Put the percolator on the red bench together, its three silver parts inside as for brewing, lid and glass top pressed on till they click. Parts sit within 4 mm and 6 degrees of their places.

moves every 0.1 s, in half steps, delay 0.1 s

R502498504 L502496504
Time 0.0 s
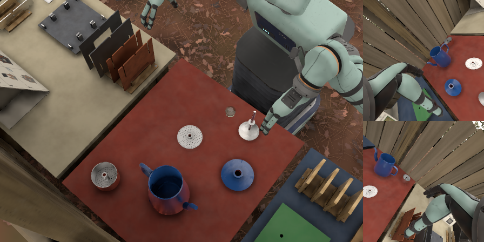C566 R473721427500600500426500432081t513490603i518589604m503590605e483717506 L547734355500600500574500568080t513510603i518411604m503410605e620738358

B502500504
B507499515
B513499530
B518499543
B524498554
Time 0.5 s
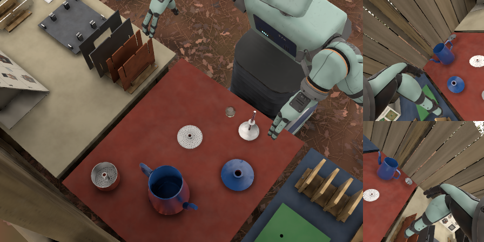C566 R474721417500600500431500428081t513490603i518589604m503590605e479717498 L553734351500600500569500572080t513510603i518411604m503410605e624738357

B528498563
R501496502 B530499568
B531499571
B530499569
B528499565
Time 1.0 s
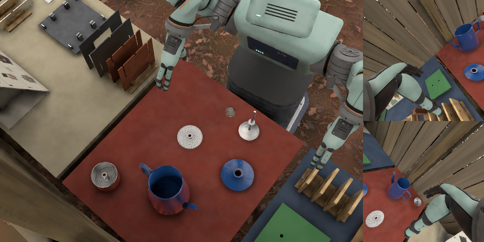C566 R484721378500600500451500413081t513490603i518589604m503590605e469717460 L577734333500600500549500587080t513510603i518411604m503410605e643738358

L502496504 B524499557
B520498546
B515498533
B508499518
hold
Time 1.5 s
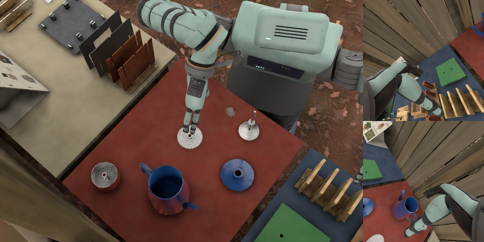C566 R497721352500600500467500406081t513490603i518589604m503590605e468717428 L596735325500600500533500594080t513510603i518411604m503410605e658738362

hold
hold
hold
hold
hold
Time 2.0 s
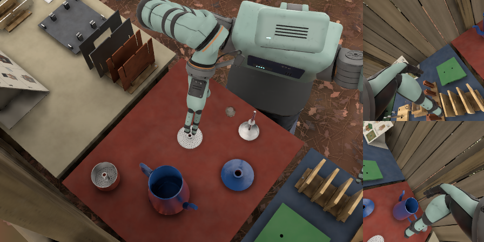C566 R497721352500600500468500405081t513490603i518589604m503590605e468717426 L597734325500600500532500595080t513510603i518411604m503410605e659738362

hold
hold
hold
hold
hold
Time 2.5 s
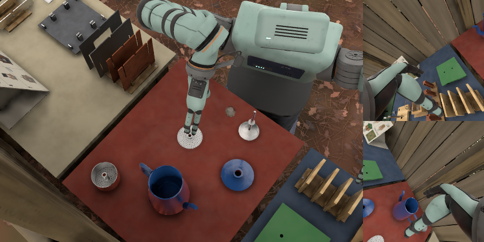C566 R497721353500600500467500405081t513490603i518589604m503590605e468717426 L597734325500600500532500595080t513510603i518411604m503410605e659738362

hold
Ri501500500m501500500
Ri502500500m502500500
hold
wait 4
R514506513500510500500t500504501i500492501m500495500
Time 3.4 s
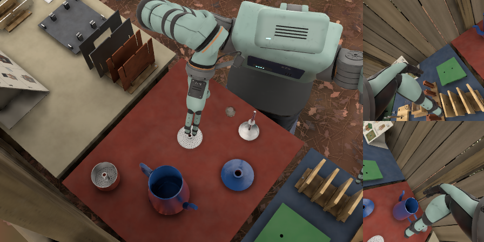C566 R497721352500600500467500405081t513490603i520589604m505590605e468717426 L597734325500600500532500595080t513510603i518411604m503410605e659738362

R531518524500522500500t500510501i500487501m500489500
R544524531500530500500t500511501i500486501m500488500
R549528532500534500500t500513500i500489500m500488500
R552530533500534500500t500511500i500489500m500488500
R550530534500536500500t500512500i500489500m500488500
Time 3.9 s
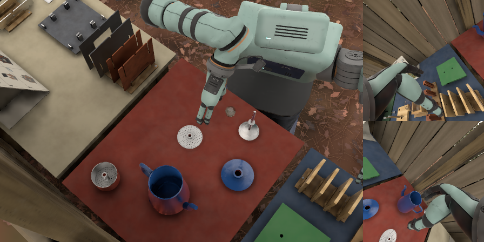C566 R507728359500600500445500416059t513503605i520573606m505576605e470714427 L597734325500600500532500595080t513510603i518411604m503410605e659738362

R551530536500536500500t500503500i500501500m500495500
R551530536500536500500t500512499i500496499m500496499
R549530535502536499500t500501500i500497500m500498500
R549530535502534499500t500504500m500495500
R550530534502534499500t500507499i500496500m500495500
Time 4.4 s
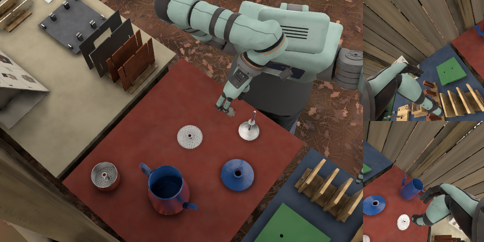C566 R520736367500600500422500437039t513514604i520565605m505567605e480709426 L597734325500600500532500595080t513510603i518411604m503410605e659738362

R550532534500536500500t502523495i499490498m500489497
R549534535500536500500t500502500i500498500m500499500
R548536533502536499500t500495501i501502500
R541542530502536499500i501505501
R534548525500534500500
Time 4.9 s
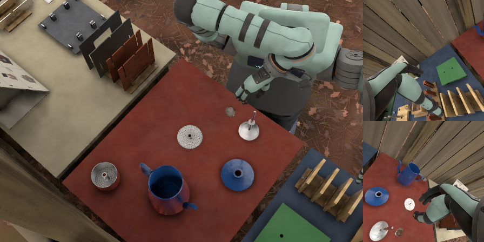C566 R534746376500600500405499468026t513522604i520560605m505561605e493706422 L597734325500600500532500595080t513510603i518411604m503410605e659738362

R527556520500534500500
R518560516501536497500
R510564510501536497500e506534449
R504564507500534500500e505532454
R500554504500528500500e501530461
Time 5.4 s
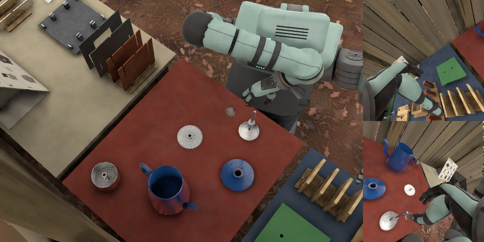C566 R541765380500600500400500505034t513516605i520563605m505563605e498712410 L597735325500600500532500595080t513510603i518411604m503410605e659738362

R499542503500520500500
R499522503
hold
R497498504
hold
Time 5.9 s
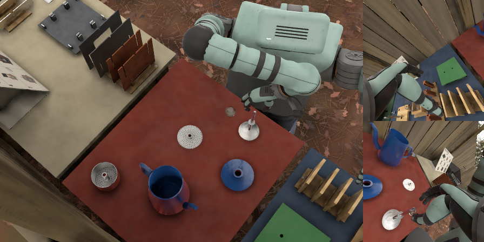C566 R541773380499600500401499517034t513516605i520563605m505563605e498718403 L597734325500600500532500595080t513510603i518411604m503410605e659738362

R499500503t500504500i500497500m500497500
R498512501501500497500t500506500i500495500m500495500
R497522499t500506500i500495500
R497524499t500505500i500494500m500495500
R498520501t500505500i500494500m500495500
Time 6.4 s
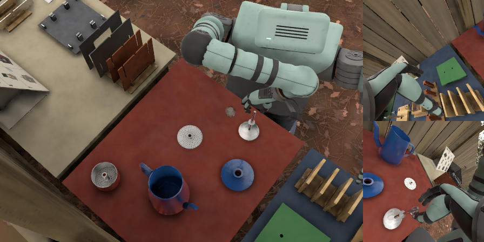C566 R541776380500600500401500516024t513521605i520558605m505558605e497720401 L597735325500600500532500595080t513510603i518411604m503410605e659738362

R499516503i500494500m500495500
R500514504t500504500i500494500m500495500
Rt500504500i500494500m500495500
Rt500505500i500494500m500495500
Rt499505500i500494500m500495500
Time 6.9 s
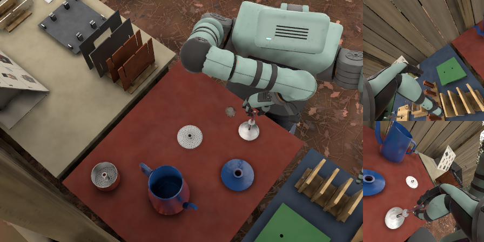C566 R541780380500600500401500516011t513527605i520549606m505551605e497724397 L597734325500600500532500595080t513510603i518411604m503410605e659738362

Rt499505500i500494500m500495500
Rt500505500i500495500m500495500
Rt500502500m500495500
Rt500504499i499497499m500499499
Rt501507497i498496498m500498498
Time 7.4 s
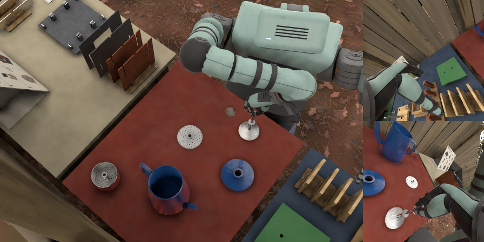C566 R541780380500600500401500516002t513530605i521544606m505546606e497724397 L597734325500600500532500595080t513510603i518411604m503410605e659738362

Rm500499498
Rt501508497i499495498m500496498
Rt501506499i499496499m500496499
hold
R497496504
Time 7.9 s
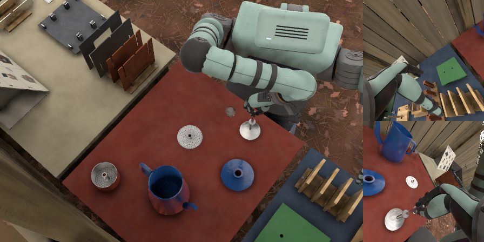C566 R541780380500600500401500516000t513531605i520543606m506546605e497724397 L597734325500600500532500595080t513510603i518411604m503410605e659738362

R496496505i499496499
hold
hold
hold
R499482503
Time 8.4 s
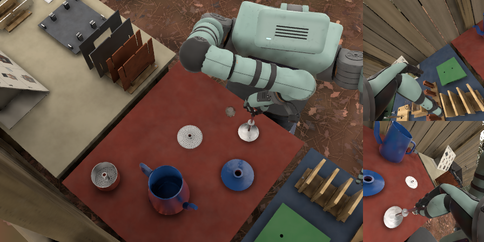C566 R541780380500600500401500516000t513532605i520541605m506546606e496724398 L597734325500600500532500595080t513510603i518411604m503410605e659738362

R499462503
R496438500500498500500
R488420495498494501500
R473414483498490501500
R456418469500488500500t501506498i499498499
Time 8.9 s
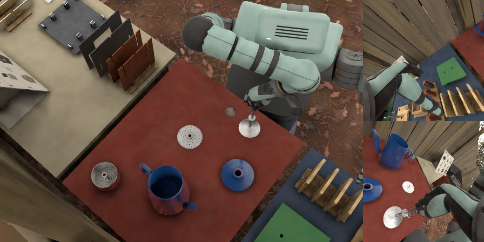C566 R539766379500600500401500513000t512532605i520541605m506546606e498714407 L597734325500600500532500595080t513510603i518411604m503410605e659738362

R440430457500488500500t501507498
R430444447498486501500m499496498
R426452443496486502500e478500510
R425454441498488501500e476506497
R423456442498488501500e484506495
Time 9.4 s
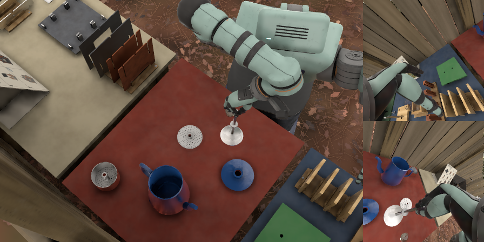C566 R522749365501600501400501501000t512532605i520540605m505546606e496707420 L597735325500600500532500595080t513510603i518411604m503410605e659738362

R423456442496488502500e489508492
R423458442497488504500
R422462440499488503500
R421470438498486501500
R418480437496486502500
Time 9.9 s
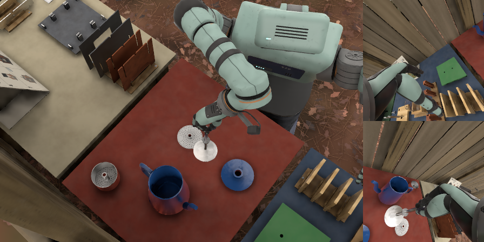C566 R501738348501600501400501490000t511532605i520540605m505546606e493709418 L597734325500600500532500595080t513510603i518411604m503410605e659738362

R417490436496488502500
R417498436498488501500
R425502441498490501500
R436506448497490504500
R452506462
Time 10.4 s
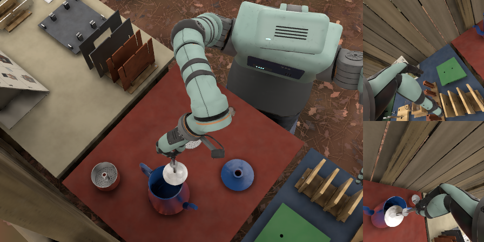C566 R479736330501600500402501479000t511532605i520540605m505546606e491716407 L597735325500600500532500595080t513510603i518411604m503410605e659738362

R468504479498498501500
R484502491t503508498i500501500m500495498
hold
hold
hold
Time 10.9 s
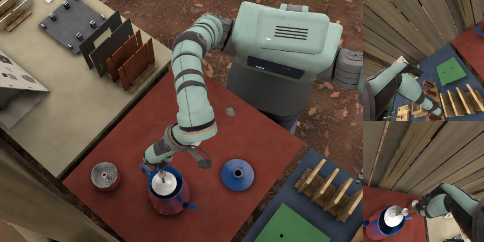C566 R473737325500600500403500477000t512532605i520540605m505546606e492721401 L597734325500600500532500595080t513510603i518411604m503410605e659738362

hold
hold
hold
hold
hold
R502512504502500499500
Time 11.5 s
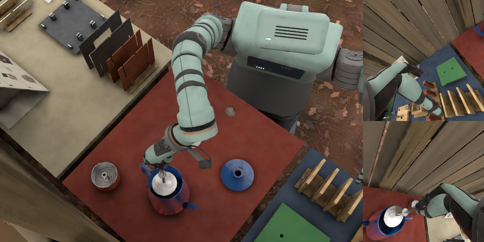C566 R473737325500600500403500478000t512532605i520540605m505546606e492721401 L597734325500600500532500595080t513510603i518411604m503410605e659738362

R504528500504500500500
R503550501507500501500
R501568502510500501500
R497582504507500501500
R497590504e451530494
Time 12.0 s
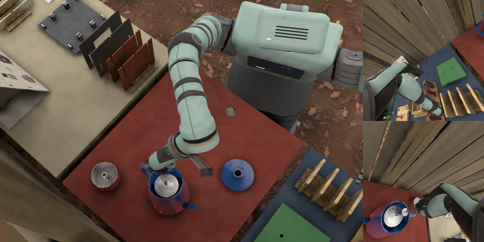C566 R474748325499600505403501478000t512532605i520540605m505546606e488723401 L597734325500600500532500595080t513510603i518411604m503410605e659738362

R497590504
R499582503
R500564504
R500542504
R500518504
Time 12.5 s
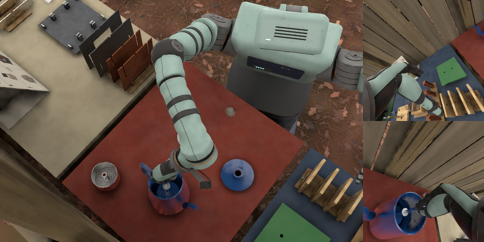C566 R474772325499600506403501477000t512532605i520541605m505546606e477730401 L596734325500600500532500595080t513510603i518411604m503410605e659738362

hold
hold
hold
hold
hold
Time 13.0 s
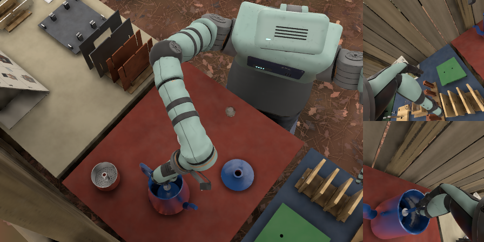C566 R474774325499600506403501478000t512532605i520541605m505546606e476731401 L597734325500600500532500595080t513510603i518411604m503410605e659738362

R499496503
hold
R499496503
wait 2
R499510503i500499499m500495497
R498522501
R498522501
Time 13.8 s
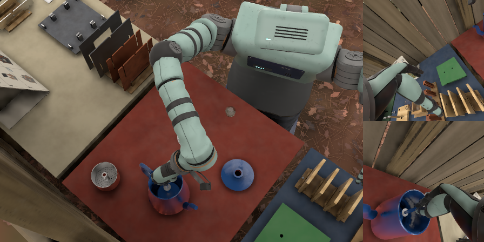C566 R474775325499600506403501478000t512532605i520541605m505546606e476731400 L597734325500600500532500595080t513510603i518411604m503410605e659738362

R499516503
hold
hold
hold
R498502501
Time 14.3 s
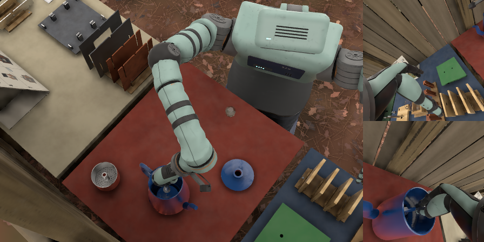C566 R474779325499600506403501478000t513532605i520539604m505545605e475733400 L597734325500600500532500595080t513510603i518411604m503410605e659738362

R499500503
R499492503
R498484501
R499484503
hold
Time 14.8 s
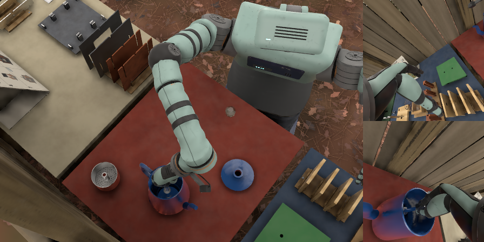C566 R474778324500600507403501478000t513532605i520539604m505545605e475732400 L596735325500600500532500595080t513510603i518411604m503410605e659738362

hold
Rt500507497
R499498503
R499500507
R500500513
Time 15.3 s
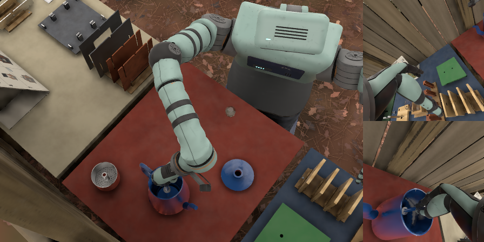C566 R474777325499600506403501478000t512532605i520539604m505545605e475732400 L597734325500600500532500595080t513510603i518411604m503410605e659738362

R500498513
R500498513
hold
hold
hold
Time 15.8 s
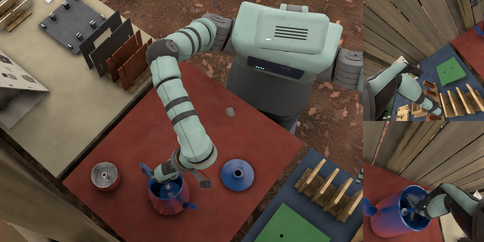C566 R474777327499600506403501477000t512532604i520539604m505545605e474731402 L597734325500600500532500595080t513510603i518411604m503410605e659738362

hold
hold
hold
hold
hold
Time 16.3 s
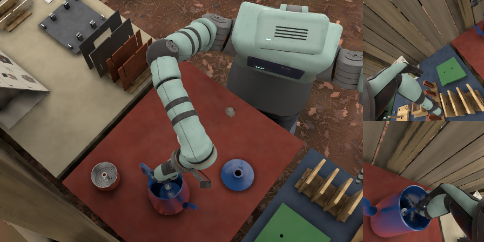C566 R474778327499600506403501478000t512532604i520539604m505545605e474731402 L597734325500600500532500595080t513510603i518411604m503410605e659738362

hold
R496498502
R496498500
R496496500
R496496502
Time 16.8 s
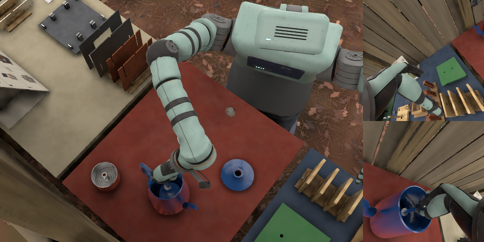C566 R474778327499600506403501478000t512532604i520539604m505545605e474731402 L597734325500600500532500595080t513510603i518411604m503410605e659738362

R496496502
hold
hold
R499498503
hold
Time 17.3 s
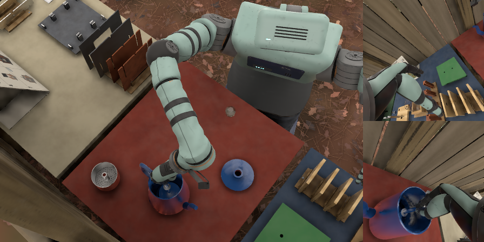C566 R473777326499600506403501478000t512532604i520539605m505545605e474731402 L597734325500600500532500595080t513510603i518411604m503410605e659738362

hold
R498496501
R496496500
hold
R496498502
hold
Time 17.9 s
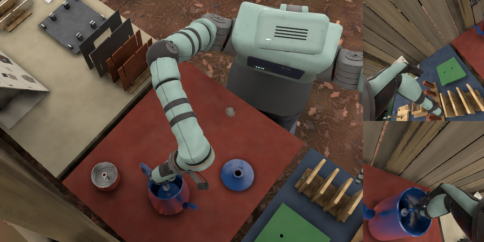C566 R473778326499600506403501478000t512533604i520539605m505546605e474732401 L597734325500600500532500595080t513510603i518411604m503410605e659738362

hold
hold
R498502501
R500506500
R503506501
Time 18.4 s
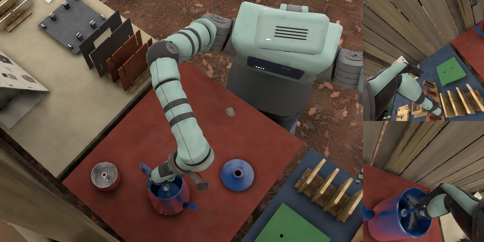C566 R472778326499600506403501478000t512533604i520539605m505546605e474732401 L597734325500600500532500595080t513510603i518411604m503410605e659738362

R504504500
R509500500
R510498501
R505498502
hold
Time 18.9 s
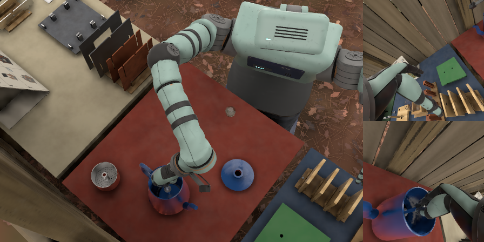C566 R474779325499600506403501478000t512533604i520539605m505546605e475732400 L597734325500600500532500595080t513510603i518411604m503410605e659738362

hold
R501496502501500502500
R501494502503500505500
R499496503503500505500
R500498504502500504500
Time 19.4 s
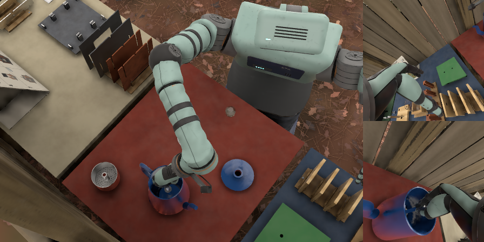C566 R474779325498600508403499477000t512533604i520539605m505546605e476732399 L597734325500600500532500595080t513510603i518411604m503410605e659738362

hold
R499500503
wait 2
R499500503t500505498m500496498
Rt500502499m500499499
Rt500499500m500501500
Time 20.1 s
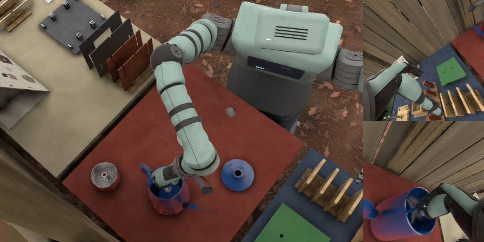C566 R474780325496600508403498477000t512533604i520539605m505546605e477732399 L597734325500600500532500595080t513510603i518411604m503410605e659738362

Rt500499500i500502501m500502500
Rt500498500i500503501m500502500
R499494503t500498500i500504501m500502500
R500474504t500494500i501508501m500505500
R496454505500502500500t500489500i501520500m500511499
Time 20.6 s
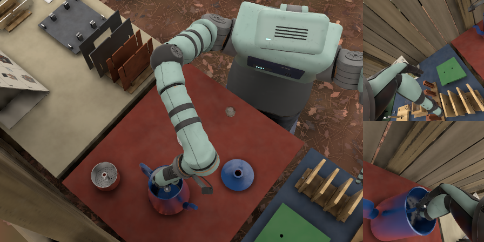C566 R474780325496600509403498477001t512531604i520540605m505549605e477732399 L597734325500600500532500595080t513510603i518411604m503410605e659738362

R478442510498512501500t501485500i500521500m500516500
R457442517497524504500m500512500
R434464520497530504500t500494500m501506500
R418492524497534504500t500498500
R410504526498536505500
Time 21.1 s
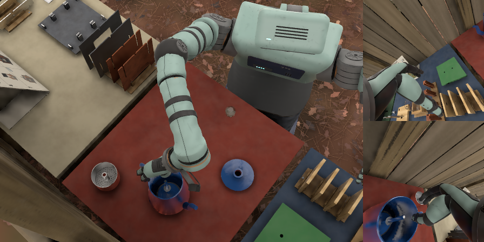C566 R465768327496600508400497493035t513515604i520563605m505564605e479728401 L597734325500600500532500595080t513510603i518411604m503410605e659738362

R411508528498536505500
R412510527498536505500
R414514526497536506500
R417524527497534506500
R420536525498534505500
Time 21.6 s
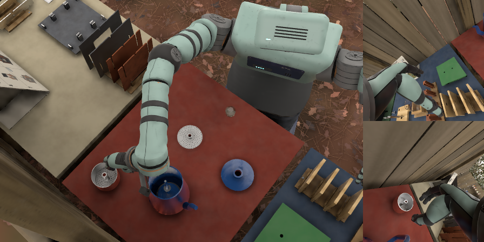C566 R441771334495600508404493528036t513515604i520564605m506564605e475734399 L597734325500600500532500595080t513510603i518411604m503410605e659738362

R432552521498536505500
R448566517497536506500
R466578514497534506500
R481580510497532504500
R491568509497526504500
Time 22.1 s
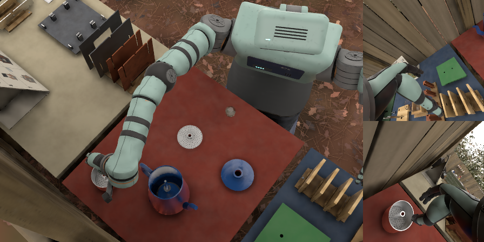C566 R424787338493599507419490558036t513515604i520564605m506564605e471748393 L596734325500600500532500595080t513510603i518411604m503410605e659738362

R499548507499516503500
R503522505498508501500
R503506505
hold
hold
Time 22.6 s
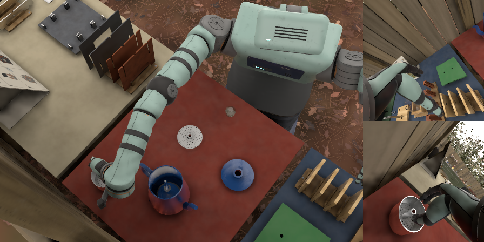C566 R422799338493599507429490569036t513515604i520564605m506564605e472757389 L596734325500600500532500595080t513510603i518411604m503410605e659738362

hold
hold
R505510509t500506500i500495500m500495500
R507522510503498501500
R505524509i500495500
R503520505500500500500t500505500i500495500m500495500
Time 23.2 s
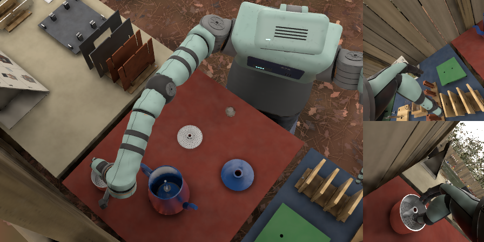C566 R423801339492599508428489569029t513519605i520560605m506561605e470757390 L596734325500600500532500595080t513510603i518411604m503410605e659738362

R503516505t500504500i500495500m500495500
R501512506t500504500i500495500
R501506506t500504500i500494500m500495500
Rt500504500i500494500m500495500
Rt500504500i500494500m500495500
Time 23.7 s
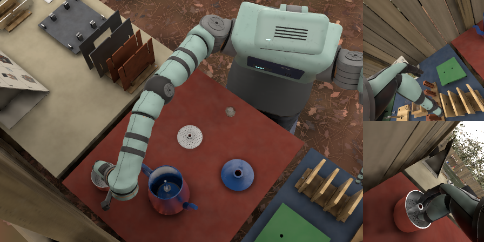C566 R423806339492599508428489569018t513524605i520554606m506555605e469758390 L596734325500600500532500595080t513510603i518411604m503410605e659738362

Rt500504500i500495500m500495500
Rt500501499i500498499m499500500
Rt500506498i499496498m499499499
Rt501511496i499495497m499497498
Rt501513496i499494498m500495498
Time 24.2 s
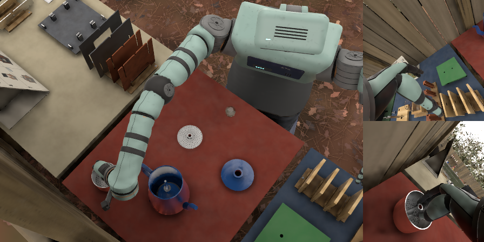C566 R423806339492599508428489569011t513526604i520550606m505550605e469758390 L596734325500600500532500595080t513510603i518411604m503410605e659738362

Rm500496498
Rt502510497i498493498
Rt502508498m500498499
R502496508t502506499i498493498m500499500
hold
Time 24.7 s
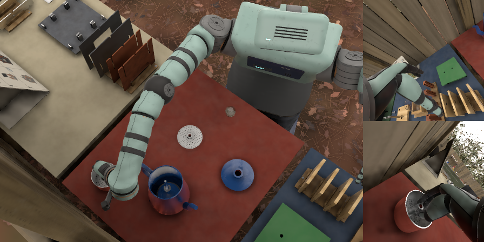C566 R423806339492599508428489569008t512529604i520550606m505548604e469758390 L596734325500600500532500595080t513510603i518411604m503410605e659738362

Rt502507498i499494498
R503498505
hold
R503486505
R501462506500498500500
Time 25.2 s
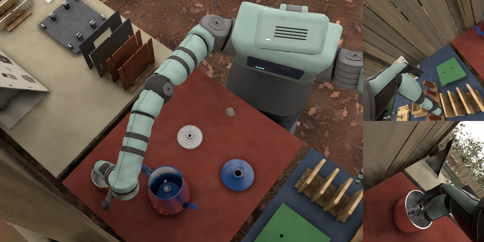C566 R423806339492599508428489569008t512528604i520550606m505549605e469758390 L596734325500600500532500595080t513510603i518411604m503410605e659738362

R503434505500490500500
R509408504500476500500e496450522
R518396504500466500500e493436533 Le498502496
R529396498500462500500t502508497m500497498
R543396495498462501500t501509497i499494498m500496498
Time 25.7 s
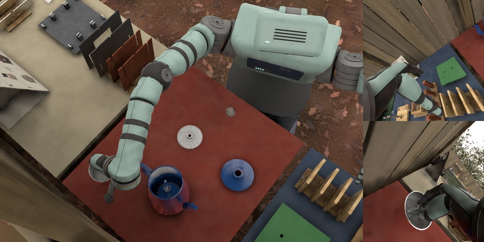C566 R425788339491599507418489556008t513529604i520549605m505550605e468746396 L596735325500600500532500595080t513510603i518411604m503410605e659739362

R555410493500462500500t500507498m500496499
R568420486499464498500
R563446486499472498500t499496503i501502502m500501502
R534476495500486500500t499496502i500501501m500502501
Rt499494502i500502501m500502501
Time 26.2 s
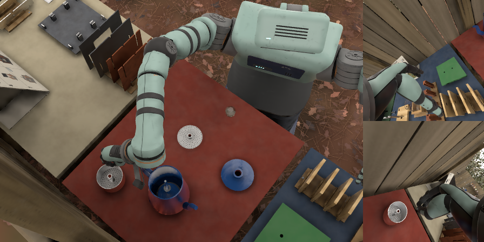C566 R439766335489599503405489528000t514536602i519545604m505545603e472730404 L597734325500600500532500595080t513510603i518411604m503410605e659738362

Rt500498501i500501500
Rt500497501i500503500m500502501
R491508505500506500500t500493500i500508500m500508500
R479522507500514500500t500488500i500513500m500513500
R465540510500522500500t500485500i500515500m500515500
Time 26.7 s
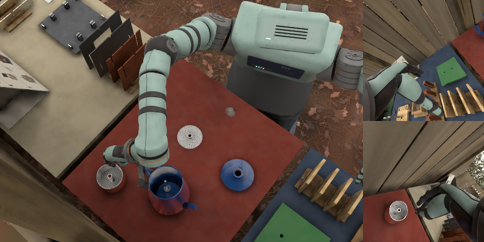C566 R440765335489599503404489526006t513530605i520549605m505549605e473730404 L597734325500600500532500595080t513510603i518411604m503410605e659738362

R454556511500530500500
R456568510500534500500
R462574509498534501500
R473576508498534501500t500499500
R483578507500534500500
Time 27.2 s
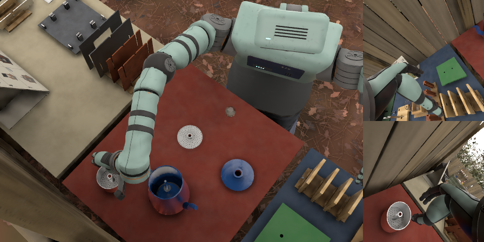C566 R429782337491599506415489551036t513515605i520563605m505564605e471741396 L596734325500600500532500595080t513510603i518411604m503410605e659738362

R494568506500528500500
R498552505500518500500
R501528506498510501500
R503508505
R501498506500500500500
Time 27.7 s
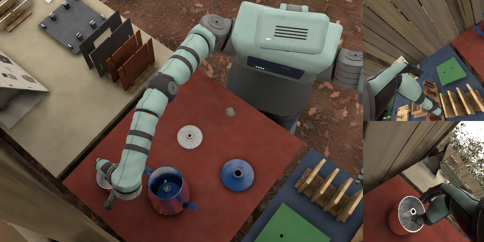C566 R427798337492599507428489569036t513515605i520564605m505564605e472755389 L596734325500600500532500595080t513510603i518411604m503410605e659738362

R501498506
Rt500502500i500499500m500499500
R501506506t500506500i500496500m500495500
R504518507
R504524507t500505500i500496500m500495500
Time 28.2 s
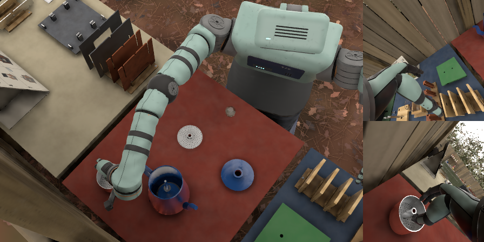C566 R427799337492599507428489569033t513516605i520562605m505563605e472756389 L597734325500600500532500595080t513510603i518411604m503410605e659738362

R501520506t500505500i500496500m500495500
R501516506t500504500i500496500m500495500
R503514505t500504500i500496500m500495500
R503510505t500504500i500496500m500495500
Rt500505500i500496500m500495500
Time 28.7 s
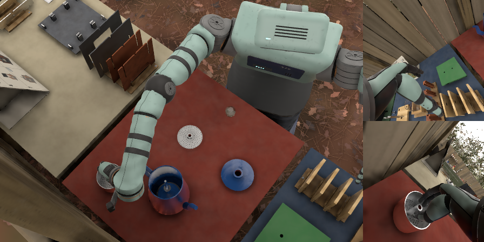C566 R427805337492599507428489569019t513524605i520556605m505555605e470757390 L596734325500600500532500595080t513510603i518411604m503410605e659738362

Rt500505500i500496500m500495500
Rt500505500i500496500m500495500
Rt500501500i500495500m501500500
Rt500503499i500499500m500499499
Rt500508497i500498499m500497498
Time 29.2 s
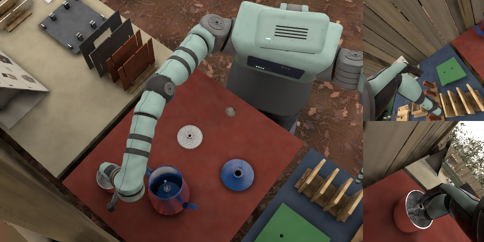C566 R427806337492599507428489569010t513528605i520552606m505550606e470757390 L596734325500600500532500595080t513510603i518411604m503410605e659738362

Rt501512496i499497498m500494498
Rt501509497m500496498
R501480506m500495498
R501456506500498500500i499495499
R501428506500486500500t500509498
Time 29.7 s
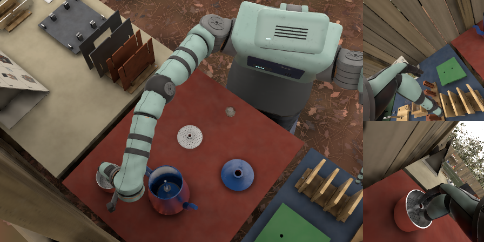C566 R427805337492599507428489569009t513529604i520552605m506549605e470757390 L596734325500600500532500595080t513510603i518411604m503410605e659738362

R503404505500472500500
R507390505500464500500t500510497
R514388504500462500500t501512496i499494498m499495498
R525394500500464500500
R540400494500464500500
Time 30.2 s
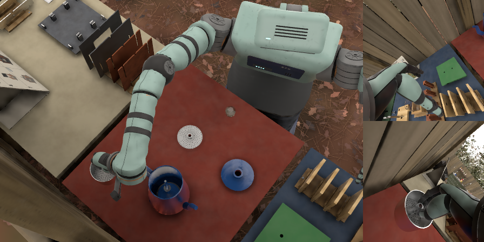C566 R429779337491599505413489548008t513529605i520552605m505549605e470740398 L597734325500600500532500595080t513510603i518411604m503410605e659738362

R563418486500462500500e518462517
R586442483500462500500
R597470482500464500500
R602490479500464500500
R604500478499462498500
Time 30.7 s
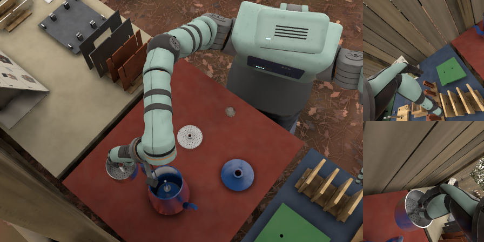C566 R448761333489599502402489515007t513530604i520552605m505548605e475727404 L597734325500600500532500595080t513510603i518411604m503410605e659738362

R604504478499464498500
R588506482501474497500
R563504486501486497500
R535502493
R512500501
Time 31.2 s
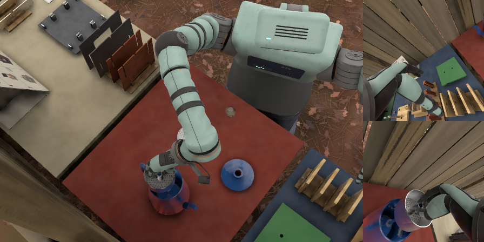C566 R473762327489599499401489487007t513530604i520552605m505547604e481724403 L597734325500600500532500595080t513510603i518411604m503410605e659738362

hold
hold
Rt500511496i499492497m500498499
hold
hold
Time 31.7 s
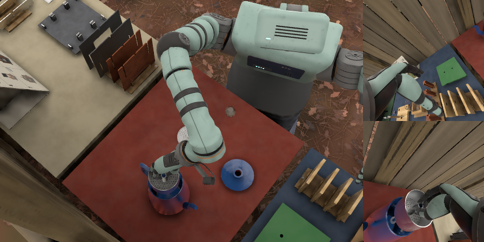C566 R474763326490599499401490487007t513530604i520552605m505547604e482724403 L597734325500600500532500595080t513510603i518411604m503410605e659738362

R497498499
hold
hold
hold
R499504507497498499500
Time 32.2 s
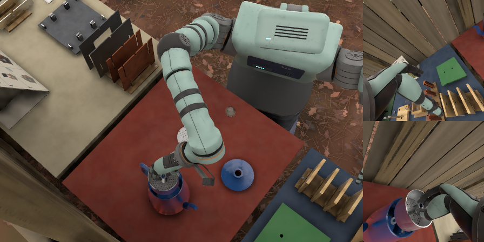C566 R474763326490599499401490487007t512531604i520552605m505548605e482725403 L597734325500600500532500595080t513510603i518411604m503410605e659738362

R500512509496498497500
R499516507
R499520503
R499528503
R499536503
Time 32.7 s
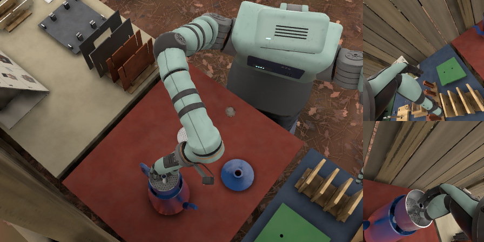C566 R474767326491600497401490487007t512531604i520552605m505548605e479726403 L597734325500600500532500595080t513510603i518411604m503410605e659738362

R499546503
R499554503
R499552503e482532484
R499546503t503510497
R501532502
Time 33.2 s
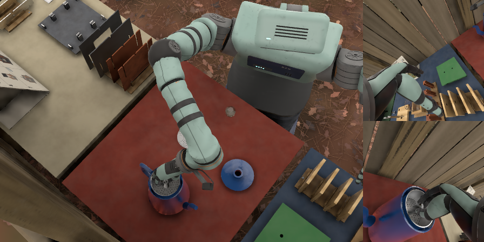C566 R474780326491600497401490487007t512531604i520552605m505548605e475731401 L597734325500600500532500595080t513510603i518411604m503410605e659738362

R501516502
R499504503
hold
hold
R499500503t501508497i499494498m500498499
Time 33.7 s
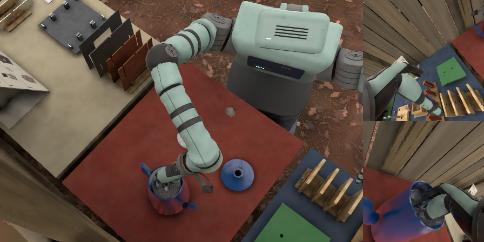C566 R474786326491600497401490487007t513530604i520552605m505548605e473733400 L597734325500600500532500595080t513510603i518411604m503410605e659738362

Rt500503499i500498499m500499500
Rt500499500i500501500m500501500
R499494503t500498500i500501500m500502500
R499476503t500498500i500502500m500502500
R500450504t500498500i500502500m500503500
R503422510t500494500i500506500m500506500
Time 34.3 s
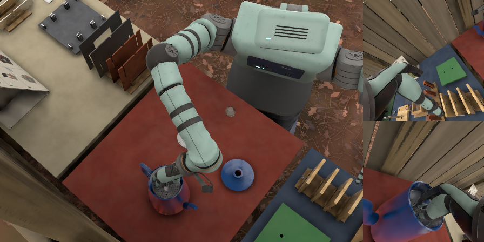C566 R474785326491600498401491487010t513528604i520553605m505549605e474733400 L597735325500600500532500595080t513510603i518411604m503410605e659738362

R506410519499502498500t500488500i500511500m500512500
R517432552501500497500t500487500i500510500m500513500
R525464584501500497500i500506500m501510501
R529488600501500497500
R530506602503500496500t500498500
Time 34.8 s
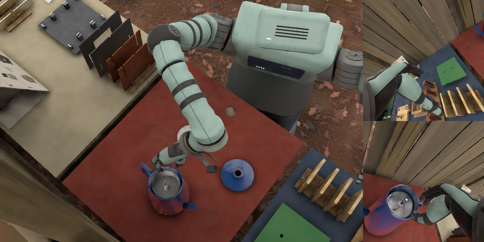C566 R478767336492600497401492487035t513516604i521565605m505563605e474722410 L597735325500600500532500595080t513510603i518411604m503410605e659738362

R531522599504502495500
R531536595504502495500e464508533
R528552589503502496500
R524564582502502495500
R521576568503500494500
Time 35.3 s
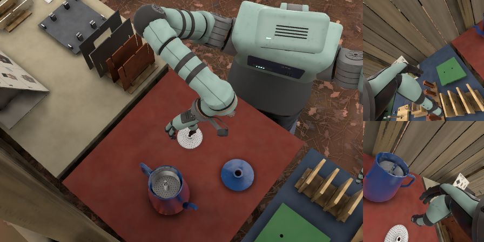C566 R486775362495600497401495487038t512514604i521565605m506565606e464721423 L597734325500600500532500595080t513510603i518411604m503410605e659738362

R516588555504500495500
R511596537504502495500
R506596519
R503576510503500496500
R501550506
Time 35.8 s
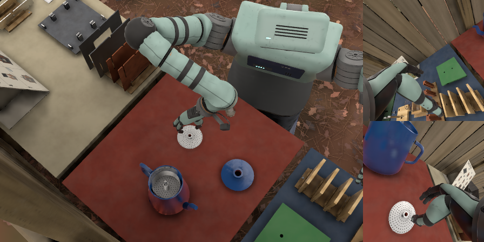C566 R490797375498600499401498487038t512514604i521565605m506565606e458731418 L597734325500600500532500595080t513510603i518411604m503410605e659738362

R500524504499500498500 L500496504
hold
hold
hold
hold
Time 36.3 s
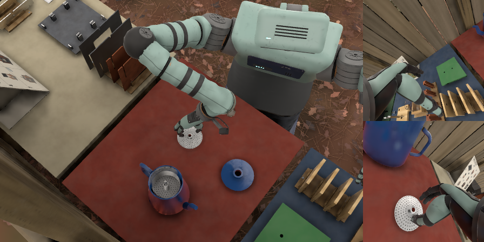C566 R491807375500600500401500487038t512514604i521565605m506565606e457735415 L597734325500600500532500595080t513510603i518411604m503410605e659738362

hold
R500510500t500505500i499495500m500494500
R500520500500498500500
R500522500t500505500i500495500
R499518503t500504500i500495500m500494500
R499514503t500504500i500495500m500494500
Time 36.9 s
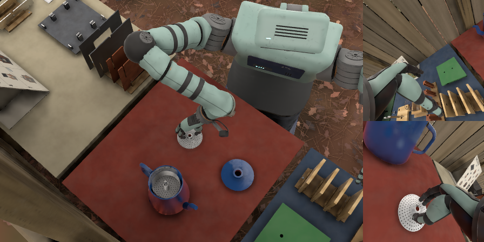C566 R491811375500600500401500487028t513518604i520560605m505559606e457737413 L597735325500600500532500595080t513510603i518411604m503410605e659738362

R499512503t500504500i500495500m500494500
Rt500504500i500495500m500494500
R501500502t500504500i500495500m500494500
Rt500504500i500495500
Rt500504500i500495500
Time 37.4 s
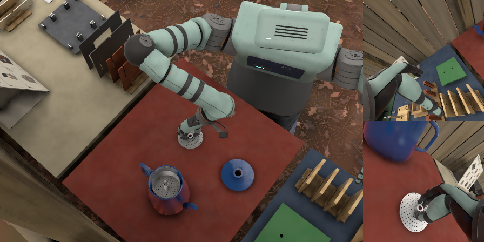C566 R491814375500600500401500486015t513523605i520552605m506550606e457739412 L596734325500600500532500595080t513510603i518411604m503410605e659738362

Rt500501500i500499500m500498499
Rt500505498i500499499m500496498
Rt500509497i499498498m499495497
hold
R499494503i499496499m500495498
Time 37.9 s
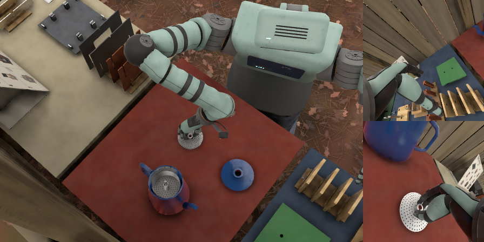C566 R491814375500600500401500487011t513526604i520550605m505548605e457739412 L596734325500600500532500595080t513510603i518411604m503410605e659738362

R499474503
R501450502500498500500
R499422498500492500500
R496400493500486500500
R493394483500484500500
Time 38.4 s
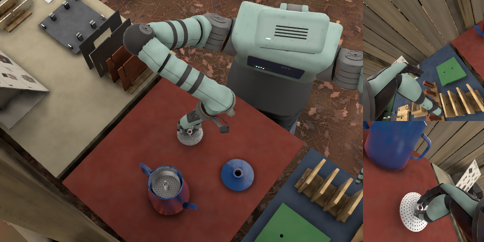C566 R490801374500600500402500482010t513526604i520550605m506548605e457733417 L596734325500600500532500595080t513510603i518411604m503410605e659738362

R488398470500484500500t500509498i499495499m499495498
R484404454500484500500t501511497m499494497
R480412442500484500500i499495498
R475426429500484500500m500494498
R471444418498482501500i499495498
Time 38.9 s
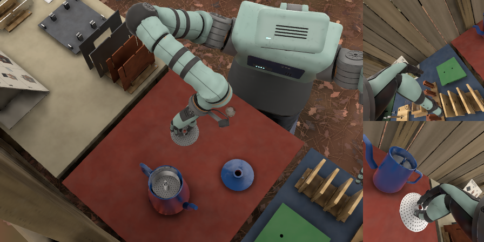C566 R486775362501600501405501467010t513526604i520549605m505548605e459724427 L596734325500600500532500595080t513510603i518411604m503410605e659738362

R468468408498482501500
R464488401498484501500
R464500401498484501500
R466506404496484502500
R473506426496488502500
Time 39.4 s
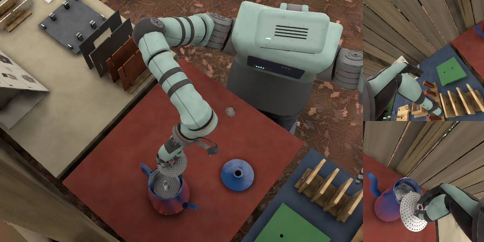C566 R478769338501600502411502454010t513526604i520550605m506548606e465726416 L596735325500600500532500595080t513510603i518411604m503410605e659738362

R482504450
R492502477
R497502495
Rt500509498i499496499m499495498
R499498503t499507498i500497499m499496498
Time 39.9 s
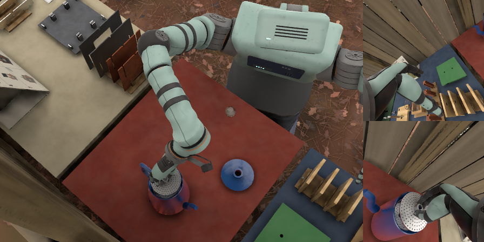C566 R474770326500600501414501450010t513526604i520550605m506548606e468729409 L597734325500600500532500595080t513510603i518411604m503410605e659738362

R499500503498500501500
R499506503498500505500
R499512503500500509500
R499516503502500508500
R499520503
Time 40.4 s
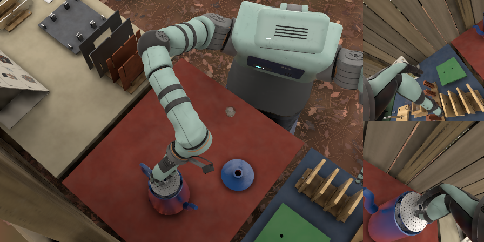C566 R473773326496600501414497450010t512526604i520549605m505548605e468729408 L597734325500600500532500595080t513510603i518411604m503410605e659738362

R499528503
R499532503
R501526502
R501516502
R501506502
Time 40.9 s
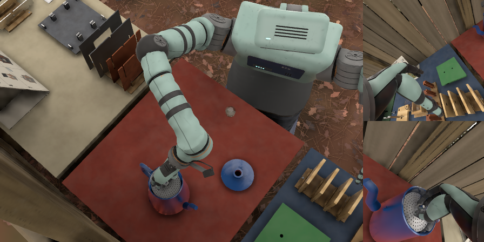C566 R473780325495600501414496450010t512526604i520549605m505548605e466732407 L596734325500600500532500595080t513510603i518411604m503410605e659738362

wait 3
R499498503t501504499i499498499m500498499
R499500503t500499500i500499500m500499500
Ri500501500m500501500
R499494503t500498500i500502500m500502500
R499476503t500498500i500503500m500503500
R502454504t500497500i500503500m500503500
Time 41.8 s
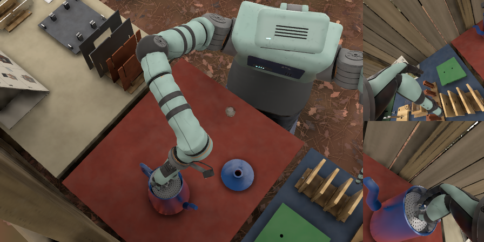C566 R473780325495600501414496450014t512524604i520551605m505549606e466733407 L597735325500600500532500595080t513510603i518411604m503410605e659738362

R518434508499496498500t500492500i500509500m500512500
R541428517499494498500t500487500i500514500m500516499
R569450522500494500500t501483500i500518500m500520499
R589480527500494500500t501488500m500514500
R598500529501492497500
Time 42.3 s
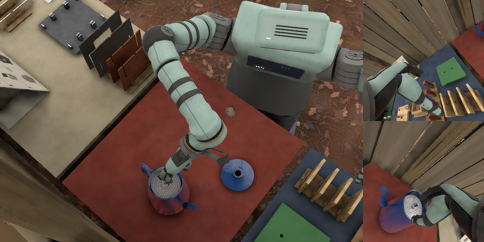C566 R485766329496600501416497446045t512510604i520567605m505568605e471725409 L597734325500600500532500595080t513510603i518411604m503410605e659738362

R599512531501492497500t500498500
R596522530501492497500e524504478
R593530529500492496500
R588542527500494496500
R582552526501494497500
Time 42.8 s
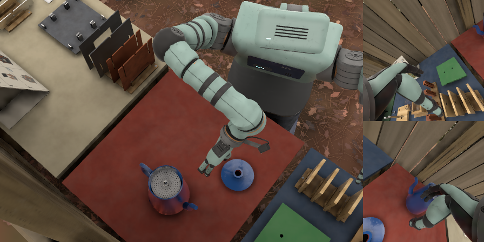C566 R512773336497600500420498440054t513506604i520572605m505573605e479723406 L597734325500600500532500595080t513510603i518411604m503410605e659738362

R572564524501492497500
R562574521501492497500
R540584515500492496500
R523588508500492496500
R510572506
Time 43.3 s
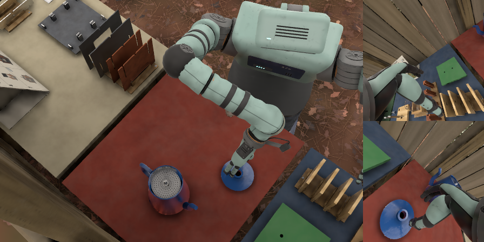C566 R528794341499600500424499434054t513506604i520572605m505573605e485730396 L597735325500600500532500595080t513510603i518411604m503410605e659738362

R500548504499498498500
R497522504499498498500
hold
R499498503
hold
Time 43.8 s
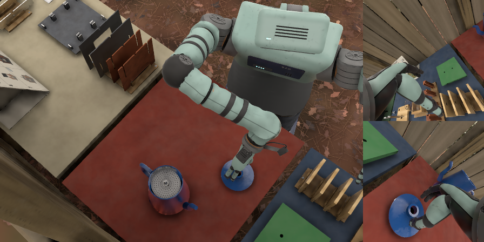C566 R529803341500600500426500433054t513506604i520572605m505573605e484736392 L597734325500600500532500595080t513510603i518411604m503410605e659738362

R499498503t500504500i500496500m501497500
R499508503t500509500i500491500m501492500
R499520503501500502500t500513500i500487500m500488500
R498522501t500512500i500488500m500488500
R498518501t500511500i499490500m500488500
R499514503t500503500i499496500m500494500
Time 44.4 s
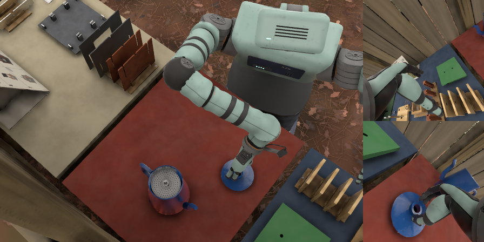C566 R529807341500600501426500433032t513517604i521560605m505562606e485738391 L597735325500600500532500595080t513510603i518411604m503410605e659738362

R499512503t500503500i500501500m500496500
Rt501505498i499497499m500497498
R499506503t501507498m500496498
R499500503t501509498i499493499m500495498
Rt502510498
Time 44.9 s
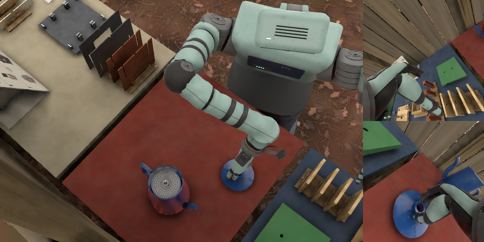C566 R529810341500600500426500433026t512519604i520558605m506558605e485739390 L597735325500600500532500595080t513510603i518411604m503410605e659738362

Rt502511498m500494499
Rt502512498i499493499
Rt502513497i499492498m499493498
Rt502514497
R499496503t502515496i499491497m499492497
R499480503t502516496
R499456503500502500500t502518495i499491497
R496428502499508498500t502517496i499491498
R492408502499512498500
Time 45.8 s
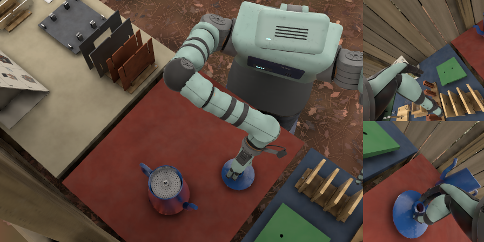C566 R529806341499600501425500433025t512520604i520557605m505557605e485737391 L597735325500600500532500595080t513510603i518411604m503410605e659738362

R478402498500514500500t502519495i499490498m500492497e499462528
R467404493500514500500t502521494i499488497m500491497e496468527
R455412488498514501500t502523493m500490496
R442420486498516501500i498487496
R432428484500516500500
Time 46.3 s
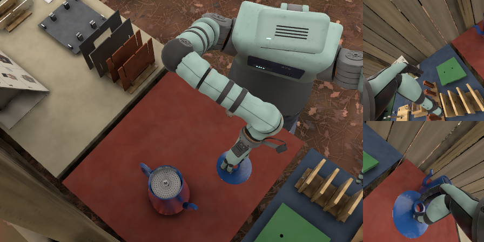C566 R524783339500600500418500442024t512520604i521557605m505557605e484726400 L597735325500600500532500595080t513510603i518411604m503410605e659738362

R424436482500514500500
R416450480499514503500
R411466478499516503500
R407484475500516500500
R404496475498514501500
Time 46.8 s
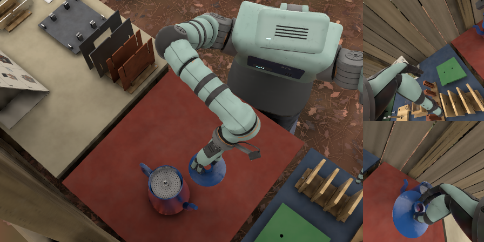C566 R501766333500600500410500456024t512520604i520557605m505556605e480722406 L597734325500600500532500595080t513510603i518411604m503410605e659738362

R405502476498514501500
R411504478498514501500
R430504484
R454502491499502503500
R478500496
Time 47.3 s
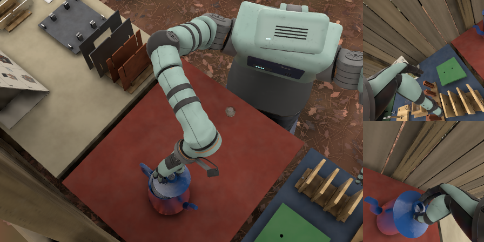C566 R477767326501600500406501467024t512520604i520557605m505556605e474726406 L596735325500600500532500595080t513510603i518411604m503410605e659738362

hold
hold
hold
R497506504497500499500
R497514506496500497500
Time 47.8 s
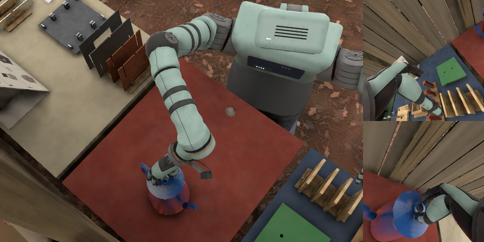C566 R474767325500600500405500467024t512520604i520557605m505556605e474727405 L597734325500600500532500595080t513510603i518411604m503410605e659738362

R497516506496502497500
R497514504
R499512503
R501512502
R499514503
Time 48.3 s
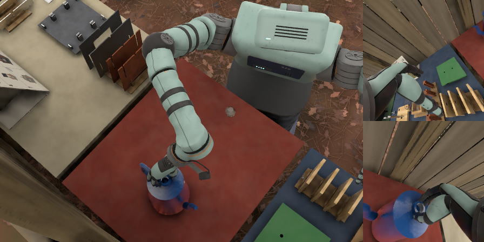C566 R473772325501600498405500468024t512520604i520557605m505556605e471729406 L597734325500600500532500595080t513510603i518411604m503410605e659738362

R499518503
Rt504523492m500491497
hold
R499500503
R499488503
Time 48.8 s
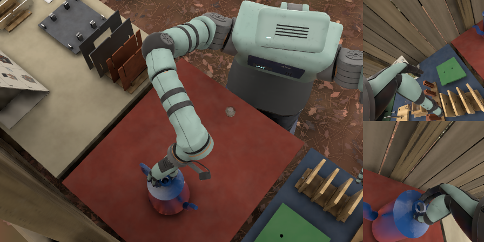C566 R473773325501600497405500468024t512520604i521557605m505556604e470729406 L597734325500600500532500595080t513510603i518411604m503410605e659738362

R499488503
hold
R501490506
hold
hold
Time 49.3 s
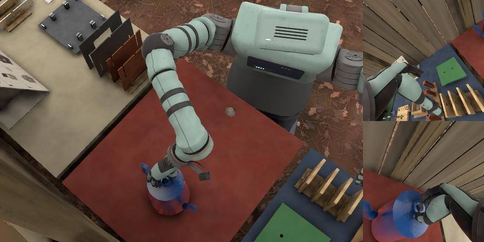C566 R473772325501600498405500468024t513520604i521557605m505556605e471729406 L596735325500600500532500595080t513510603i518411604m503410605e659738362

hold
R501494502t502517496i498491498m500494499
Rt500505499i499497499m500498499
Rt500499500i500501500m500501500
Rt500499500i500501500
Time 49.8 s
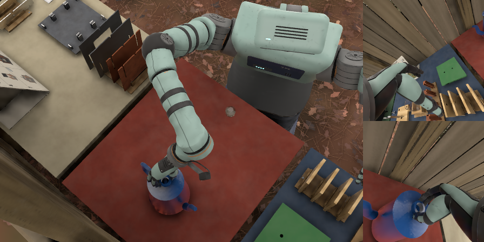C566 R473772325501600498405500468026t513519605i520557605m505556605e471729406 L597734325500600500532500595080t513510603i518411604m503410605e659738362

Rt500499500i500502500m500502500
R499492503t500499500i500503500m500503500
R499474503t500495500i500506500m500506500
R503456510t501489499i500511500m500512500
R521452534500504500500t500486500i500515500m500516500
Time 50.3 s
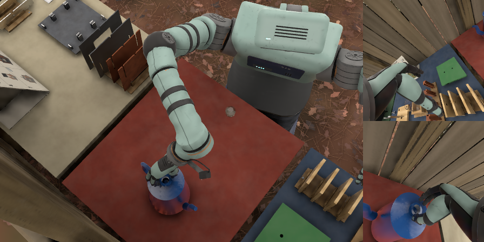C566 R474768325501600498405500468034t512515605i520562605m505561605e472728406 L596735325500600500532500595080t513510603i518411604m503410605e659738362

R541456559500510500500
R554474578502512499500t500494500
R560496586503514501500e497480529
R561512587503514501500
R563520586502514499500
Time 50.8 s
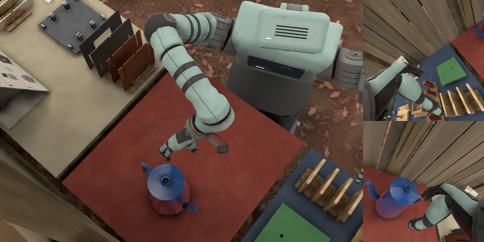C566 R487762343500600497403500477060t513503604i520576605m505576605e473720415 L597734325500600500532500595080t513510603i518411604m503410605e659738362

R561524587504516498500
R561526587504516498500
R561526587504514498500
R561526587504514500500
R561528587503514501500
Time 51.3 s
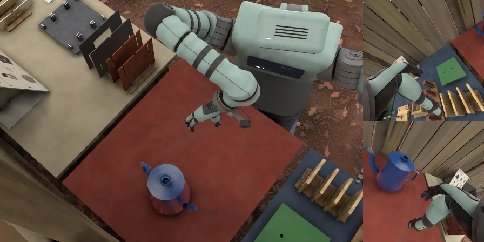C566 R503769367500600498400500490060t513503604i520576605m505576605e473716420 L597734325500600500532500595080t513510603i518411604m503410605e659738362

R562528585502516499500
R560528586504516498500
R559534584504514498500
R552550574504514498500e517534439
R543566563504516498500
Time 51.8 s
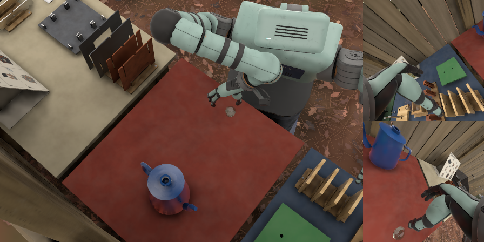C566 R519777387500600498400500503060t513503604i520576605m505576605e477717415 L597734325500600500532500595080t513510603i518411604m503410605e659738362

R528584544504516498500
R515592524504514498500
R507576512504510498500
R501552506502506499500
R498526505
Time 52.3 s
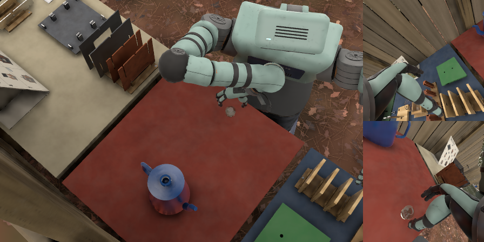C566 R526800397500600500401500516060t513503604i520576605m505576605e482733396 L597735325500600500532500595080t513510603i518411604m503410605e659738362

hold
hold
hold
R498514501t500504500i500498500m500497500
R499528498t500509500i500492500m500492500
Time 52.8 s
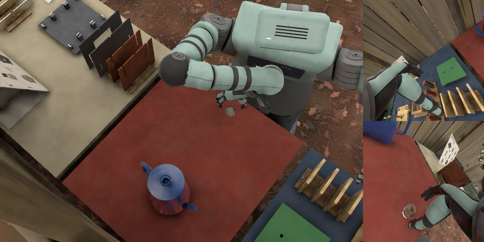C566 R526802397500600500401500516060t513503604i520576605m505576605e482736393 L597734325500600500532500595080t513510603i518411604m503410605e659738362

R499528498t500513500i500489500m500488500
R499526503499502498500t500512500i500489500m500488500
R498520505t500511500i500488500m500488500
R497514504t500509500i500495500m500495500
R499508503t500502500i500494500m500495500
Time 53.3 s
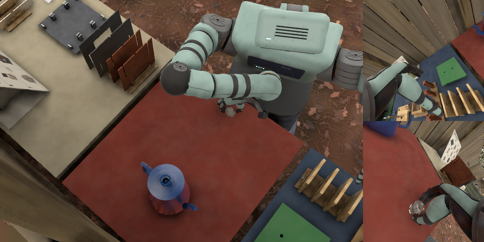C566 R526810396500600500402500517031t513517604i520561606m505561605e482742390 L597735325500600500532500595080t513510603i518411604m503410605e659738362

Rt500502499i499498499m500498499
Rt501512497i499492498m500493498
Rt502522494i498489497m500489496
Rt502525493i499488497m500488496
Rt502525492i498487497m500487496
hold
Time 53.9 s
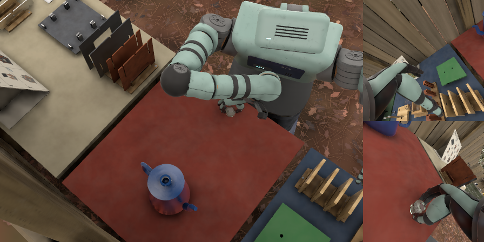C566 R526811397500600500401500517028t513519604i520559605m505559605e483742389 L597735325500600500532500595080t513510603i518411604m503410605e659738362

R498498501i498487497
hold
R499496503
R499480503
R497456499500498500500
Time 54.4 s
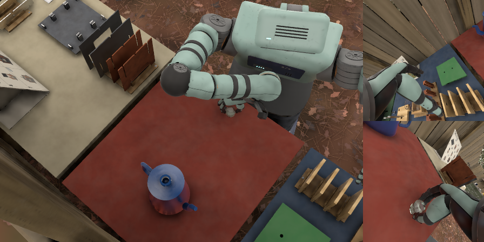C566 R526810396500600500401500517027t513519604i520559605m506559605e483742389 L597735325500600500532500595080t513510603i518411604m503410605e659738362

R491430491500494500500
R483414482498492501500
R473416467498490501500
R463426452500488500500
R453438439500488500500
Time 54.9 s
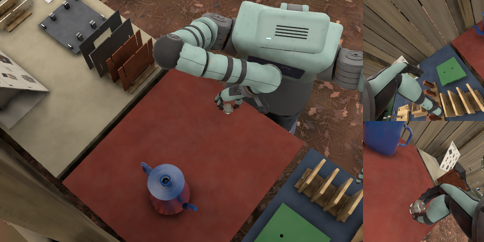C566 R521791390501600500401501510027t513519604i520559605m506559605e478727402 L597734325500600500532500595080t513510603i518411604m503410605e659738362

R448446430498488501500
R446450429499488503500t503523492m499487495
R446452429499488503500
R447452431496488502500
R447452431496488502500
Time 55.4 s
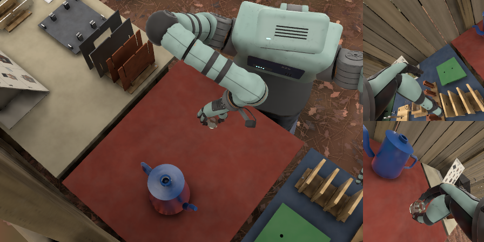C566 R508778372501600501400501500027t513519604i520559605m505559605e474718416 L597735325500600500532500595080t513510603i518411604m503410605e659738362

R446452429498488501500
R447452427498488501500
R447458427496488502500
R444464426496488502500
R442472422497488504500
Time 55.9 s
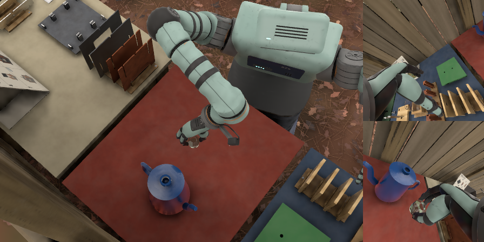C566 R492765350501600501401501488027t513519604i520559605m505558605e475717417 L597734325500600500532500595080t513510603i518411604m503410605e659738362

R441482421497488504500
R442494422496488502500e500534454
R444500426498488501500
R455504442498492501500
R470504462
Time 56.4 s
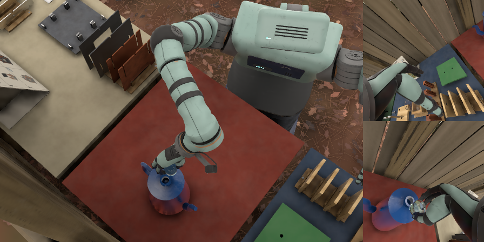C566 R477761329501600501403501478027t513519604i520559605m505558605e477723407 L596735325500600500532500595080t513510603i518411604m503410605e659738362

R485500481
hold
hold
hold
R499506503498500501500
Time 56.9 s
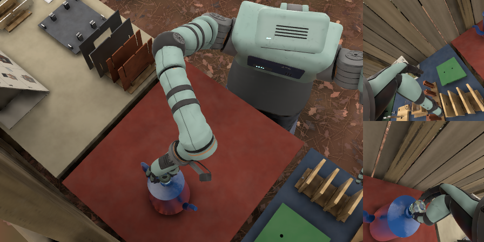C566 R474762325500600500403500477027t513519604i520559605m505558605e478725404 L597734325500600500532500595080t513510603i518411604m503410605e659738362

R498514505
R498516505
R500514504
R499514503
R499512503
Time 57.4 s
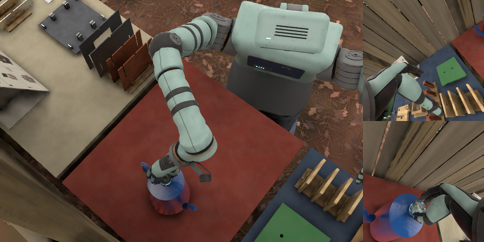C566 R474766325500600499403500477027t513519604i520559605m505558605e476726404 L597734325500600500532500595080t513510603i518411604m503410605e659738362

R499512503
R499516503
R499520503
R498524501
R498524501
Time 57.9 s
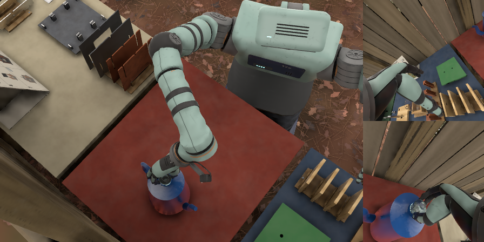C566 R474767325499600498403499477027t514519604i521559605m505558605e476727404 L597734325500600500532500595080t513510603i518411604m503410605e659738362

R498520501
R498506501
R498494501
R499492503
hold
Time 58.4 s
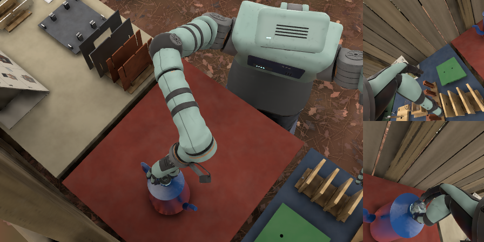C566 R474767325500600500403500477027t513519604i520559605m505558605e476727404 L596735325500600500532500595080t513510603i518411604m503410605e659738362

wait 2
R499496503t501519495i499490497m500491497
R499498503t500506499i500497499m500497499
Rt500499500i500501500m500501500
Rt500499500i500502500
Rt500499500i500502500m500502500
R501492502t500498500i500502500m500502500
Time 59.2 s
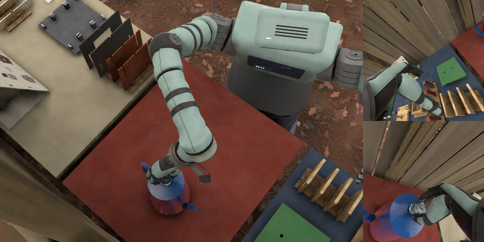C566 R474767325500600500403500477031t513516604i521560605m505560605e476727404 L597734325500600500532500595080t513510603i518411604m503410605e659738362

R501476502t500495500i500505500m500506500
R500458504t500490500i499511500m500511500
R500436513t500489500i499512500m500513500
R501418527
R500426550
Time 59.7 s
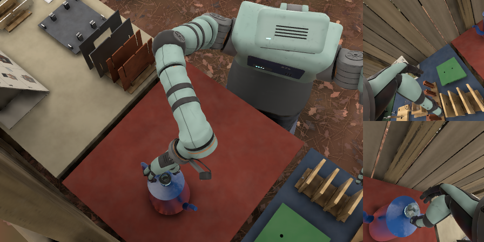C566 R474758326500600500403500477049t513508604i520570605m505570605e479723405 L597734325500600500532500595080t513510603i518411604m503410605e659738362

R501442568
R499462562
R499476544
R501488522
hold
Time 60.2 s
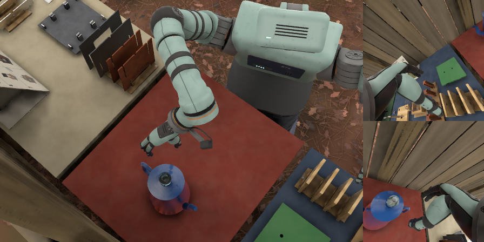C566 R474744340500600499403499477058t513504604i520574605m505575605e477715417 L597734325500600500532500595080t513510603i518411604m503410605e659738362

hold
hold
hold
hold
hold
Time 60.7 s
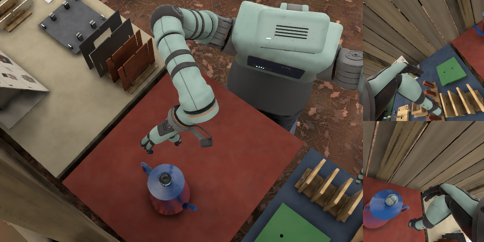C566 R474744340500600500403500477058t513504604i520574605m505575605e477715418 L597734325500600500532500595080t513510603i518411604m503410605e659738362

R499498503
hold
hold
hold
hold
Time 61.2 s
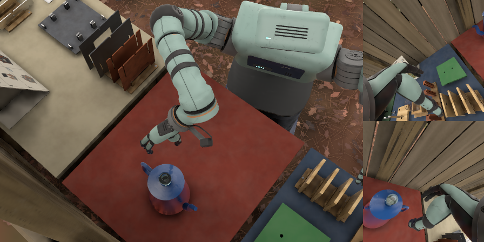C566 R474744340500600500403500477058t513504604i520574605m505575605e477715418 L597734325500600500532500595080t513510603i518411604m503410605e659738362

hold
hold
hold
hold
hold
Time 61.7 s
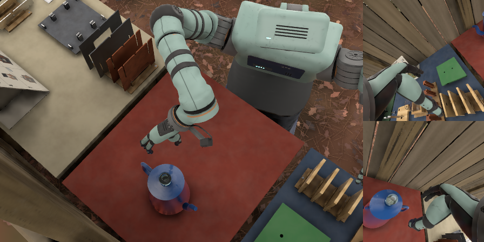C566 R474744340500600500403500477058t513504604i520574605m505575605e477715418 L597734325500600500532500595080t513510603i518411604m503410605e659738362

done
